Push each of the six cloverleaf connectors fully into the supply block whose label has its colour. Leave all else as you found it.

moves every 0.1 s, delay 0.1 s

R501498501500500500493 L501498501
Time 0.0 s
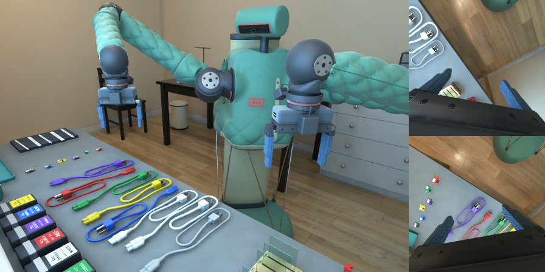C521 R433569455500600500600500505110e399476572 L552565377500600500600500505110e668539418

R505500491500503500500 L501498501
R510502475500507500484
R514504462500510500500
R516505456500511500500
R517505457499511500490e479530442
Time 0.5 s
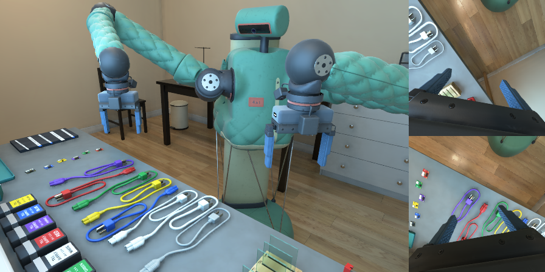C521 R437571443500600501600500493094e396477559 L552565377500600500600500505110e668539418

R517503460499510500500e472550446
R514503464499510500491e473557450
R513503467499509500500e482547452
R512502470499508500500e498515457
R511501473499508500500e515477463
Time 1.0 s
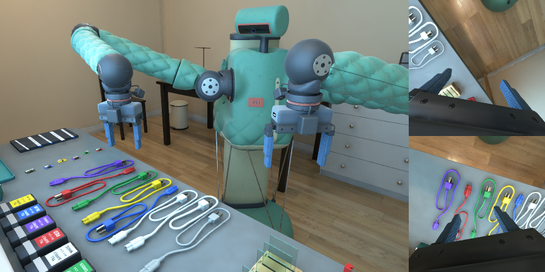C521 R445574421500600500597500475075e385498533 L552565377500600500600500505110e668539418

R513501470499508500491e529453460
R515502464499509500500e532457452
R516504458499510500491e530471446 L501499501
R516506455499511500500
R517505453499512500491
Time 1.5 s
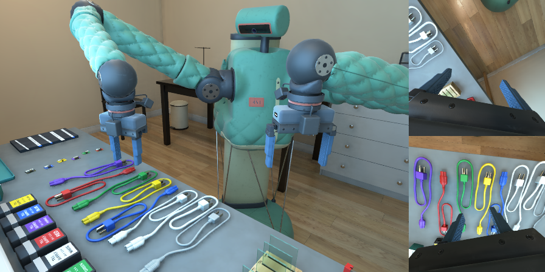C521 R452576401500600500591501458057e397480511 L553565377500600500600500505110e668539418

R519504452499513499500
R519504453499512499491
R518504453499512500500
R519505452499512500492
R518508453499512500500e525515448
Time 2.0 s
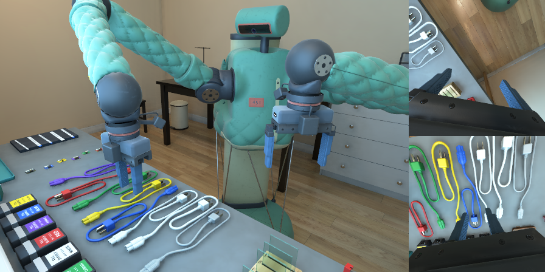C521 R461580374500600501578500438031e413474484 L552565377500600500600500505110e668539418

R516512457499511500500e519524451
R511517471499508500500e510528462
R508516482499506500500e506524472
R503508493e504515483
hold
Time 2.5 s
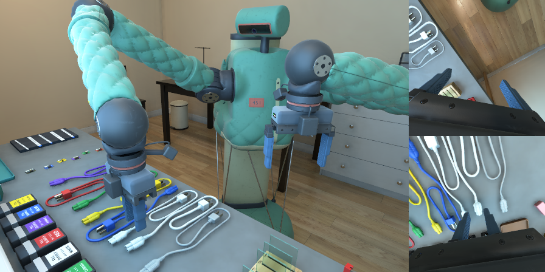C521 R467588357500600501567500426031e420483465 L552565377500600500600500505110e668539418

hold
R501498501
hold
R501499501
R501497502
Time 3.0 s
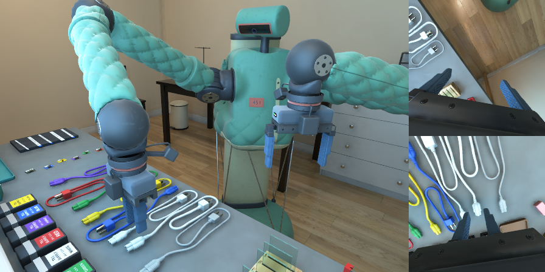C521 R467588356500600500567500426031e420483465 L552565377500600500600500505110e668539418

hold
hold
hold
R500508501
R500518501500501501500
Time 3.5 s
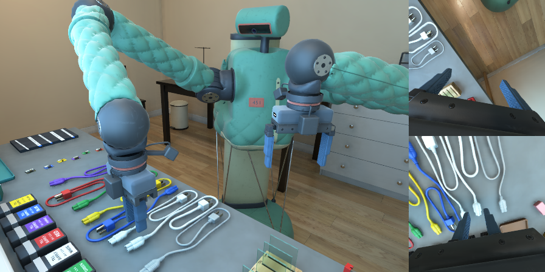C521 R467588357500600500567500426031e420483465 L552565377500600500600500505110e668539418

R500522501
R500520500
R500515501
R500509502
R500503501
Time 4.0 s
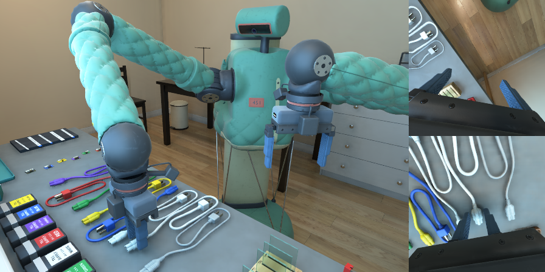C521 R467600357500600500566501425031e421487461 L552565377500600500600500505110e668539418

R501500501
hold
R500498501499500500469
R500498501
R501498501500500500500
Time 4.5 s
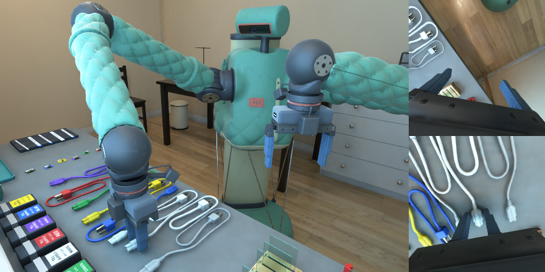C521 R466600357500600499566500425031e420487461 L552565377500600500600500505110e668539418

R501498501
hold
hold
hold
hold
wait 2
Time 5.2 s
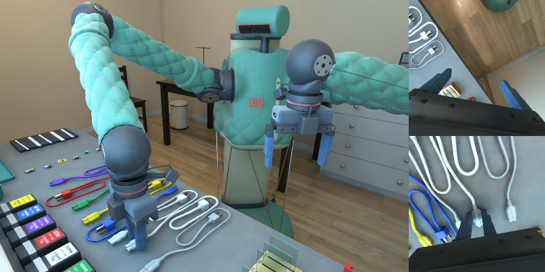C521 R467600357500600500566500425022e420487461 L552565377500600500600500505110e668539418

hold
hold
R501497501
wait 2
R501498502
hold
R501495501
R499484501
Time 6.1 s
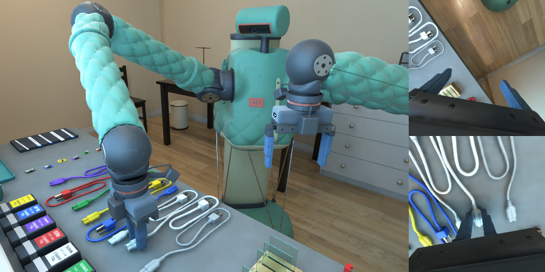C521 R467600357500600500566500425022e420487461 L552565377500600500600500505110e668539418

R498471501
R497463501500499500500
R495461502500498500500
R487465503500497500500
R479471504500496500500
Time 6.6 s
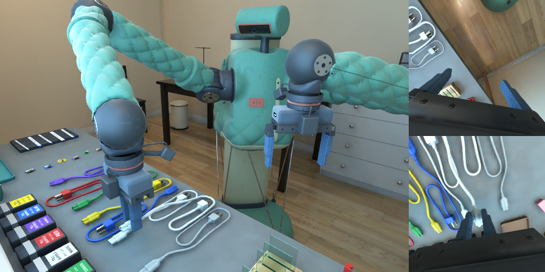C521 R465586357500600499567500426022e419483467 L552564377500600500600500505110e668539418

R471485505500496500500
R466499505500496500500
R472515502500497500500
R479526500500497501500
R486529497
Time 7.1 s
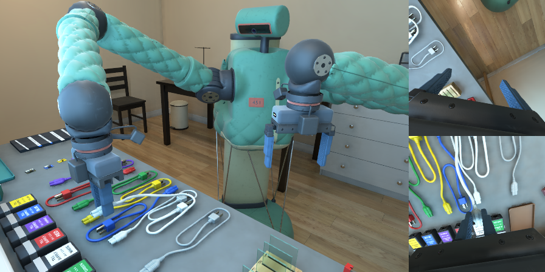C521 R450582358501600499572499431022e411486474 L552564377500600500600500505110e668539418

R491525496499499500500
R494520496
R496512497
R498504499
R500500500
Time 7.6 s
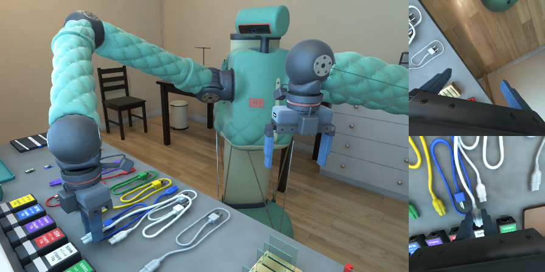C521 R444596356500600499574499433022e410492470 L552565377500600500600500505110e668539418

hold
R501498501
hold
hold
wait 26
R500503500503500501500
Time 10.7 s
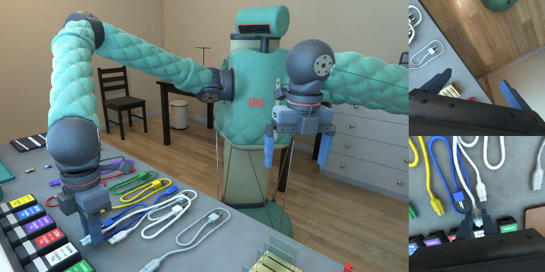C521 R444596356500600499574499433022e410492470 L552565377500600500600500505110e668539418

R500508499506500501500
R500506498504500501500
R499500499
R498497500
R498497500
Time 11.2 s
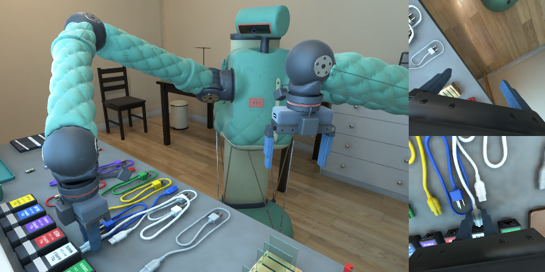C521 R443599355499600504574504433022e412493466 L552565377500600500600500505110e668539418

R498498499
R499498498
R499498498
R499497499
R499498500
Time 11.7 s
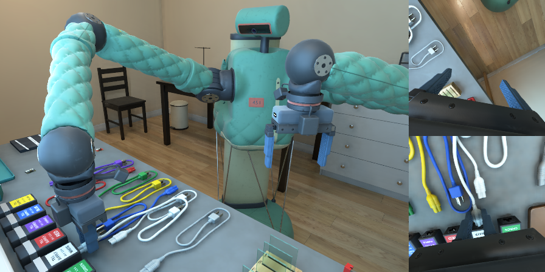C521 R442599354499600504574504433022e413494465 L552565377500600500600500505110e668539418

hold
hold
R498498498
R496498496
R496498495
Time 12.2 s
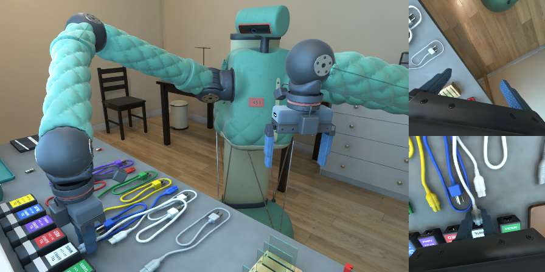C521 R442599353499600505574503433022e413494465 L552564377500600500600500505110e668539418

R495498495
R494498494
R494498494
R496498495
R496498496
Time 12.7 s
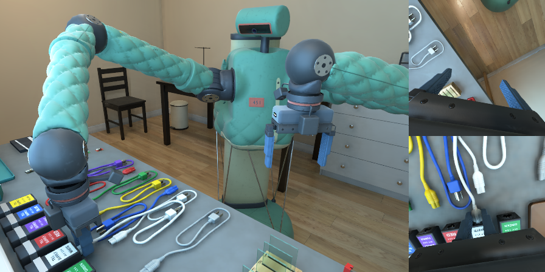C521 R441599352500600506574504433022e413495464 L552565377500600500600500505110e668539418

R498498498
R499498500
R501498501
R502498503
hold
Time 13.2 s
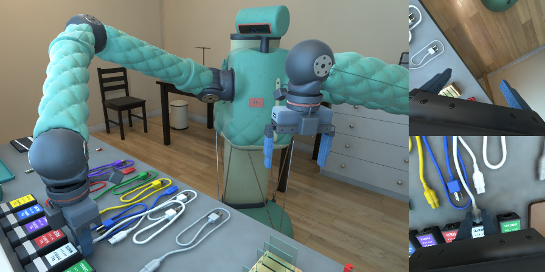C521 R441599352500600505574503433022e413495464 L552565377500600500600500505110e668539418

hold
R502497503500500500510
R502497503500500500509
hold
hold
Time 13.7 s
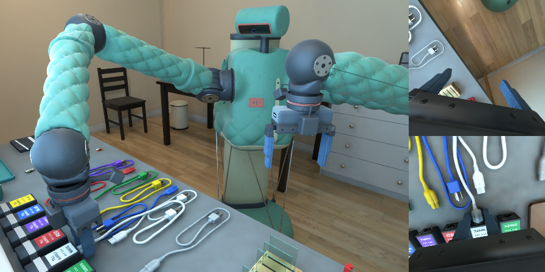C521 R441599352499600504574503433031e413494465 L552565377500600500600500505110e668539418

R501490502
R503475504
R502463511
R497459521499500500500
R488468531
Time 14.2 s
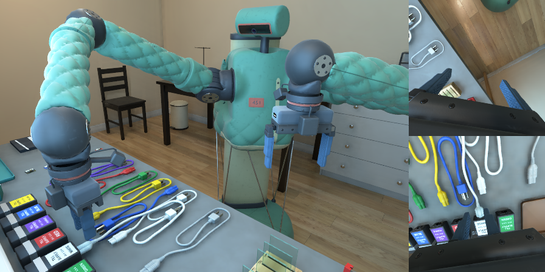C521 R441588355499600504574503433031e412491469 L552565377500600500600500505110e668539418

R481483538499500500500
R477494542
R476498543499500500500
R477501543
R478504542499500500500
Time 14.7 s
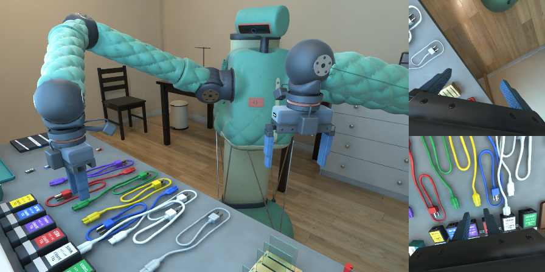C521 R431582376500600501574501433031e398492492 L552565377500600500600500505110e668539418

R481510536
R487515525
R494514514
R498506506
L502498501
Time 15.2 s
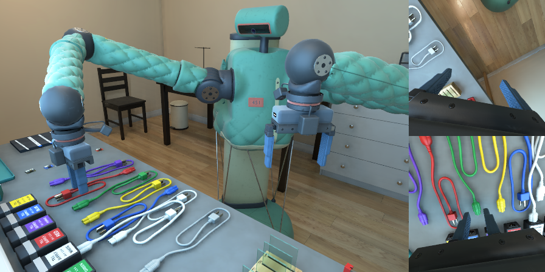C521 R423589390500600500574500433031e387503508 L552565377500600500600500505110e668539418

hold
L501498502
hold
R500500501
R500508502
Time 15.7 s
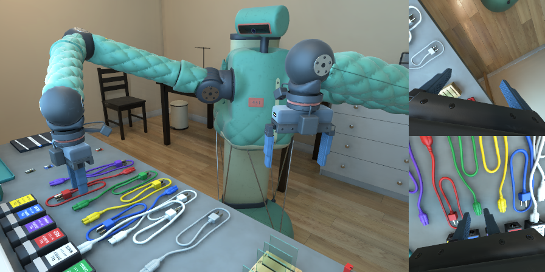C521 R423589390500600500574500433031e387503508 L552564377500600500600500505110e668539418

R501516502499501500500
R500520502 L500498501
R500520501
R500515501
R501509501
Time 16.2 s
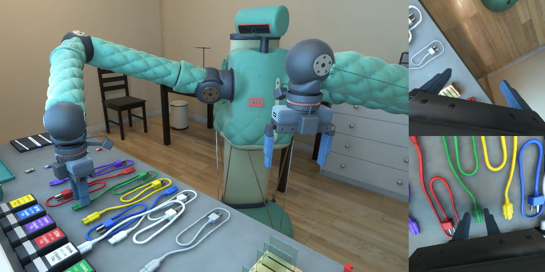C521 R423599390500600500574500432031e386506507 L552564377500600500600500505110e668539418

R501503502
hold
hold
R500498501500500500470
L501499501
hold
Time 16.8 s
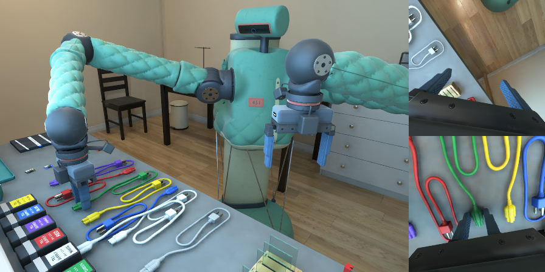C521 R423601390500600500574500432031e386506506 L552564377500600500600500505110e668539418

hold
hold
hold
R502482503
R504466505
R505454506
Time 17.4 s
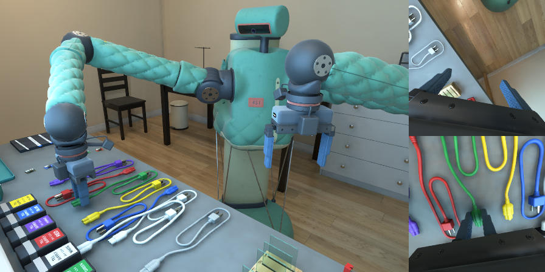C521 R423596390500600500574500432022e386506507 L552565377500600500600500505110e668539418

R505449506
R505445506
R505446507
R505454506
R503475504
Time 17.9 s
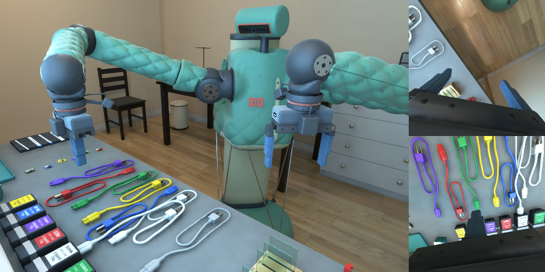C521 R426569393500600499574500432000e387499513 L552565377500600500600500505110e668539418

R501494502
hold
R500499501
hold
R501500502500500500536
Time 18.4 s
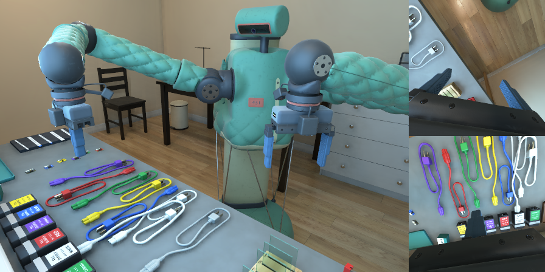C521 R426566393500600500574500432000e388497514 L552565377500600500600500505110e668539418

R500510501
R498521499
R496527498500501500500
R496528498
R497528499
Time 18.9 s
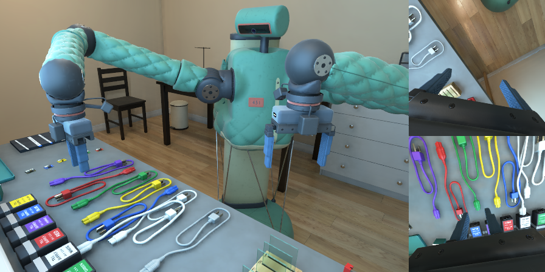C521 R425576392500600500573500432036e387500513 L552565377500600500600500505110e668539418

R497527499
R497527499
R497528499500501500500
R498527499
R499524500
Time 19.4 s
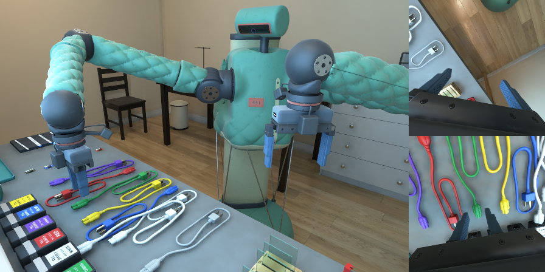C521 R423593391500600500572500431036e386504509 L552565377500600500600500505110e668539418

R500518501
R500511502
R501504502
hold
hold
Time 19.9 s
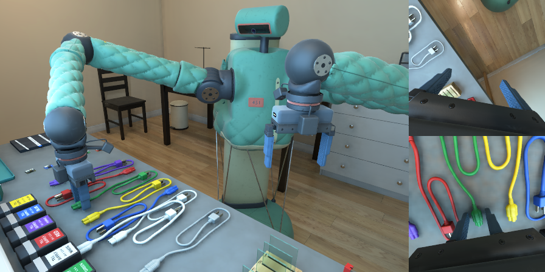C521 R422601391500600500572500431036e386506507 L552564377500600500600500505110e668539418

R500498501499500500464
hold
hold
hold
hold
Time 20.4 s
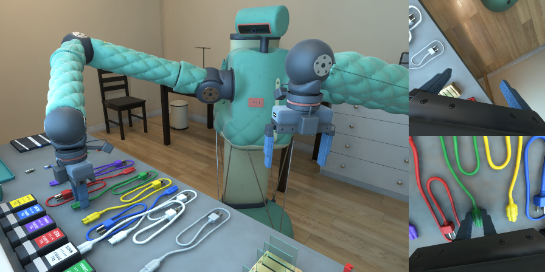C521 R422601391500600499572499431022e386507507 L552565377500600500600500505110e668539418

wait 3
R502482503
R503465505
R505454506
R505448506
R505446506
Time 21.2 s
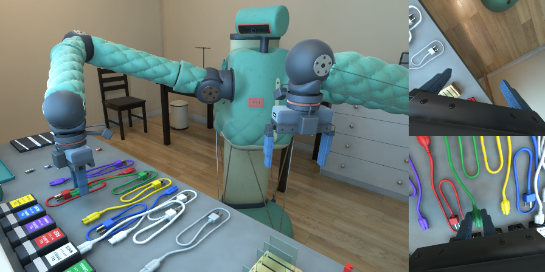C521 R423589392500600499572499431022e386504511 L552565377500600500600500505110e668539418

R505446506
R506445507
R506446506
R509446501
R514451494501499500500
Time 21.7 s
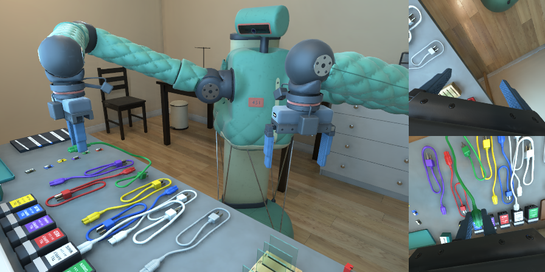C521 R426559395500600499572499431022e388495516 L552565377500600500600500505110e668539418

R523461481
R529473469
R532487462
R532495460
R531498460499500500500
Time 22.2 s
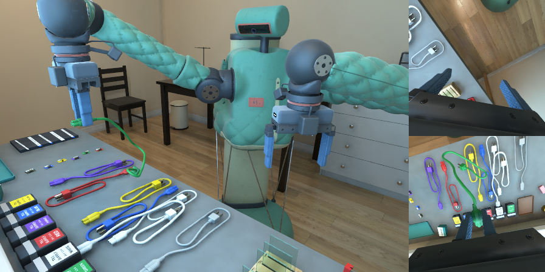C521 R438542381500600500573500432022e401478503 L552565377500600500600500505110e668539418

R532498459
R532501460499499500500
R531506460
R525519465
R518533472
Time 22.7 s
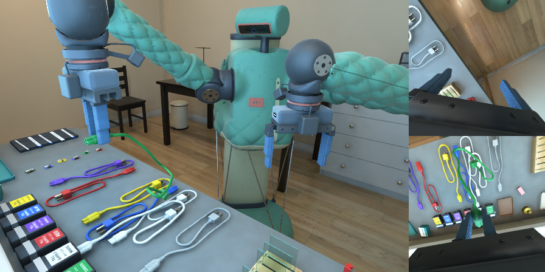C521 R455544358500600500574501432022e418471479 L552565377500600500600500505110e668539418

R507543483
R501549491
R497551497 L500498502
R497552498
R497551497
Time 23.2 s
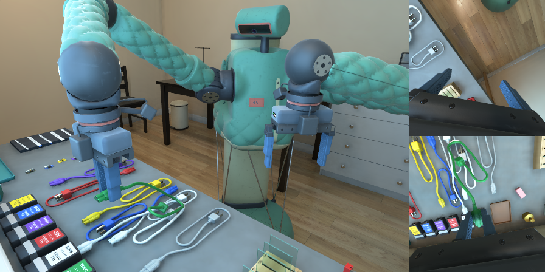C521 R459568349500600500574500432022e422479466 L552564377500600500600500505110e668539418

R497550497
R496545497
R496536497 L501499501
R496525497
R496516497
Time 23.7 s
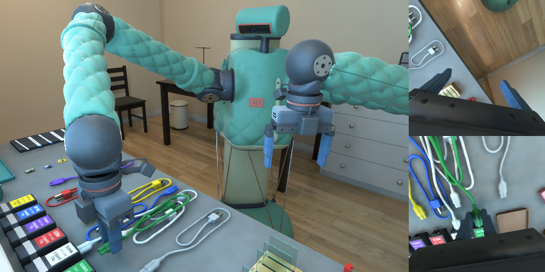C521 R457594346500600500574500432022e422489459 L552565377500600500600500505110e668539418

R498506498
R500500500 L501498501
hold
hold
R499499501503499500500
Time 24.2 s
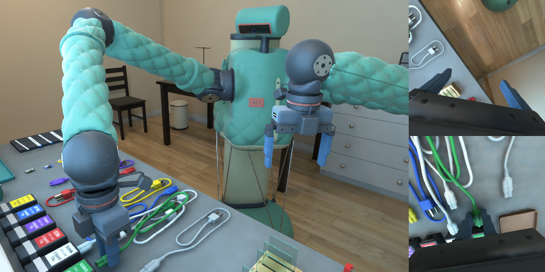C521 R456599345500600500574500432022e422491457 L552565377500600500600500505110e668539418

R499500501505499500500
R499500500504500500500
R499498499
R499497499
R499497499
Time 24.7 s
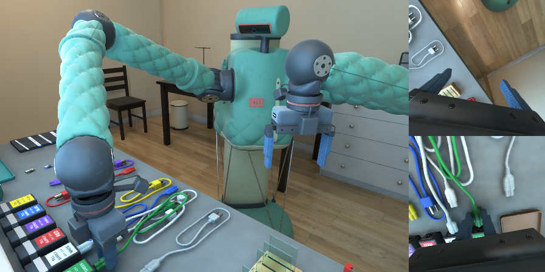C521 R455600344500600505574503433022e423493455 L552565377500600500600500505110e668539418

R499497499
R499498498
R498498498
R499498499
hold
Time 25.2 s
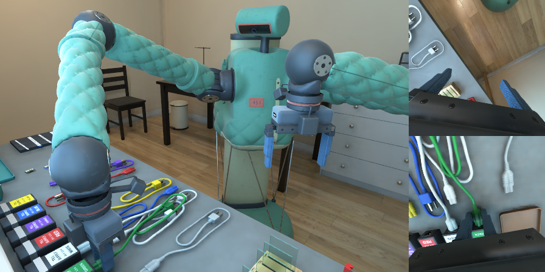C521 R454599343500600505574503433022e423493454 L552565377500600500600500505110e668539418

R500498501
hold
hold
R498498499
R496498496
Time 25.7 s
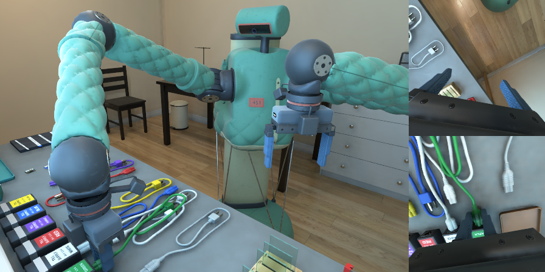C521 R454599343500600505574503433022e423493454 L552565377500600500600500505110e668539418

R495499495
R495499495
R494499494
R494499493
hold
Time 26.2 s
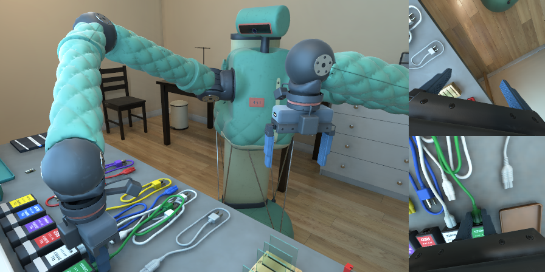C521 R452599341501600506574504433022e424495453 L552565377500600500600500505110e668539418

hold
R498498498
R499498500
R501498502
R502498503
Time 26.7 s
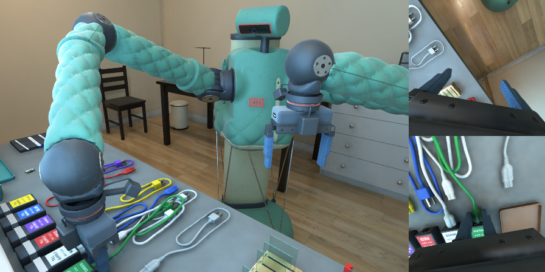C521 R452599341501600506574504433022e424495453 L552565377500600500600500505110e667539418

hold
hold
R502498503500500500510
R502498503500500500509
hold
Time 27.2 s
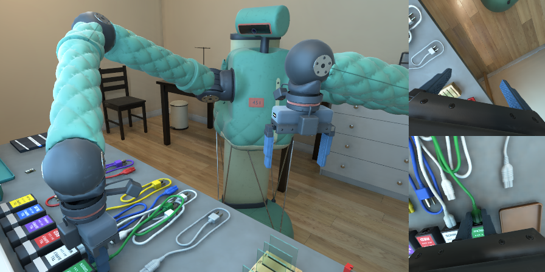C521 R452599341500600505574503433024e424494453 L552565377500600500600500505110e668539418

hold
R501489502
R503474504
R506465508500490500500
R507466513499474500500
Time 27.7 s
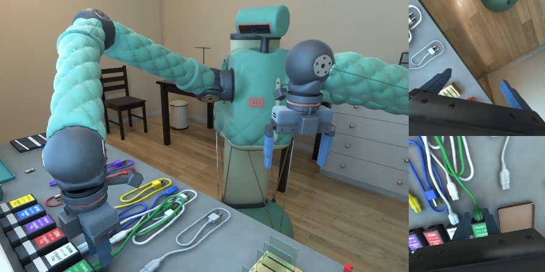C521 R453593343500600505575503434031e423492455 L552565377500600500600500505110e668539418

R508473518499462500500
R508481522500457500500
R510489526500456500500
R512494531500455500500
R513497534500455500500
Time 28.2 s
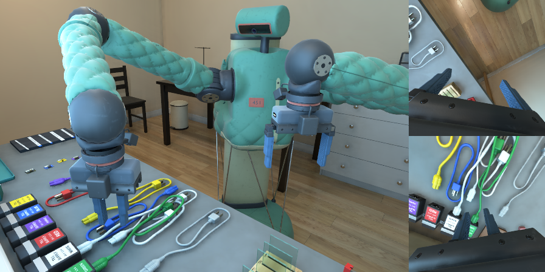C521 R458583354497600503600502504031e415490465 L552565377500600500600500505110e668539418

R514497535500456500500
R514498536500455499500
R514498536500455499500
R514499536500455499500
R514499535501456499500
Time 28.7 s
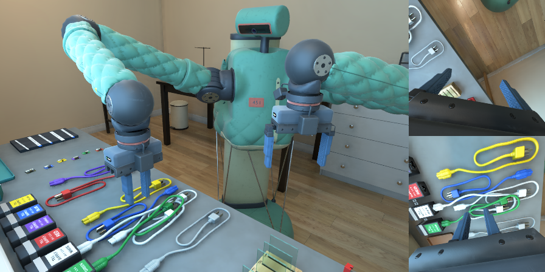C521 R466582373497600499562502578031e404494477 L552565377500600500600500505110e668539418

R513498535501455500500
R514498536501455500500
R514499537501456499500e487517511
R515500538501456499500e487518511
R513504535501457500500e490515508
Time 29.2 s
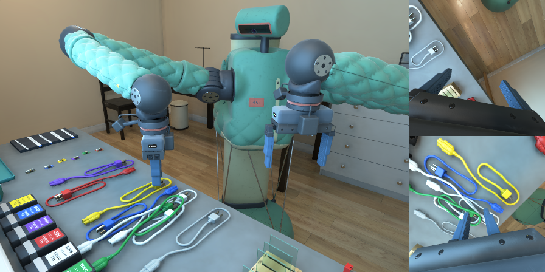C521 R473583392499600499482501598031e395502488 L552565377500600500600500505110e668539418

R512507531501456500500e493513504
R510511524501464500500e496511500
R507513517501476500500
R504510510501488500500
R502504505
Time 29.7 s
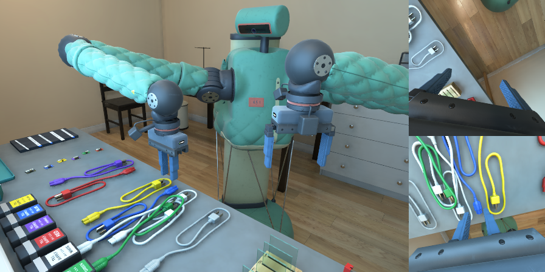C521 R478588405500600500427500568031e390509493 L552565377500600500600500505110e668539418

R501500502500499500500
hold
hold
R499508500
R497517499
R497520499
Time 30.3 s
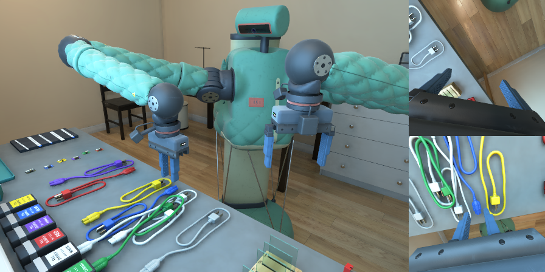C521 R478591405500600500426500567031e390510492 L552565377500600500600500505110e668539418

R499518500
R501514501
R501509501
hold
R500500501
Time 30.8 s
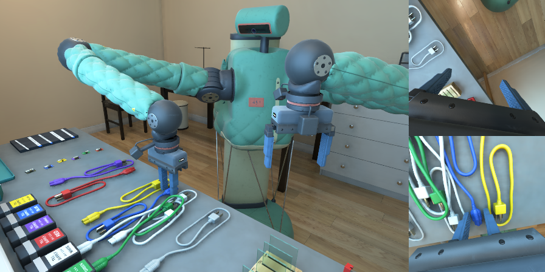C521 R477600405500600500426500567031e390511490 L552565377500600500600500505110e668539418

R500500501500500500470
hold
hold
R501499501
hold
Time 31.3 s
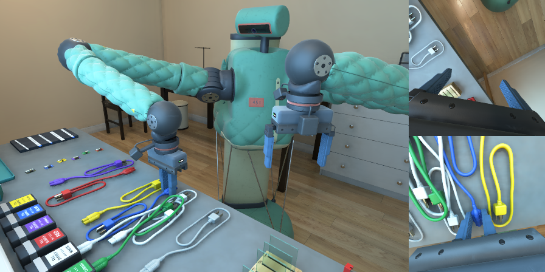C521 R477601405500600500426500567022e390512491 L552565377500600500600500505110e668539418

hold
R498483503e499501502
R495466506e496500510
R493453509e495497514
R493448510e496495513
R492446509e497495512
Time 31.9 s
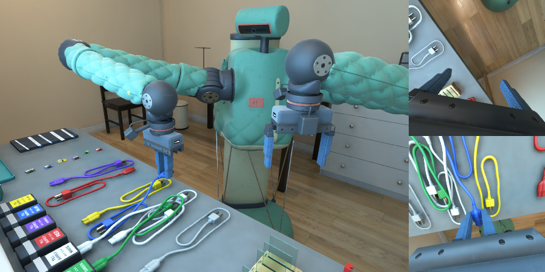C521 R474586407500600499426501567022e388512496 L552564377500600500600500505110e668539418

R492445509
R492447509501502500500
R491447508500506500500
R492457506500518501500
R493466504500530501500e502491502
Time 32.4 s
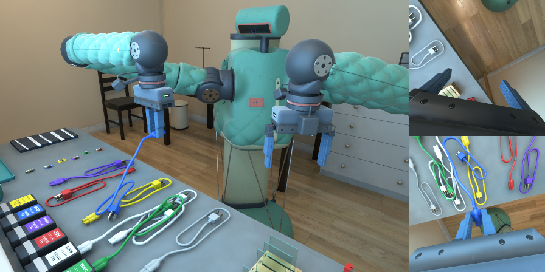C521 R469557411501600499432501573022e386509506 L552565377500600500600500505110e668539418

R491474501500534500500
R488478499501535500500
R485481496501536500500
R483483494500537501500
R481487492500536501500e502497499
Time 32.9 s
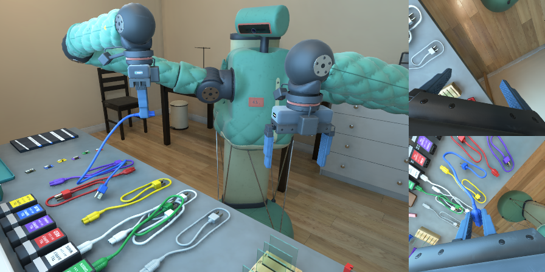C521 R462545411501600501491500600022e386506509 L552565377500600500600500505110e668539418

R479490489500536500500
R476495486500536500500
R474496485500536501500
R474497484500536501500
R474498484499536501500e502497495
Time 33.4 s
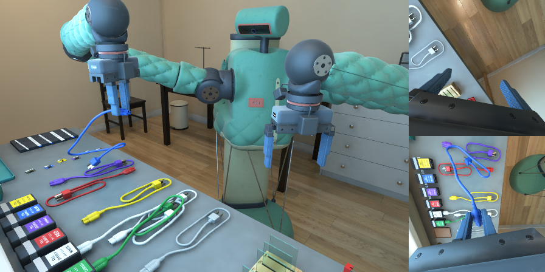C521 R449542403501600501557499582022e386505511 L552565377500600500600500505110e668539418

R473498484499536501500e502498493
R473499484500536500500
R474499485500535500500
R475499485500535501500
R477501486500536501500
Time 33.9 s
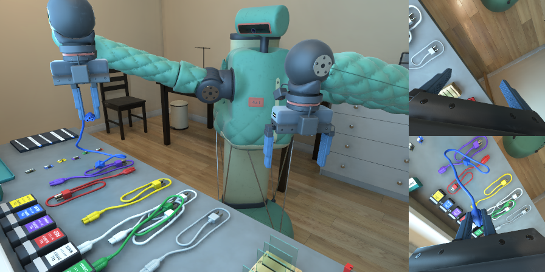C521 R434543394501600500596499528022e386503511 L552565377500600500600500505110e668539418

R479505488500537500500
R481509491499535500500e502500493
R482512493499536500500e502501493
R485516495500536500500e502501493
R488520497500534500500
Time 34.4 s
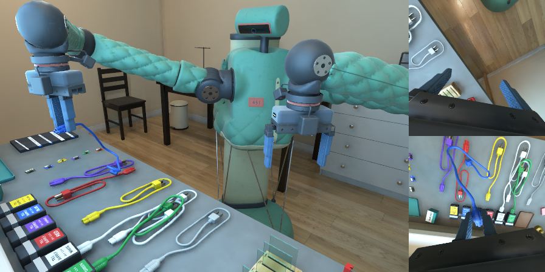C521 R422548388501600499592499460022e387502510 L552565377500600500600500505110e668539418

R489531499500525500500
R489541502500514500500
R489547503500506500500
R489551504
R490550504e495521495
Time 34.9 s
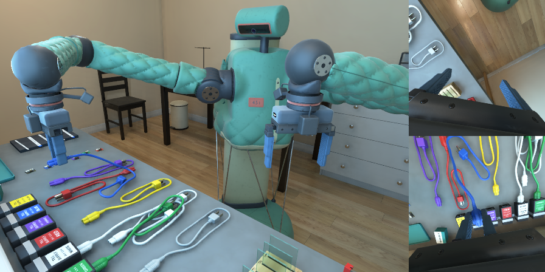C521 R416570387501600500574499432022e384509511 L552565377500600500600500505110e668539418

R490551504
R491544503
R491538501
R493527499
R494517498
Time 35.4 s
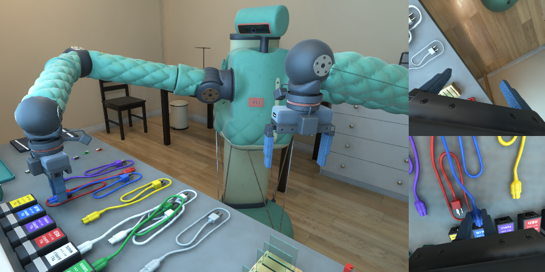C521 R410595388501600500574499433022e381519511 L552565377500600500600500505110e668539418

R497507499
hold
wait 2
R501498501
hold
R501497501501501499500
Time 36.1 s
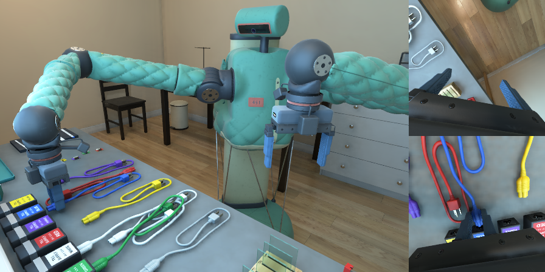C521 R409599387501600499574499432022e382520510 L552565377500600500600500505110e668539418

R500497500501501498500
R499498499
R498498499
R498497499
R499497499
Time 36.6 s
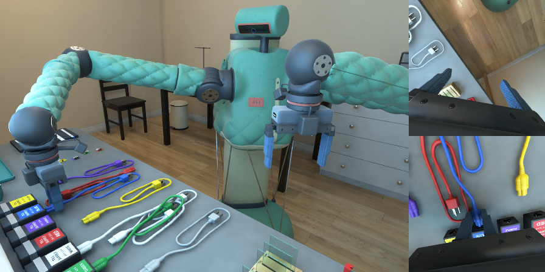C521 R408599386503600501573499432022e382519508 L552565377500600500600500505110e668539418

R499497499
hold
hold
R501498502
R504498504
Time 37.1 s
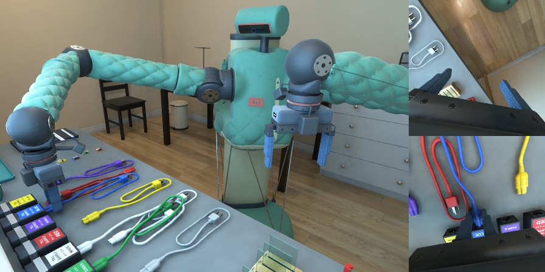C521 R408599386503600501573499432022e382518508 L552565377500600500600500505110e668539418

R503498505
R501498503500500499500
R500498501
R499498500
R499498499
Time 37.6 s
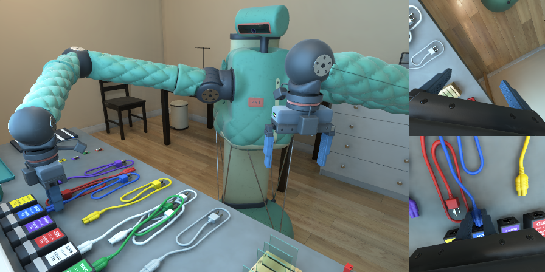C521 R408599386504600501573498432022e382519509 L552565377500600500600500505110e668539418

R499498499
R499497499
R498498499499500500500
hold
hold
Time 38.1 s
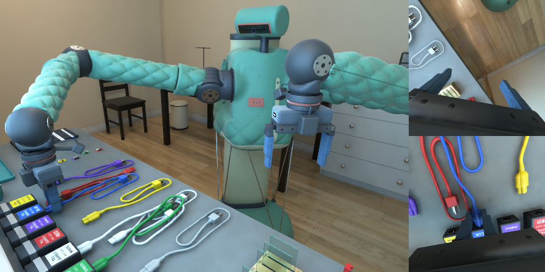C521 R407599385504600501573498432022e382519508 L552565377500600500600500505110e668539418

hold
R499498499
R497498497
R496498495
R495498495
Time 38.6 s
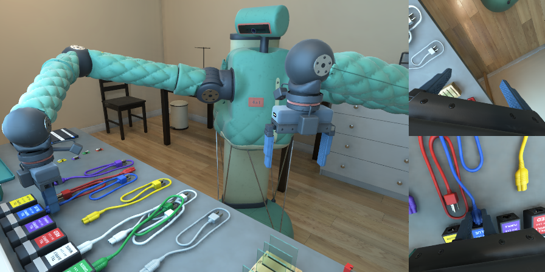C521 R407599384504600501573498432022e382518507 L552565377500600500600500505110e668539418

R495498494
R494498494
hold
hold
R498498498
R500498500
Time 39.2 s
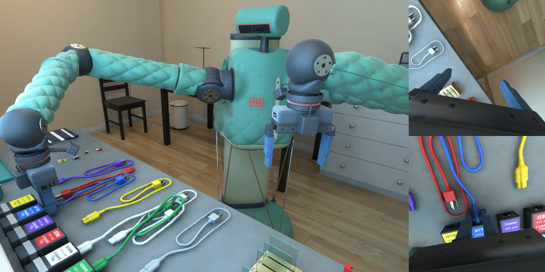C521 R406599383505600501573498432022e383517505 L552565377500600500600500505110e668539418

R501498502
R502498503
hold
hold
R502498502500500500510
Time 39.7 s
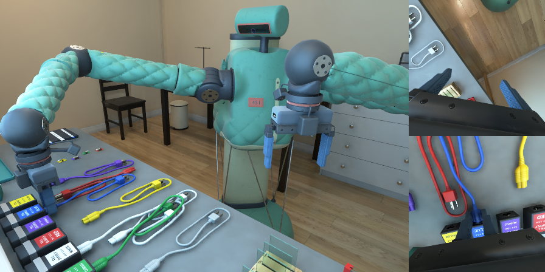C521 R406599383504600500573497432022e383518507 L552565377500600500600500505110e668539418

R502498503500500500509
hold
hold
R501491502
R502480503500501501500
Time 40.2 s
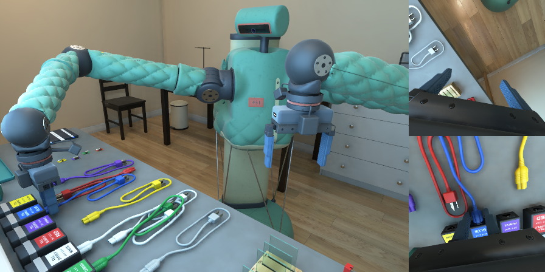C521 R406599384504600500573497432031e383518507 L552565377500600500600500505110e668539418

R501470506500502502500
R499466510500501502500e500497503
R496467511500501502500
R494475512500501502500
R495484509
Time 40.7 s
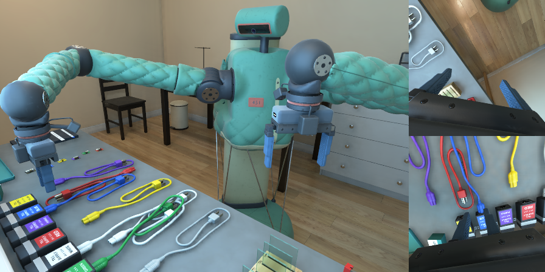C521 R405584387500600500572499430031e381518512 L552564377500600500600500505110e668539418

R498492505
hold
hold
hold
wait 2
R500498503
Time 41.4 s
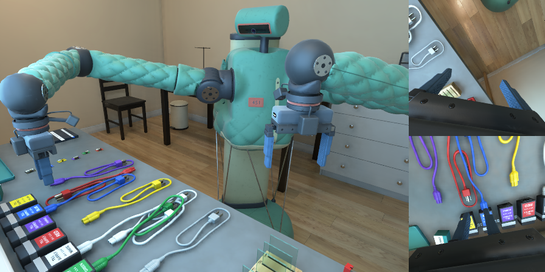C521 R404581389500600500572500430031e381519514 L552565377500600500600500505110e668539418

hold
hold
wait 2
R502499502
R504500502e504490493
R505501503e506483493
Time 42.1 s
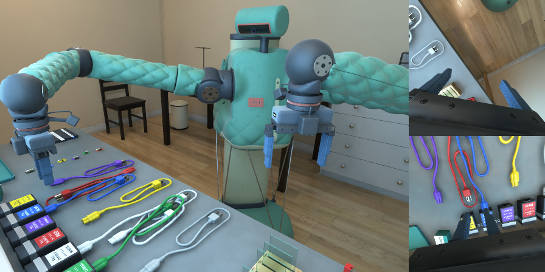C521 R404582389500600500572500430031e380520514 L552565377500600500600500505110e668539418

R506501505500499501500e507479493
R506502507e508476494
R504503509501499500500e509473495
R502504512501500500500e510471497
R500504515e510470499
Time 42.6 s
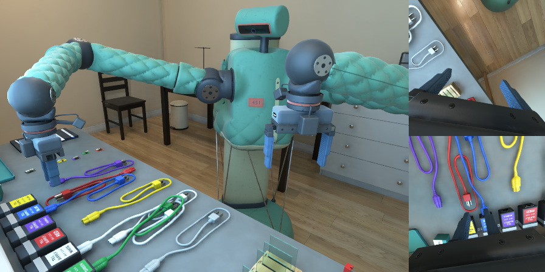C521 R407584392499600501573501431031e383510515 L552565377500600500600500505110e668539418

R497504518500502500500e511469501
R494503520501503500500e511469503
R491502522501503500500e511472504
R489502525500504500500e511473507
R486502526500505500500e510476509
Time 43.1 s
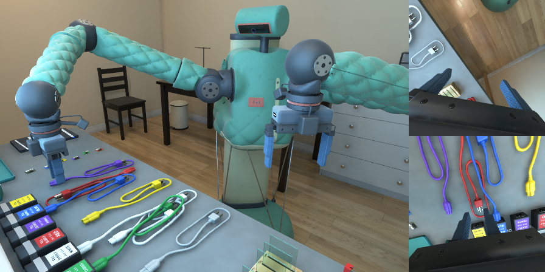C521 R404587401499600502570502429031e388494521 L552565377500600500600500505110e668539418

R485500526500505500500e509480509
R486500525499505500500e507484509
R487500523499505500500e506488508
R489499520500504500500e504491505
R491499516500503500500e502496502
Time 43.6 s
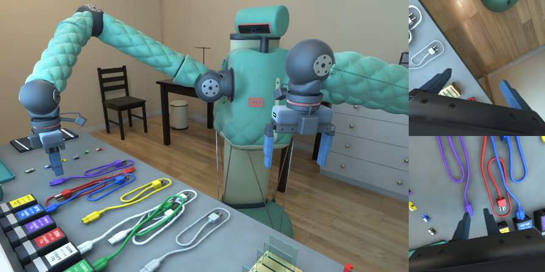C521 R396589414500600500563500422031e393481531 L552565377500600500600500505110e668539418

R494498511500502500500e501498500
R497498507500501500500
hold
R501498501
hold
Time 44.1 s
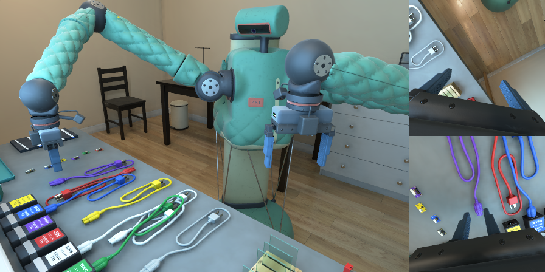C521 R393589419500600500560500420031e395478534 L552565377500600500600500505110e668539418

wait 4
R501498500
hold
hold
R501507500
R501517500
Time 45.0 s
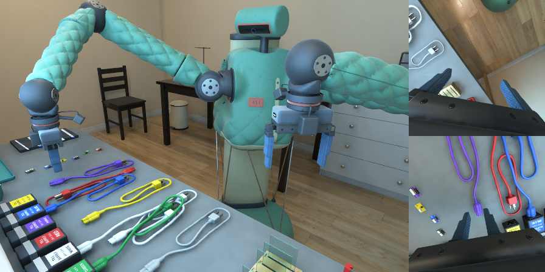C521 R393589419500600500560500420031e395478534 L552565377500600500600500505110e668539418

R500521500
R500519500
R501513500e496510487
R501508500
R501503501
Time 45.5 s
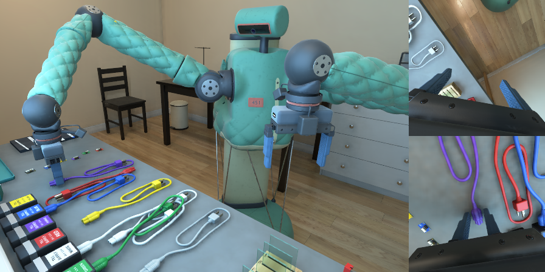C521 R393600418500600500560500420031e392482530 L552565377500600500600500505110e668539418

hold
hold
R501498501499500500470
hold
hold
hold
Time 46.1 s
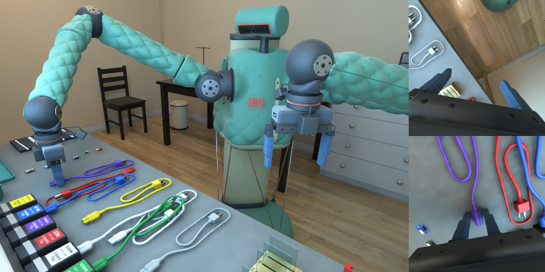C521 R393601418500600499560499420025e392483530 L552565377500600500600500505110e668539418

hold
hold
R502483502
R504467504
R506455505e508485506
R506450505
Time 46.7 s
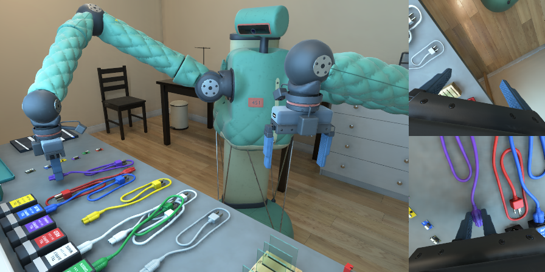C521 R393594419500600499560499420022e394480533 L552565377500600500600500505110e668539418

R506448505
R506449505e509487506
R506447504501499500500e510485505
R506446504501498500500e509487505
R508447501500497500500e508489502
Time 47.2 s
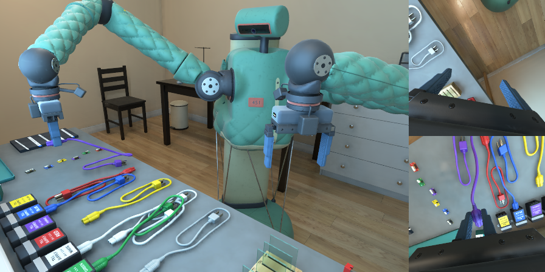C521 R397567421500600499561500420022e400469541 L552565377500600500600500505110e668539418

R512449496500496500500e508490495
R517458483500496500500e507492480
R523471471500496500500e505495464
R526483461500495500500e506496453
R527494458500496500500e507498449 L501499501
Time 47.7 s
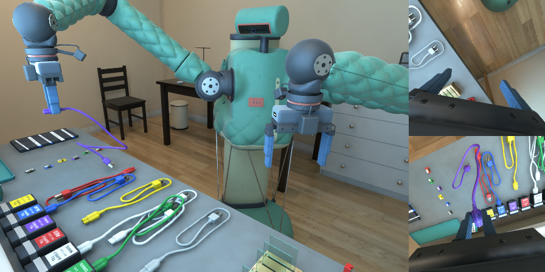C521 R404544413499600500566500425022e405462538 L552564377500600500600500505110e668539418

R526504459500496500500e508502447
R525512461499496500500e508504447
R521525467499496500500e505509452
R517536473499496500500e502513455
R511544481499497499500e499517461 L500499501
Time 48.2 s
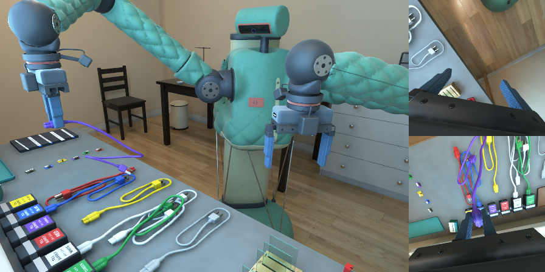C521 R417549391499600501572501430022e410462515 L552565377500600500600500505110e668539418

R506548487e497518466
R505550491e497519467
R506548492e499519467
R506548491e500520465
R505547491e501521464
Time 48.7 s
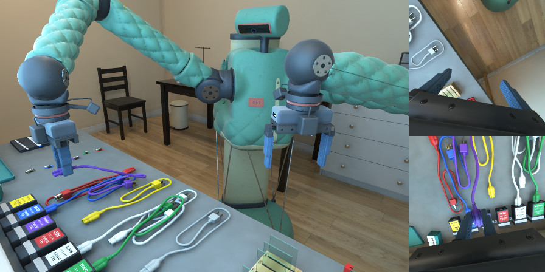C521 R421575383500600500574500432022e409469500 L552565377500600500600500505110e668539418

R503542491 L501498501
R501534492
R499523494
R498514496
R499505498
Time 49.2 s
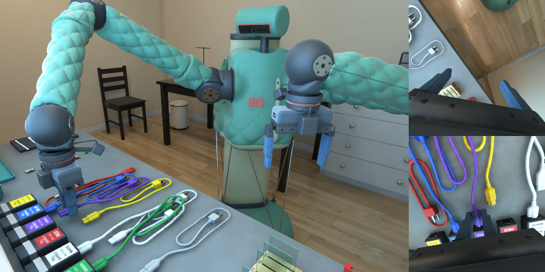C521 R421597377500600500574500432022e408477488 L552565377500600500600500505110e668539418

R500500500
hold
hold
R500498501502500500500
R499498500504500500500
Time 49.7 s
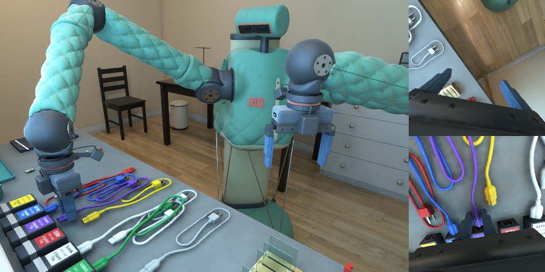C521 R421599377500600500574500432022e408479487 L552565377500600500600500505110e668539418

R498499499
R498498499501500501500
R498497499
R498497499
R498498499
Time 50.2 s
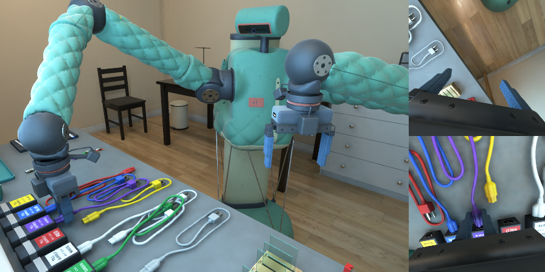C521 R420599375499600504574503432022e409479484 L552565377500600500600500505110e668539418

R499498499
R499498499
hold
hold
R502498502
R504498504
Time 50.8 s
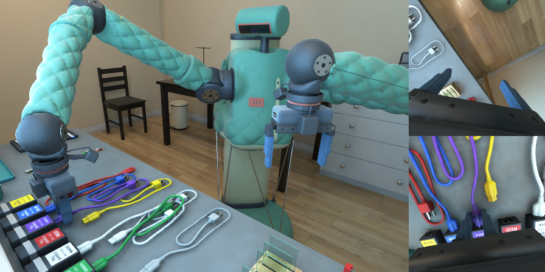C521 R419599375500600504574503432022e409480484 L552565377500600500600500505110e668539418

R504498504501500500500
R502497502
R500498500
R499498500
R499498499
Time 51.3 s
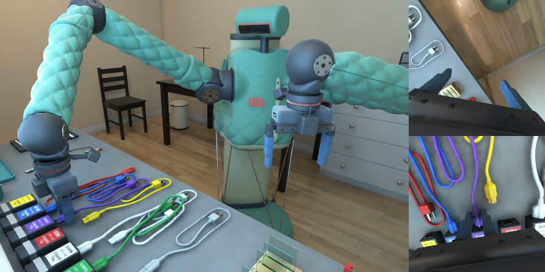C521 R420599376500600505574504432022e409480484 L552565377500600500600500505110e668539418

R499498499
R499498499
R499497499
hold
hold
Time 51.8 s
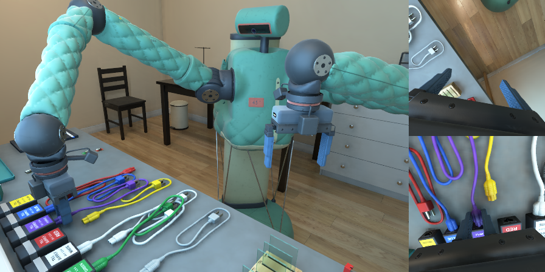C521 R419599375500600505574504432022e409480483 L552565377500600500600500505110e668539418

hold
R499497499e505504488
R497497496
R496497495
R495497495
R494497494
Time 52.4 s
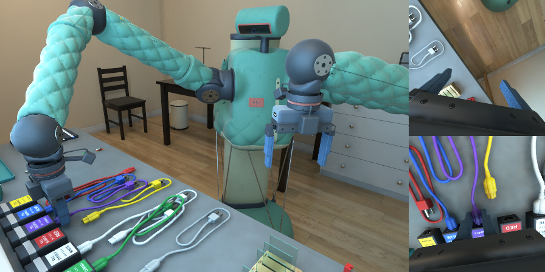C521 R418599374500600506574504432022e410481482 L552564377500600500600500505110e668539418

R494498494
R496498495
hold
R498497498
R500497500
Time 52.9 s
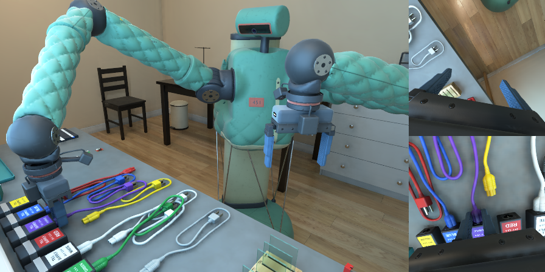C521 R417599373501600506574504432022e409482481 L552564377500600500600500505110e668539418

R501497502
R502497503
hold
hold
R502497503500500500510
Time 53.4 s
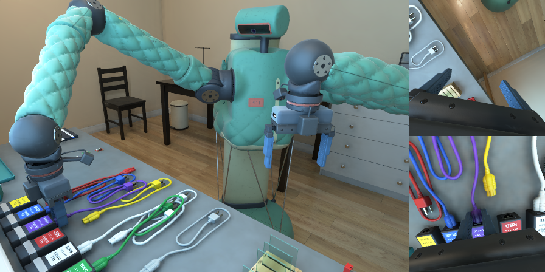C521 R417599373499600505574504432022e409481482 L552565377500600500600500505110e668539418

R502497503500500500509
hold
hold
R503489502
R507473505
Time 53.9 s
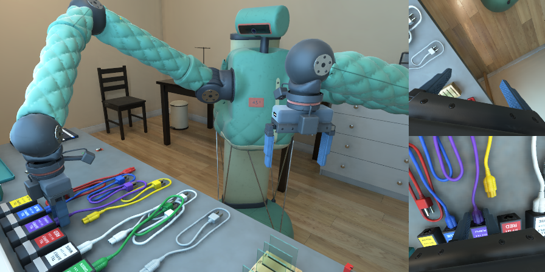C521 R418599374500600505574504432031e409480482 L552564377500600500600500505110e668539418

R518465508499500500500e506487505
R532470509497500500500e510484503
R537485508497499500500e511488496
R532501507497499500500e509496490
R521507505
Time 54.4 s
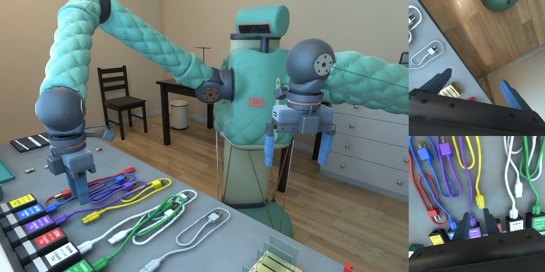C521 R431587377499600501574501433031e412472488 L553564377500600500600500505110e668539418

R510504503
hold
hold
R501497501
R499502499
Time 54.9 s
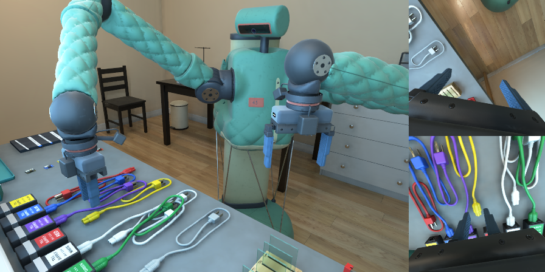C521 R435589378500600500574500433031e414471487 L552565377500600500600500505110e668539418

R496510495
R495517494500499499500
R497520497
R499517500
R500511501
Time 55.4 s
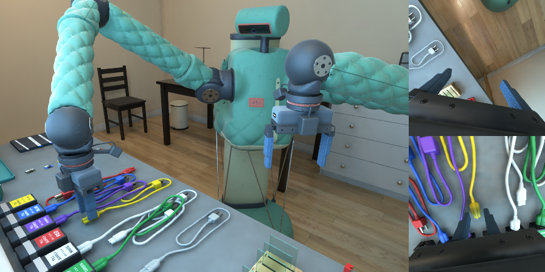C521 R433598375501600500575500434031e412475484 L552565377500600500600500505110e668539418

R502505503500500501496
R505501508
R506498509e503501495
R503498506e503502494
Re502504492
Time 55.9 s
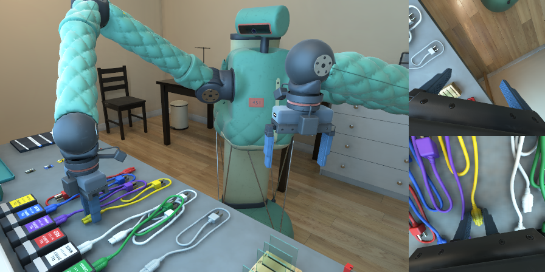C521 R435600378500600500575500434027e413475483 L552565377500600500600500505110e668539418

R501498501
R501498501500500500474
hold
hold
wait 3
R504480501
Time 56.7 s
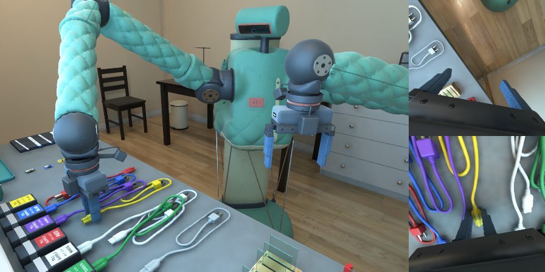C521 R435600378500600500575500434022e413475483 L552565377500600500600500505110e668539418

R508462502 L498498500500501502491
R511450503e507485507 L482493498503504509500e491497498
R511446503e503490509 L464489494506507518479e483502495
R511445502 L452486491508509524500e475519492
R510447502e501494508 L445486490509511527488
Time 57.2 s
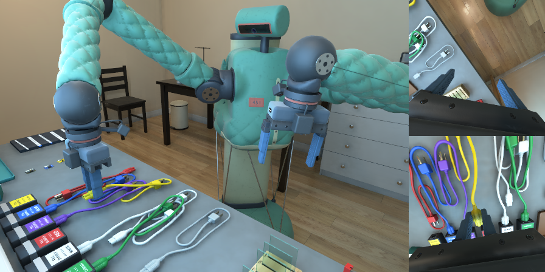C521 R439581378500600500575500434022e414468490 L544562375487599505599513499089e665538417

R511448502500497500500e493505508 L444484490510511528500
R510452503500492500500e491509505 L445484490510511529489
R508459503500481500500e494506500 L444481491509511529500
R507468503500470500500e495508496 L446480491509511529489
R507475502501466500500e494512493 L448481491509511529500
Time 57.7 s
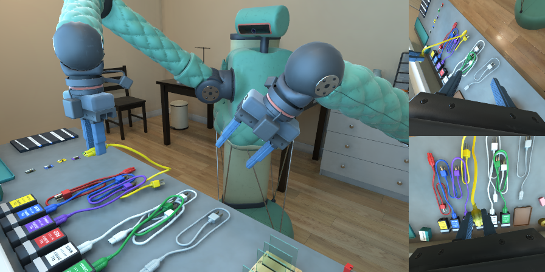C521 R443555379500600499584500446022e411467499 L514554370444578530578561487066e646556414

R507477502501464500500e495512491 L447481491510511529488
R506480502500464500500e495511491 L448480490510511529500
R507481502500464500500e496510491 L448479492510511529488
R508483503500464500500e497510490 L449480497509511529500
R508485503500464500500 L451481502509510527500
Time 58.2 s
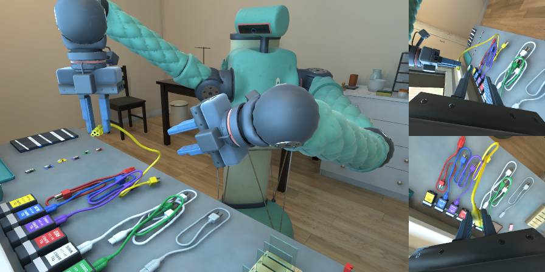C521 R446544379500600500599500510022e406472500 L485543364424533556534594490031e613569415

R507488503500465500500 L454486512507507521500
R507490502500467500500 L458491520505505515500
R508492502500473500500 L467494522503503508500
R508492502500479501500 L476496521
R506495502500489501500 L489498513
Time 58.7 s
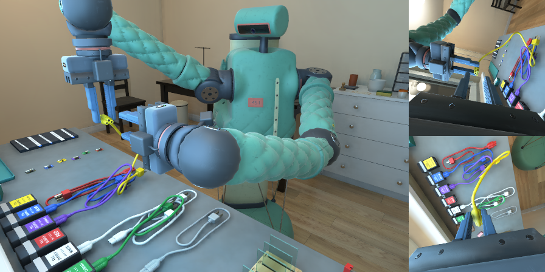C521 R450539380501600500574500567022e403477499 L461537370426500568500600500031e585572423

R503497502
hold
hold
R500498501
L501498502
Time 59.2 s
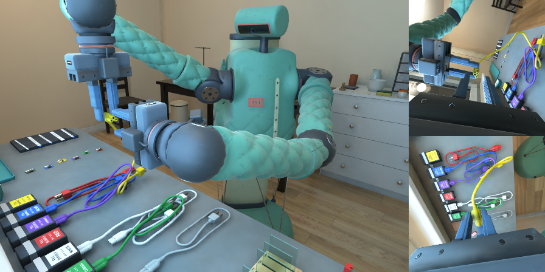C521 R451538380500600500568500574022e403477498 L458537373426500568500600500031e584573423

hold
hold
hold
hold
hold
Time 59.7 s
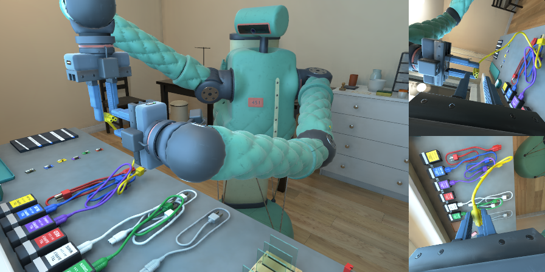C521 R451538380500600500568500574022e403477498 L458537373426500567500600500031e584573423

hold
hold
hold
hold
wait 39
L496497506501501499500
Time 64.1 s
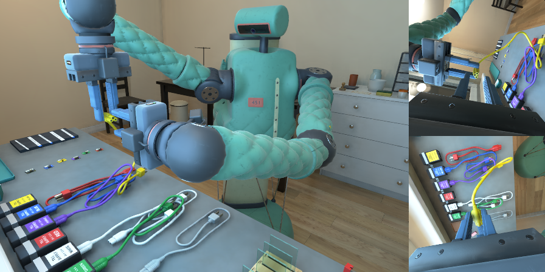C521 R451538380500600500568500574022e403477498 L458537373426500567500600500031e584573423

L491497511503501498500
L490497511502501498500
L493497508
hold
L500498503
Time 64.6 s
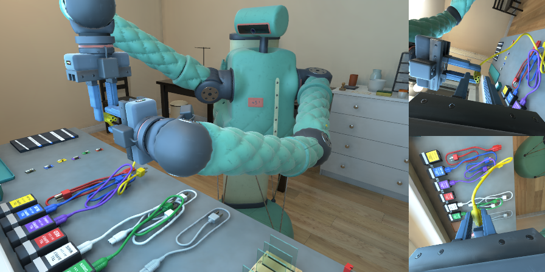C521 R451538380500600500568500574022e403477498 L454537377427500569503600502031e581573424

L502498502500500500469
hold
L501498502
R501498501500499500500
hold
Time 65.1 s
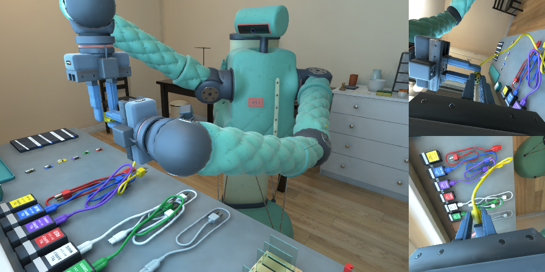C521 R451538380500600500568500574022e403477498 L454537377427500569503600503011e581573424

hold
R502498502500500500515
hold
hold
hold
L501498501503500498500
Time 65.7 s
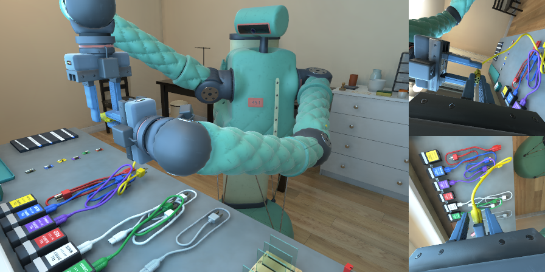C521 R451538380500600500567500574037e403477498 L454537377427501569503600502011e581573424

L501498501516500486500
L502498502530499473500
R501498501 L502498502535499468500
L502497501537500467500
L501497501538500465500
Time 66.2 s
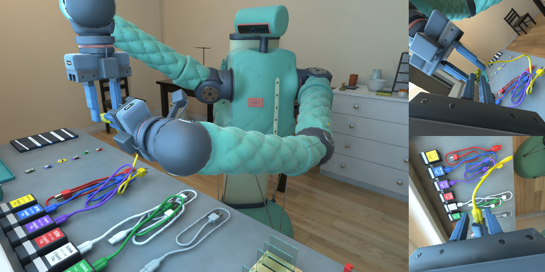C521 R451538380500600500567500574037e403477498 L454537377427500568535586537011e583571423

L501498501537499466500
L502498502537499466500
L502498502538500466500
L501497501537500467500
L501498501537499467500
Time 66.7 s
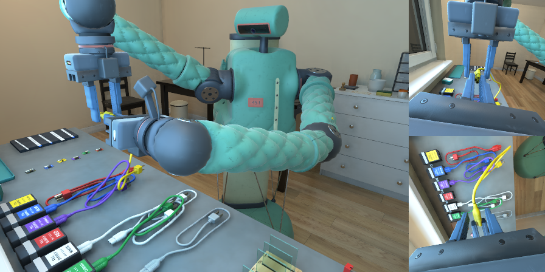C521 R451538380500600500567500574037e403477498 L454537377427501569569505573012e586567422

L502498501538499465500
L502498502538500465500
L501497502538500466500
L501498502538499466500e495486499
L502498502537500465500
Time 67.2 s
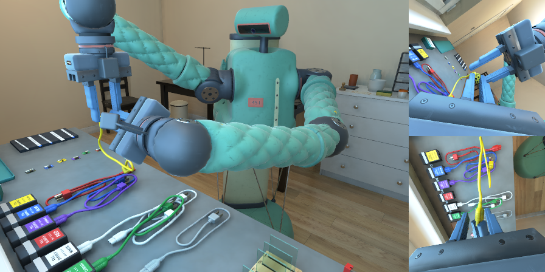C521 R451538380500600500567500574037e403477498 L454537377427500569542421545011e589562420

L502496502535500468500
L501495503523500481500
L501496503508499494500
hold
hold
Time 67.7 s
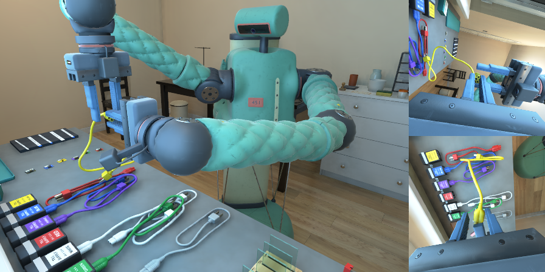C521 R451538380501600500567500574037e403477498 L454537377426500568500400500011e592557418

hold
hold
hold
hold
hold
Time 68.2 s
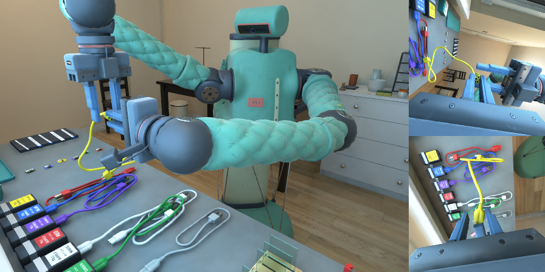C521 R451538380501600500567500574037e403477498 L454537377426501567500400501011e593557418

hold
hold
hold
hold
hold
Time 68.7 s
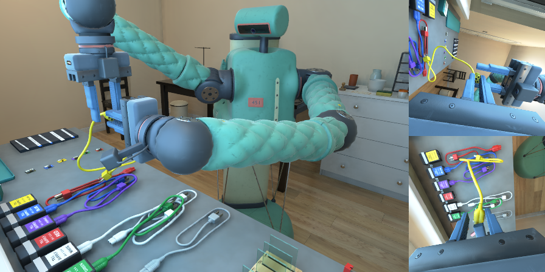C521 R451538380501600500567500574037e403477498 L454537377426500567500400501011e593557418

hold
hold
hold
hold
hold
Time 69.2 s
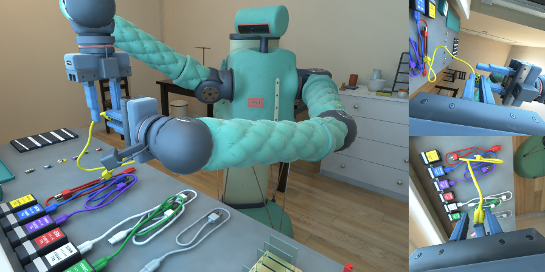C521 R451538380501600500567500574037e403477498 L454537377426500567500400501011e593557418

hold
hold
hold
hold
hold
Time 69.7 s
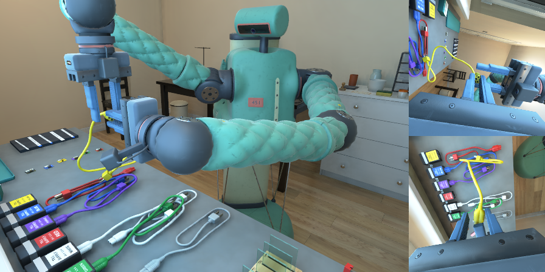C521 R451538380501600500567500574037e403477498 L454537377426500567500400501011e593557418

hold
hold
hold
hold
hold
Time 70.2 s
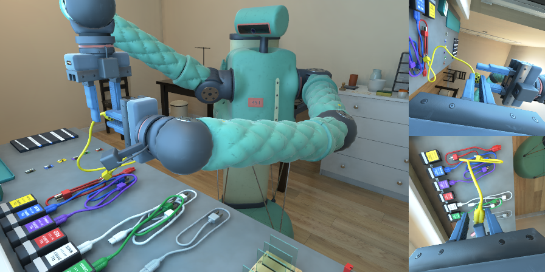C521 R451538380501600500567500574037e403477498 L454537377426500567500400501011e593557418

hold
hold
hold
hold
hold
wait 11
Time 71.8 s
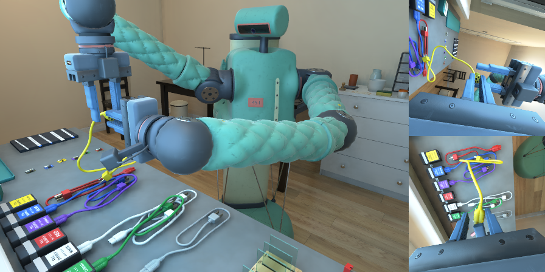C521 R451538380501600500567500574037e403477498 L454537377426500567500400501011e593557418

hold
hold
hold
hold
hold
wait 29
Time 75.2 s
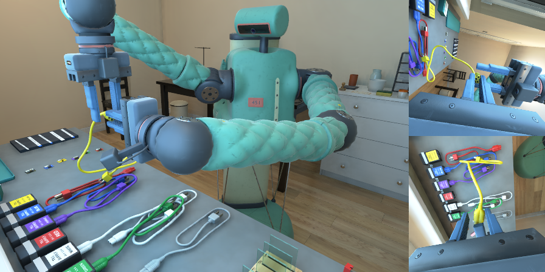C521 R451538380501600500567500574037e403477498 L454537377426500567500400501011e593557418

hold
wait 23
R501498501500500500463
hold
hold
hold
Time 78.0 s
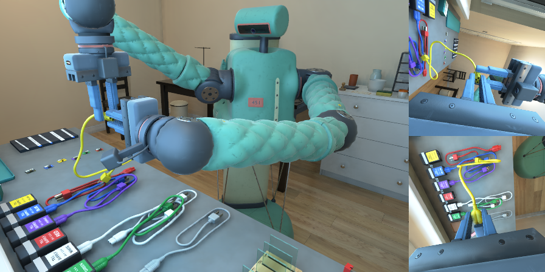C521 R451538380501600500568499574022e403477498 L454537377426501567500400501012e593557418

hold
hold
L501497502500500501519
hold
hold
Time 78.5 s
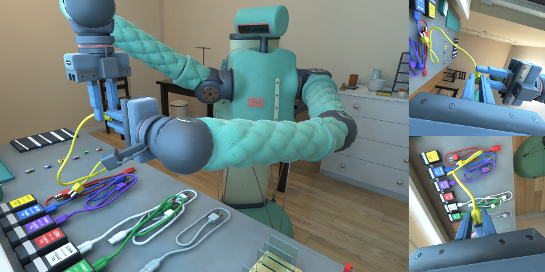C521 R451538380500600500568500574022e404477498 L454537377426500567500400501011e593557418

hold
hold
hold
L503498500
L511498493
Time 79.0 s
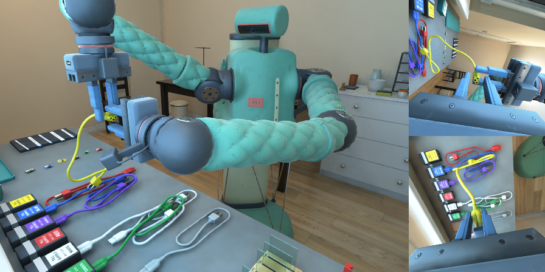C521 R451538380501600500567499574022e403477498 L454536377426500567501400501030e593557418

R498498503500502501500 L522498485
R487499508500510501500 L531498483
R473500515500519500500 L537498485
R461500521500527500500 L539498494
R454501525500532500500 L540498500
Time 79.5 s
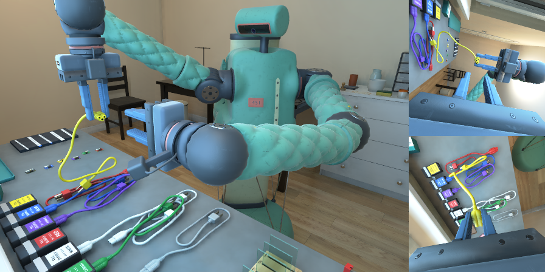C521 R443539384501600500581500559022e400479503 L468536369426500567501400501030e600558417

R452501525500534501500 L535498504
R452502525500535501500 L526498505500501500500
R452502525500534501500 L514499504
R451503525501535500500 L506499502
R453506524501536500500e491512519
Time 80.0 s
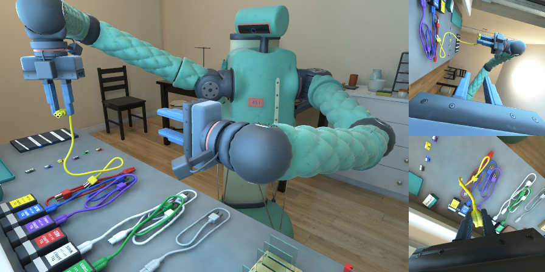C521 R416541397500600499600500498022e390489521 L481536370426500568501400501030e616562414

R459511520501535501500
R469519515501535501500
R478528509500533501500
R487539503500524501500
R494547499500514500500 L501498501
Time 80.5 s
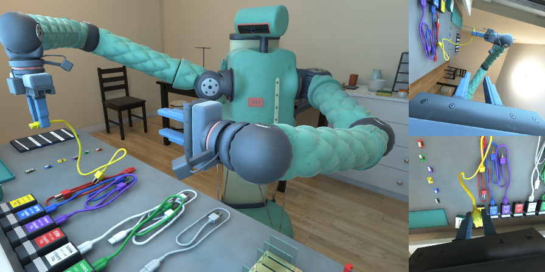C521 R398553405500600499579500439022e385496532 L481536370426500568501400501030e616562414

R499552496500506500500
R501551494e495520481
R501551494e496519480
R501550495e496521480 L502498502
R500545495
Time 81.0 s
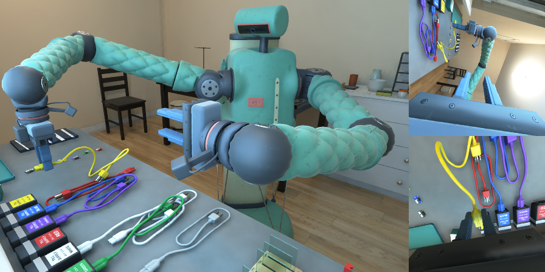C521 R397582402500600500574500433022e382505527 L481536370427500568501400501030e616562414

R499538495
R497526495
R497515496
R499507498
hold
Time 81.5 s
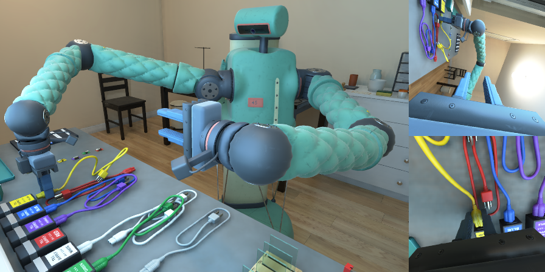C521 R396599398500600500574500433022e381513522 L481536370427500568501400501030e616562414

L501498502
hold
hold
hold
R500497503 L502497502
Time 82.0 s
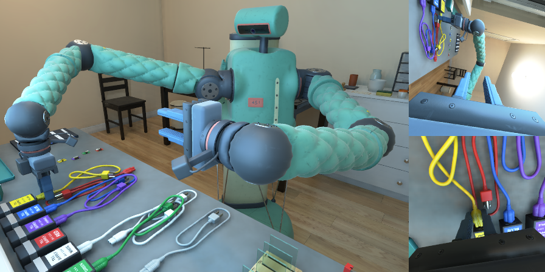C521 R396599398500600500574500433022e381513521 L481536370427500568501400501030e616562414

hold
hold
hold
R502499500
R504500499500499501500
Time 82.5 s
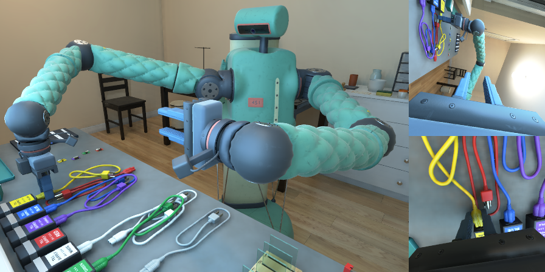C521 R396599398500600500574500433022e381513522 L481536370427500568501400501030e617562414

R503500500
R501498500
hold
R499497501
R498497500
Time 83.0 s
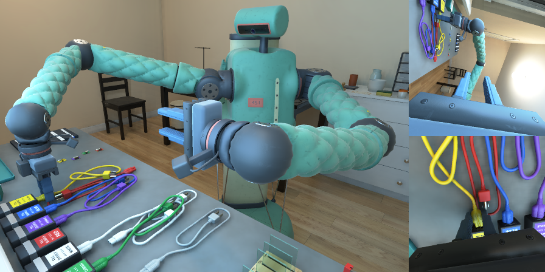C521 R396600397499600500575501433022e381513520 L481536370427500568501400501030e616562414

R498497499
R498498499500500500500
R498498498
hold
hold
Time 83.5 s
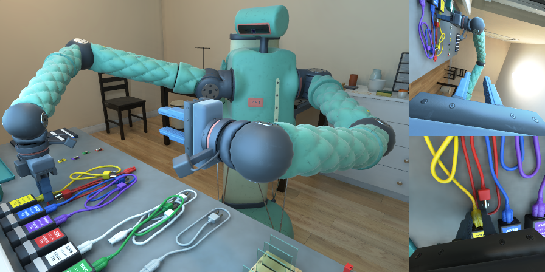C521 R396599397500600501575501433022e381513519 L482536370427500568501400501030e616562414

R500498501
R502498503
R503498504
hold
R501496503
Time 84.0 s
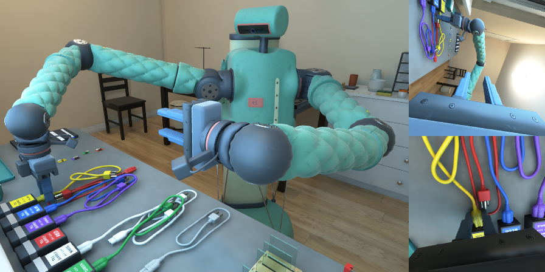C521 R396600397499600500575501433022e381513520 L481536370427500568500400500030e616562414

R500496501
R499497500
R498498500
R498498500
R499498500
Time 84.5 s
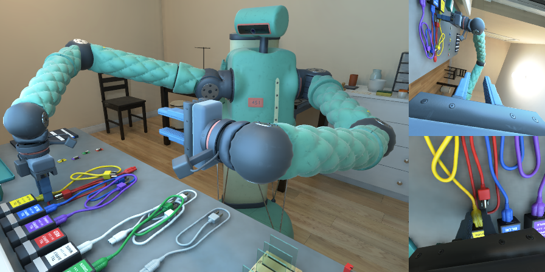C521 R396599396499600500575501434022e381513519 L481536370427500568501400501030e617562414

R499498500
hold
hold
hold
R498498500
R496498498
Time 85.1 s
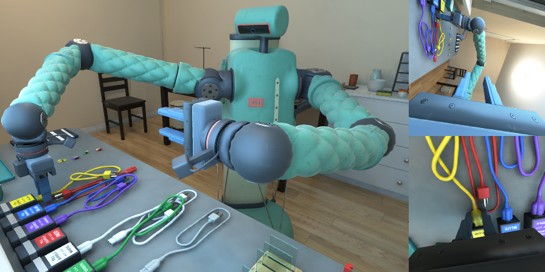C521 R395599396499600500575501434022e381513519 L481536370427500568501400501030e616562414

R495499496
R494499495
R494499495
R494499495
hold
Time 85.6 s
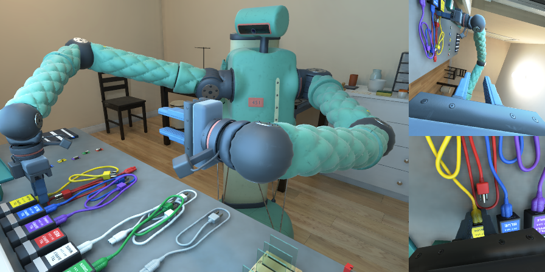C521 R394599394500600501575501434022e382512517 L482536370427500568501400501030e616562414

hold
R497499499
R499499501
R500499502 L501498502
R501499503
hold
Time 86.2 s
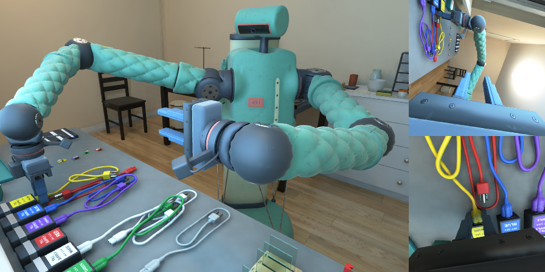C521 R394599394500600501575501433022e382512517 L481536370427500568500400501030e616562414

R501499503500500501500
hold
hold
R501499503500500500510 L501498501
R501499503500500500509
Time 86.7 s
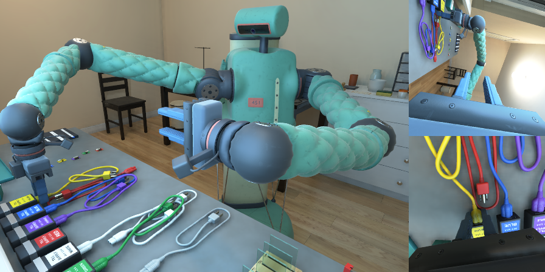C521 R394599394499600500575501434022e382512517 L481536370427500568501400501030e617562414

hold
hold
R501495502
R502485503
R504474505500499500500
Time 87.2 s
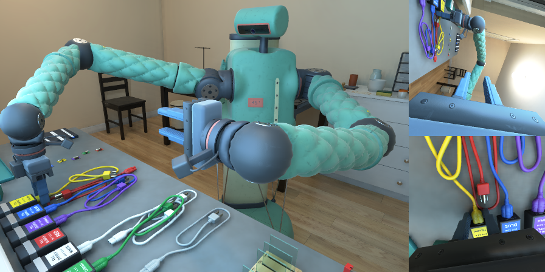C521 R394599395499600500575501434031e382512518 L481536370427500568501400501030e616562414

R507466508500493500500
R510464510500486499500
R512469511500484499500e501495503 L501498502
R511477511500485499500
R507487507501491500500
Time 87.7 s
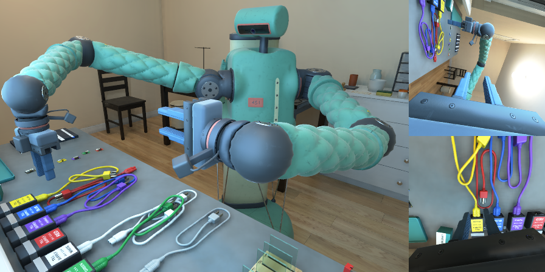C521 R399583398500600500586500449031e381510523 L481536370427500568501400501030e617562414

hold
R501498502
hold
hold
hold
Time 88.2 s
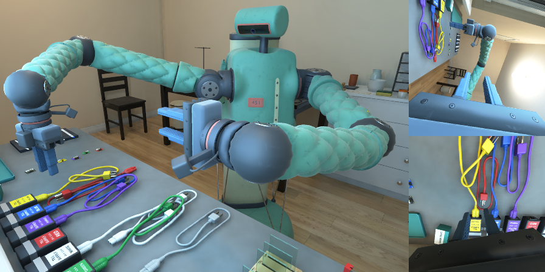C521 R400581399500600501589500454031e381509524 L481536370427500568501400501030e616562414

R502498502499498500500
R504498503499495500500e501500493
R505499504500492500500e502496493
R506498504500490500500e503495492
R508498505500487500500e503495492
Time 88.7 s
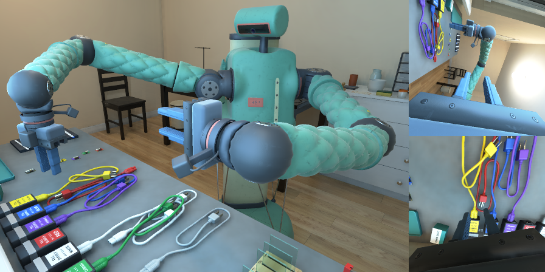C521 R401581400500600500593500462031e381509525 L481536370427500568501400501030e617562414

R509498505500484501500e502496494
R510499506500482501500e502496494
R512499507500480500500e503494494
R512499508500479500500e503493496
R513499509500477501500e503494496
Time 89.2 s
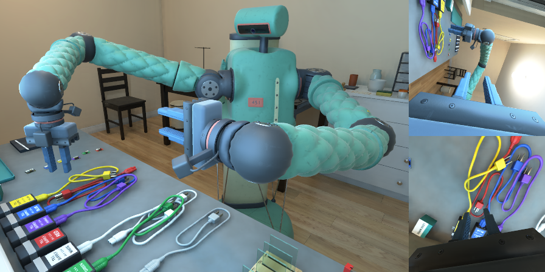C521 R407582402499600500600501495031e382506526 L481536370427500568501400501030e617562414

R514499509500475501500e502495497
R515499510500473500500e502495497
R515500511500472500500e503493497
R516501512500471501500e503493497
R516500512500470501500e503493497
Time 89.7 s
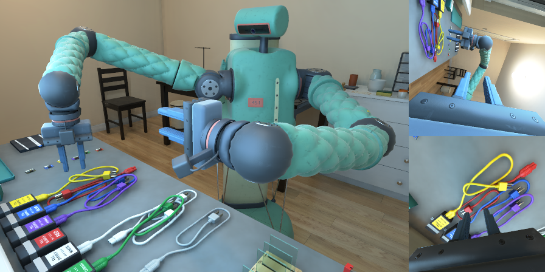C521 R414583407498600499590502544031e384501528 L481536370427500568501400501030e616562414

R516500513501469500500e502495497
R517501514501468500500e502496498
R516501515500468501500e502495499
R516501516500468501500e502495499
R516501516501469500500e502496499
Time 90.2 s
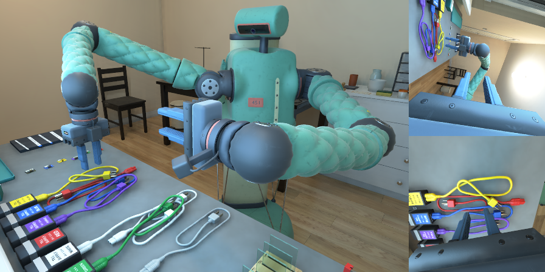C521 R423584414498600498549502587031e386496531 L481536370427500568501400501030e616562414

R515502516501470500500e502497498
R514502515501470500500e501497499
R514502516501470500500e501498499
R513502516501471500500e501498500
R513501516501473500500e500499500
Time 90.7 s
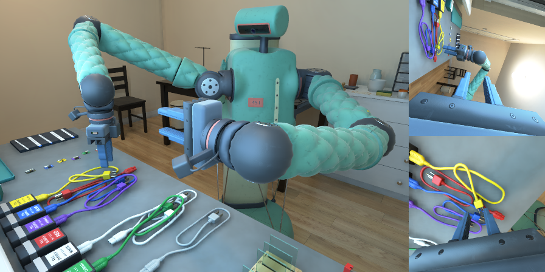C521 R431586422498600499493501600031e388491534 L481536370427500568501400501030e616562414

R512501515501475499500e500499499
R511501514500477499500e500499500
R511501514500478500500e500500499
R510500513500480500500e500500498
R508501512501482500500e500501497
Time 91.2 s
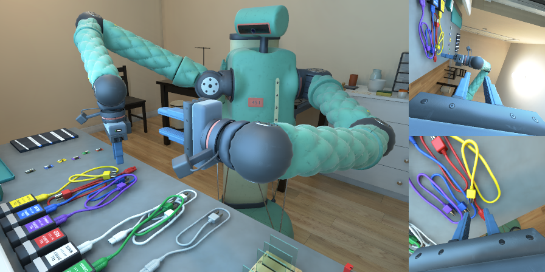C521 R437588429499600499450500586031e389487538 L481536370427500568501400501030e616562414

R507500510501485500500e499502496
R507500509500487499500e499503496
R506499508500489499500e498503497
R504499506500491500500e498504495
R503499505500494500500e499504494
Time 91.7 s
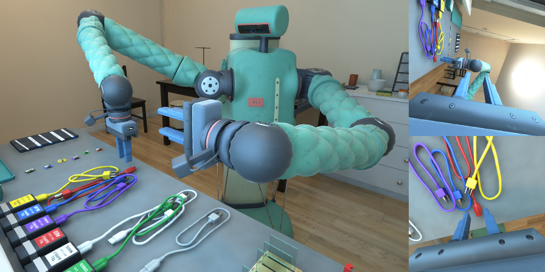C521 R440589433500600500429500571031e390485540 L481536370427500568501400501030e616562414

R502499503500497500500
hold
hold
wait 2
R501499501
hold
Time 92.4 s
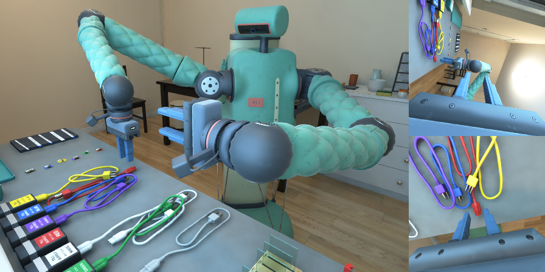C521 R440589434500600500426500568031e390485540 L481536370427500568501400501030e616562414

hold
hold
R505507505
R507516508
R505519506
R503519503
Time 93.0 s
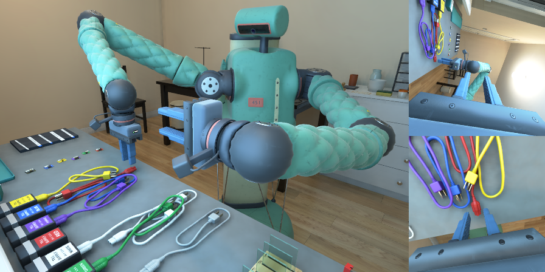C521 R442593436500600500426500568031e390486539 L482536370427500568501400501030e616562414

R502515502e495511486
R501510501500500500496
R498504497
R495500494
R496498495
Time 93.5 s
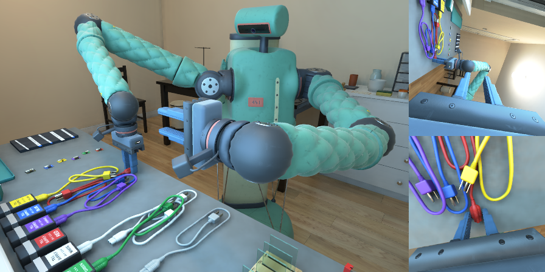C521 R442601435500600500426500568027e388489536 L481536370427500568501400501030e616562414

hold
hold
R501498501499500500473
hold
hold
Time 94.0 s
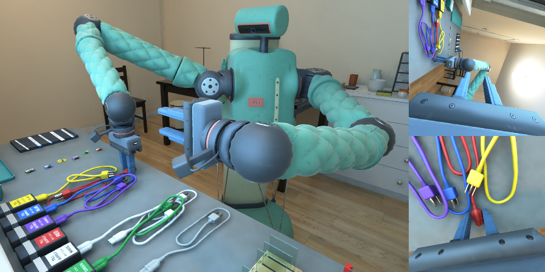C521 R441601434500600500426500568027e388490535 L481536370427500568501400501030e616562414

hold
hold
hold
R503482500
R505465499
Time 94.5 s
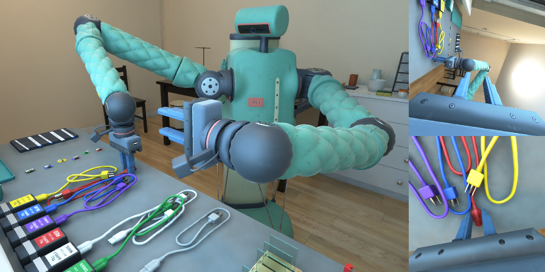C521 R441600434500600500426500568022e388490535 L481536370427500568501400501030e616562414

R507457498e506489502
R506457499e507489501
R504457500e506491503
R502457501e505492505
R499458503e505492507
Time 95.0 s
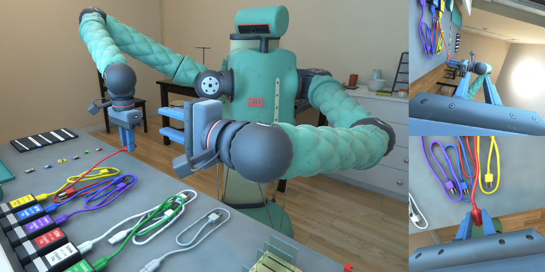C521 R443578433500600500426500568022e392482541 L482536370427500568501400501030e616562414

R496457505e505492509
R494458507e505493511
R492457508e505493512
R490458509e505494512
R489459509e505494511
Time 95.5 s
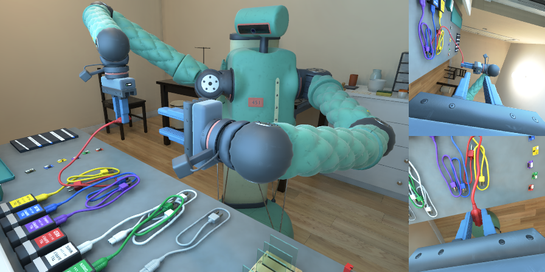C521 R440555436500600499426501568022e395477552 L481536370427500568501400501030e616562414

R490460510e505495510
R490460509e505495508
R491463509e505495506
R492469507
R496480505500500501500
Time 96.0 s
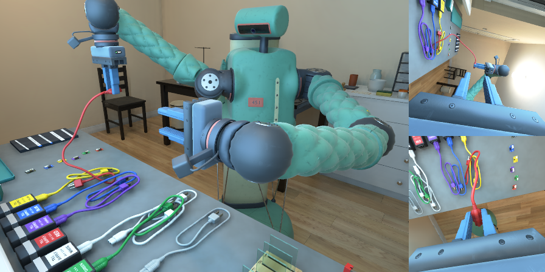C521 R434535440501600500426501568022e399473562 L481536370427500568501400501030e616562414

R499492502
hold
R501499501
hold
hold
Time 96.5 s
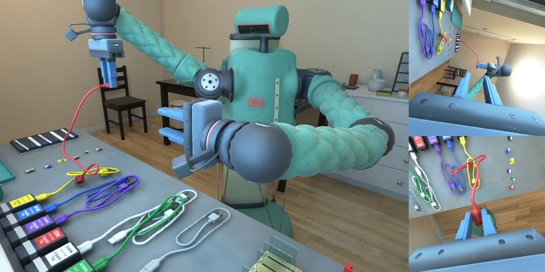C521 R433532440500600500426500568022e400472563 L481536370427500568501400501030e616562414

hold
hold
hold
hold
hold
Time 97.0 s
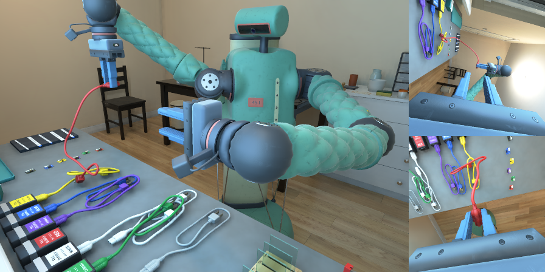C521 R433532441500600500426500568022e400472563 L481536370427500568501400501030e616562414

hold
hold
hold
R508498488500510500500
R515498474500521500500e514474463
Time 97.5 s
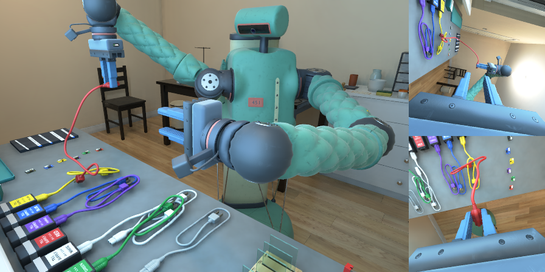C521 R434532440500600500428500569022e400472563 L481536370427500568500400501030e616562414

R520499465500527501500e522465456
R523498462499531500500e517476452 L502498502500499500500
R523498461498533500500e509488449 L502493512500494500500e516502499
R522498461499533500500e505496447 L500488523500488500500
R523498461499533500500e506498446 L494486529500483500500
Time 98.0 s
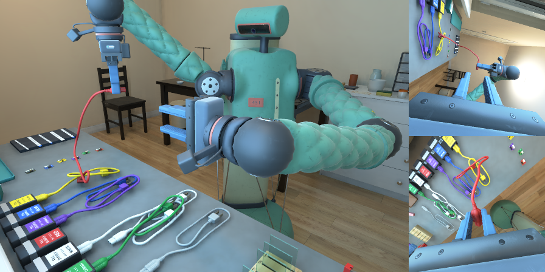C521 R444533419500600501476499597022e409459543 L482534373422500563500400500030e620562414

R523498462499532500500e509497448 L486488531500482500500
R522498462499531500500e507502448 L478490529500488500500
R520499463499530500500e504508449 L474494524
R516500470499525500500e508504458 L474498518
R512499478499519500500e509502468 L481498512
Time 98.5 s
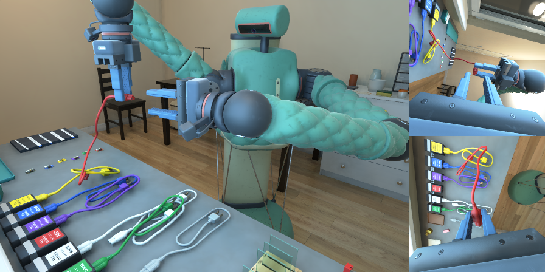C521 R455533398500600500534500594022e412458518 L471531387411500546500400500030e632562413

R509497490499510500500e505502479 L492497507
R504496499 L499497504
hold
hold
R501499501 L501499500
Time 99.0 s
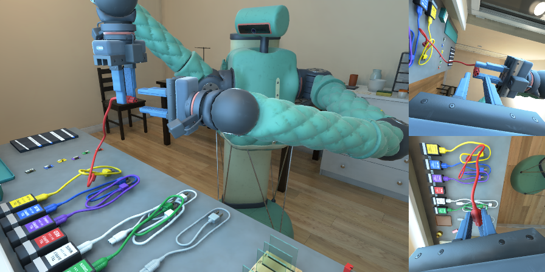C521 R458532394500600499545501589022e414458512 L467530390411500546500400500030e629562413

hold
R501498501
hold
L501498501
hold
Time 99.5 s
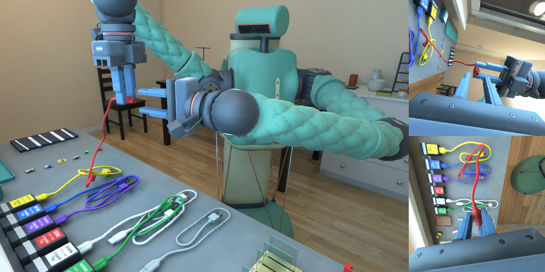C521 R458533393500600500545500589022e414458512 L467530389411500546500400500030e628562413

hold
hold
R510496491e499511477 L510497491
R519495481e504510465 L519495481
R523495475e510506462 L524495475
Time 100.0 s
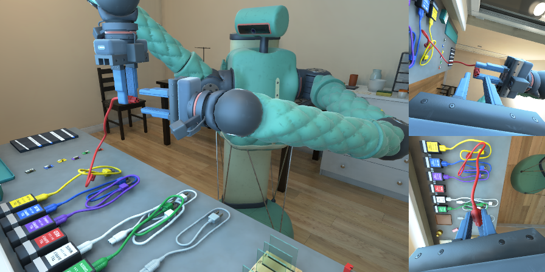C521 R460532391500600500545500589022e413459509 L470530386411500546500400500030e629562413

R524493476e509509462 L524494476
R521494480e508509465 L522494479
R517495484e508508470 L516494484
R510496491e505507478 L510495492
R503498498
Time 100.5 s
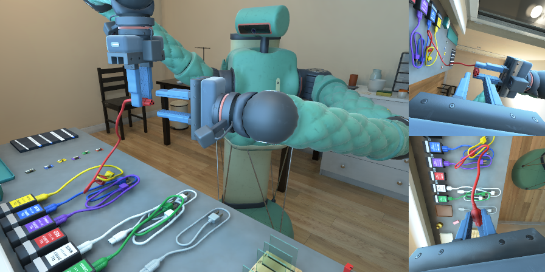C521 R471530379500600500545500589022e417462495 L480528374411500546500400500030e633560413

hold
hold
hold
hold
R501498501
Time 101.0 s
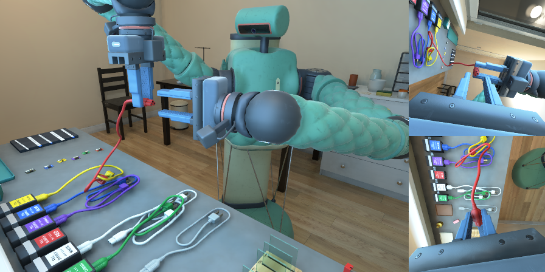C521 R471530378500600500545500589022e417463494 L481528374411500546500400500030e634560413

hold
hold
hold
L500498502499500500500
L494499504496501501500
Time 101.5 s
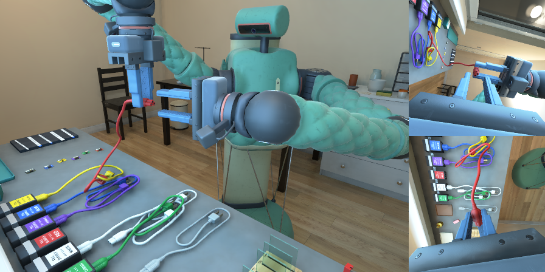C521 R471530378500600500545500589022e417463494 L480528374411500546500400500030e633560413

L487499507494503502500
L486499508496503501500
L489499506498501500500
L495498504
hold
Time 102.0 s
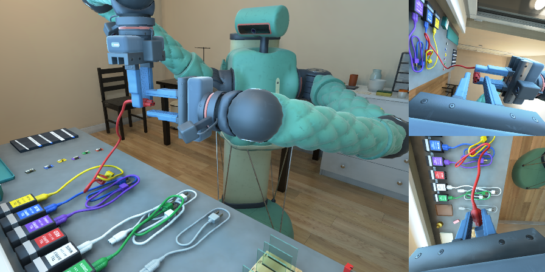C521 R471530378500600500545500589022e417463494 L474529377413502549502400507030e627560413

hold
L502498501500500500470
hold
hold
L501498502
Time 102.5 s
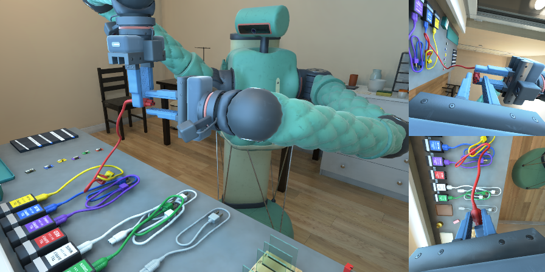C521 R471530378500600500545500589022e417463494 L474528377413502549502400507014e627560413

L501498502
hold
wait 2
R501498501500501500515
hold
hold
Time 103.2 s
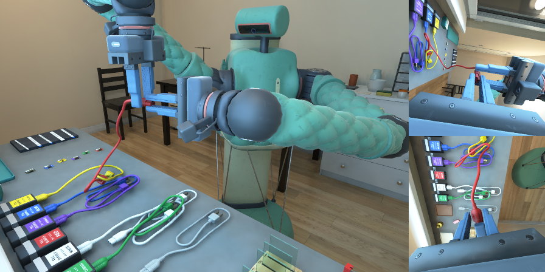C521 R471530378500600500546500589036e417463494 L474528377413502549501400507011e627560413

hold
L501498501490500506500
L501498501472500516500
L501499501460501522500
L501498501457501524500
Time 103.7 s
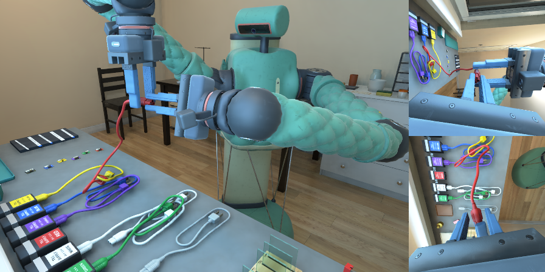C521 R471530378500600500546500589037e417462494 L474528377413502548516407533011e626563413

L501498502455501525500
R501498502 L501498502456501524500
L501498501456501524500
L501498502457501524500
L501498501456501524500
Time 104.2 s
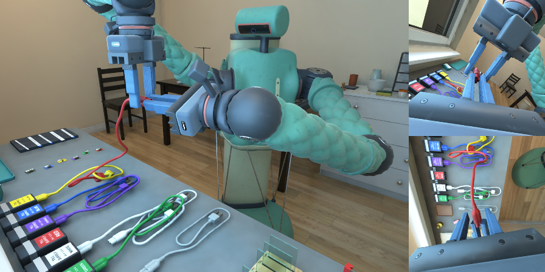C521 R471530378500600500546500589037e417462494 L474528377413502549547478585011e619575416

L501498501456501524500
L501498502456501525500
L501499502455501525500
L501498502455501525500
L501498501456501524500
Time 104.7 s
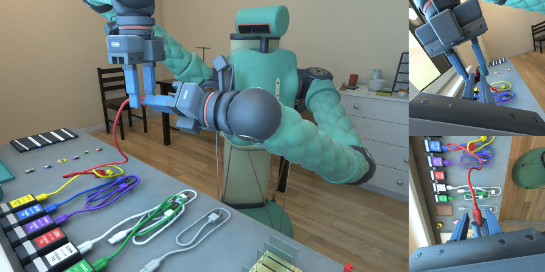C521 R471530378500600500546500589037e417462494 L474529377413502549537567564011e612584419

L501497501456501524500
L501497502457501524500
L502498501465499519500
L502499501484497510500
L503499501496497504500
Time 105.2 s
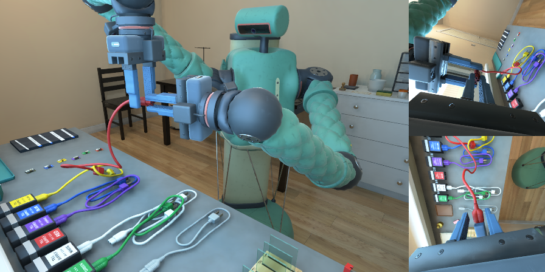C521 R471530378500600500546500589037e417462494 L474528377412502547502600500011e605591422

L502498502500498501500
hold
hold
hold
hold
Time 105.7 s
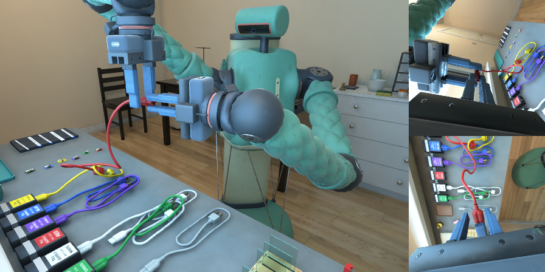C521 R471530378500600500546500589037e417462494 L474529377411501545500600499011e606593422

hold
hold
hold
hold
hold
hold
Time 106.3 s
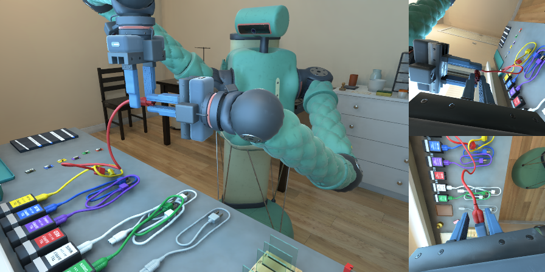C521 R471530378500600500546500589037e417462494 L475529377411501545500600499011e606593422

hold
hold
hold
hold
hold
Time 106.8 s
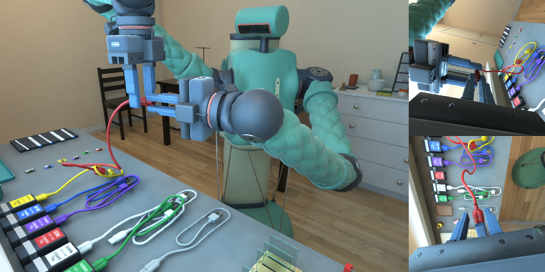C521 R471530378500600500546500589037e417462494 L475529377411501545500600499011e606593422

hold
hold
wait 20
R502498502
R502498503500500500464
hold
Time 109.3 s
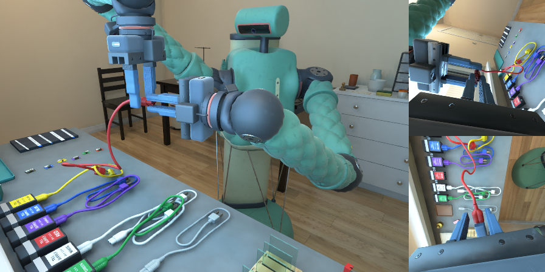C521 R471530378500600500546500589037e417462494 L475529377411501545500600499011e606593422

hold
R501498502
hold
hold
L501498501500500500519
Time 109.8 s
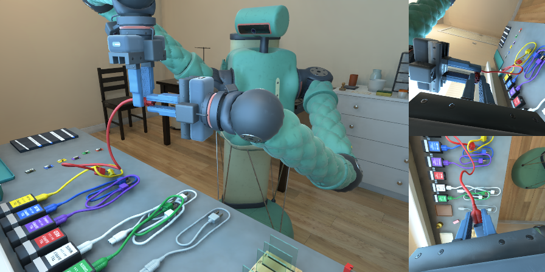C521 R471530379500600500546500589022e417462494 L475529377411501545500600499011e606593422

hold
hold
hold
L507499499
L521499492
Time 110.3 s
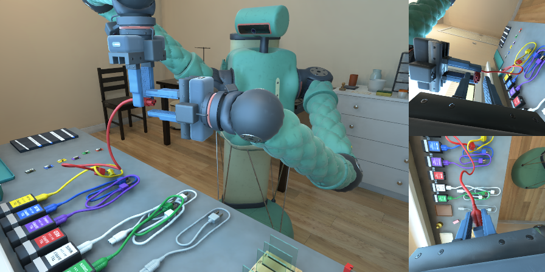C521 R471530379500600500546500589022e417463494 L475529377411501545500600499030e606593422

R498499500500503501500 L534498488
R490501498500513501500 L544498489
R482504497500523500500 L545498494
R476507496500529500500e498506494 L539498500e525506500
R472509495500533500500e492514492 L528498504e519505501
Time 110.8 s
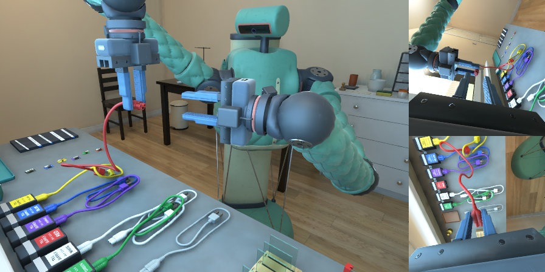C521 R465532377500600500567500575022e417462495 L495529371411500545500600500030e618595421

R471509495500534501500e494511492 L513499504
R470509495500535501500e501503493
R473509495500535501500e506498493
R476510495500535500500e507498491
R478511495499535500500e502503489
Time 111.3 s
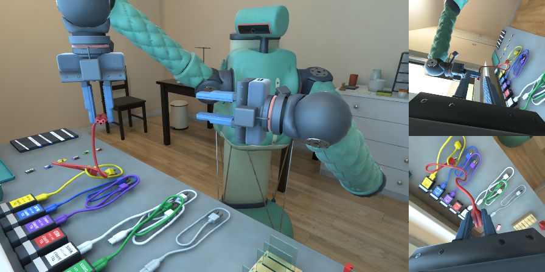C521 R449539374500600500598500518022e415464496 L499529372411501545500600499030e624597422

R479514496500535501500e495513488 L501498501
R481518497500535501500
R485520497500535500500
R489521497500535500500e504504485
R492526498500530501500e495516483
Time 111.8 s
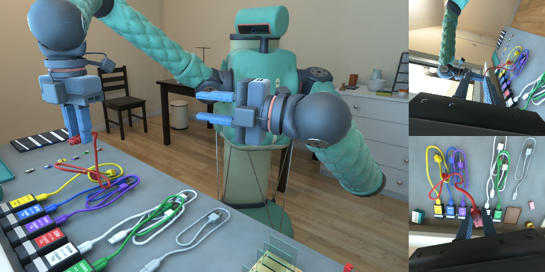C521 R439549371500600500589500454022e414466494 L499529372411501545500600500030e624597422

R493537498500519500500
R495546497499509500500
R496550498
R498551498
R498550498
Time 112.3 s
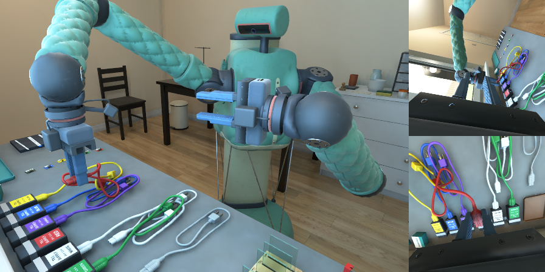C521 R435573369499600500574501433022e411473488 L499529372411501545500600500030e624597422

R498548498e501522473
R497541497e503520474
R496534496e502519476
R496523496e502517479
R497513497e502514483
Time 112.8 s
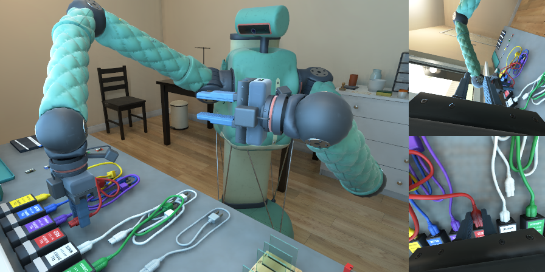C521 R433596367499600500574501433022e410482479 L499529372411501545500600500030e624597422

R498504499500500500500e503510487
hold
hold
R501498502
hold
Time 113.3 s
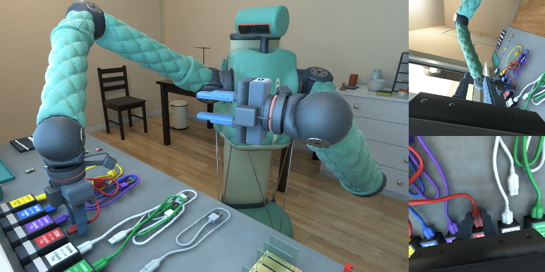C521 R432599366500600500574500433022e410484477 L500529372411501545500600499030e624597422

hold
hold
hold
hold
hold
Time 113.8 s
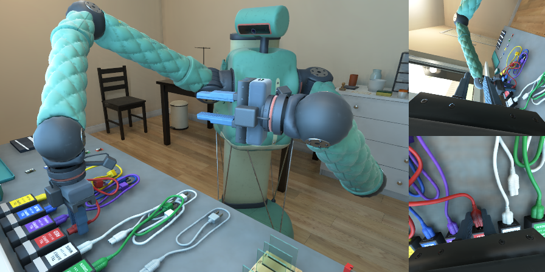C521 R432599366500600500574500433022e410484477 L499529372411501545500600499030e624597422

hold
hold
hold
hold
hold
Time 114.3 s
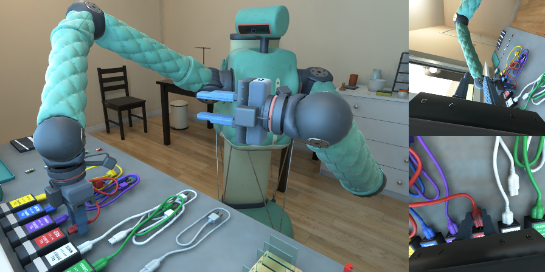C521 R432599366500600500574500433022e410484478 L499529372411501545500600499030e624597422

hold
hold
hold
R500498500
R500499499501501500500
R500499498
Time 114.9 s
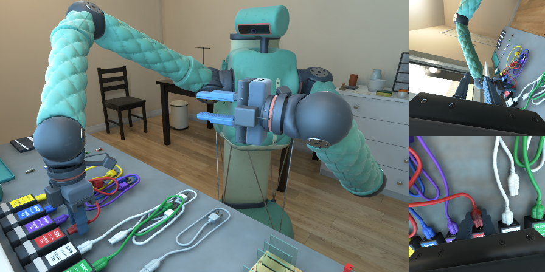C521 R432599366500600500574500433022e410484477 L499529372411501545500600499030e624597422

R499498498
R498498499
R498498499
R499497499
R499497499
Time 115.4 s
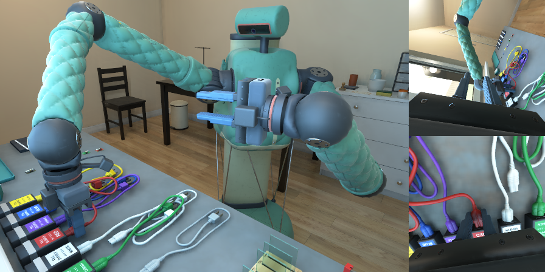C521 R431599364500600502574501432022e410485476 L499529372411501545500600499030e624597422

hold
hold
hold
R499498499
R497498496
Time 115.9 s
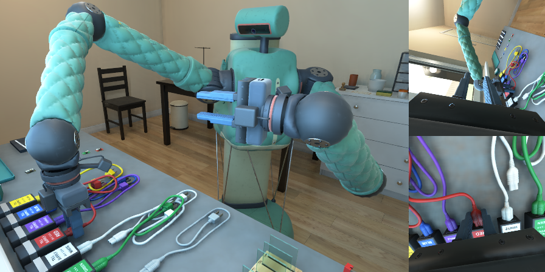C521 R430599364500600502574501432022e410485476 L499529372411501545500600499030e624597422

R496498495
R495498495
R494498494
R494498494
R496498496
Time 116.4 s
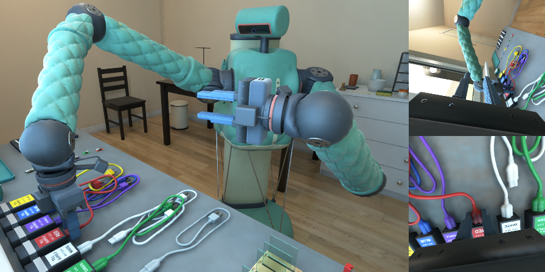C521 R429599362501600503574501432022e411487474 L500529372411501545500600499030e624597422

hold
R498498498
R500498500
R501498501
R502498502
R502498503
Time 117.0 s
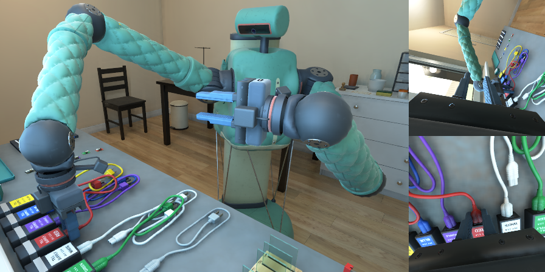C521 R429599362500600502574501432022e411486475 L499529372411501545500600500030e624597421

hold
hold
hold
R502498502500500500510
R502498502500500500509
L501498501
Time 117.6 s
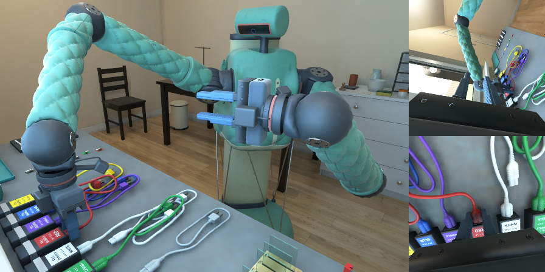C521 R429599362500600501574501432030e410486475 L499529372411501545500600499030e624597422

R501498502
R501496502
R502483503
R504468506500500500508
R505457509
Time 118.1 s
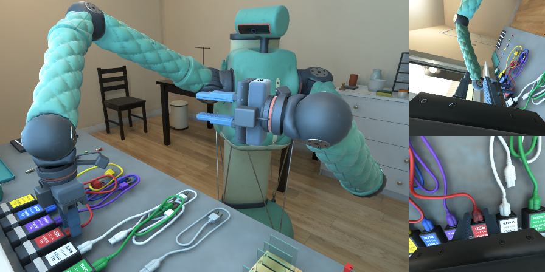C521 R430595363500600501574501432031e410485476 L499529372411501545500600500030e624597422

R504453511500500500522e503486509
R503454513
R503456514500500500507
R502465512
R501473509
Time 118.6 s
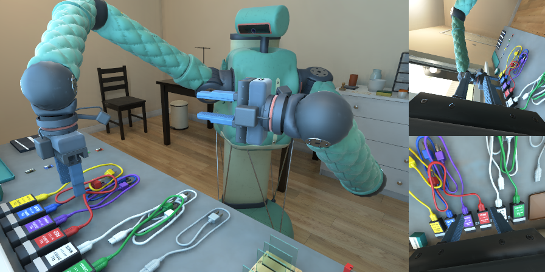C521 R431572369500600500574500432060e409476487 L500529372411501545500600499030e624597422

R501484506
hold
hold
hold
hold
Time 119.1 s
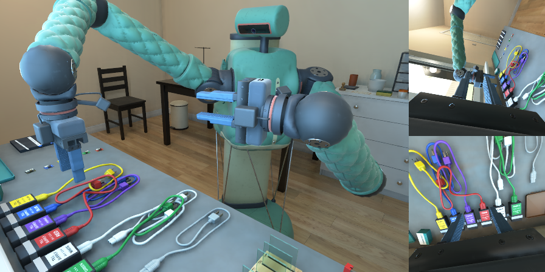C521 R432567371500600501574501432060e409474491 L499529372411501545500600500030e624597422

hold
hold
hold
hold
hold
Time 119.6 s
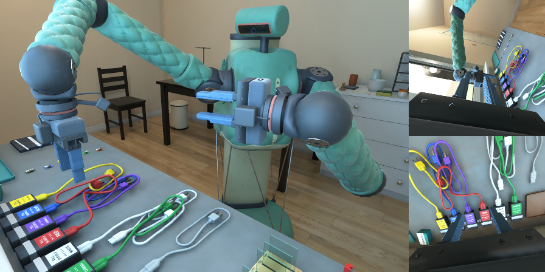C521 R432567371500600501574501432060e409474491 L499529372411501545500600499030e624597422

hold
hold
hold
hold
hold
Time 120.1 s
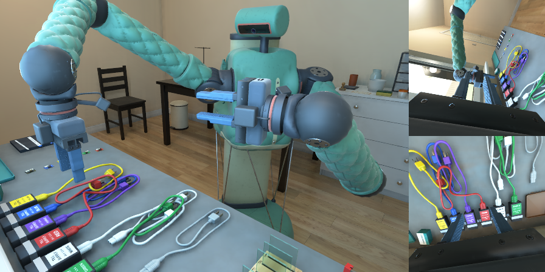C521 R432567371500600501574501432060e409474491 L499529372411501545500600499030e624597422

done
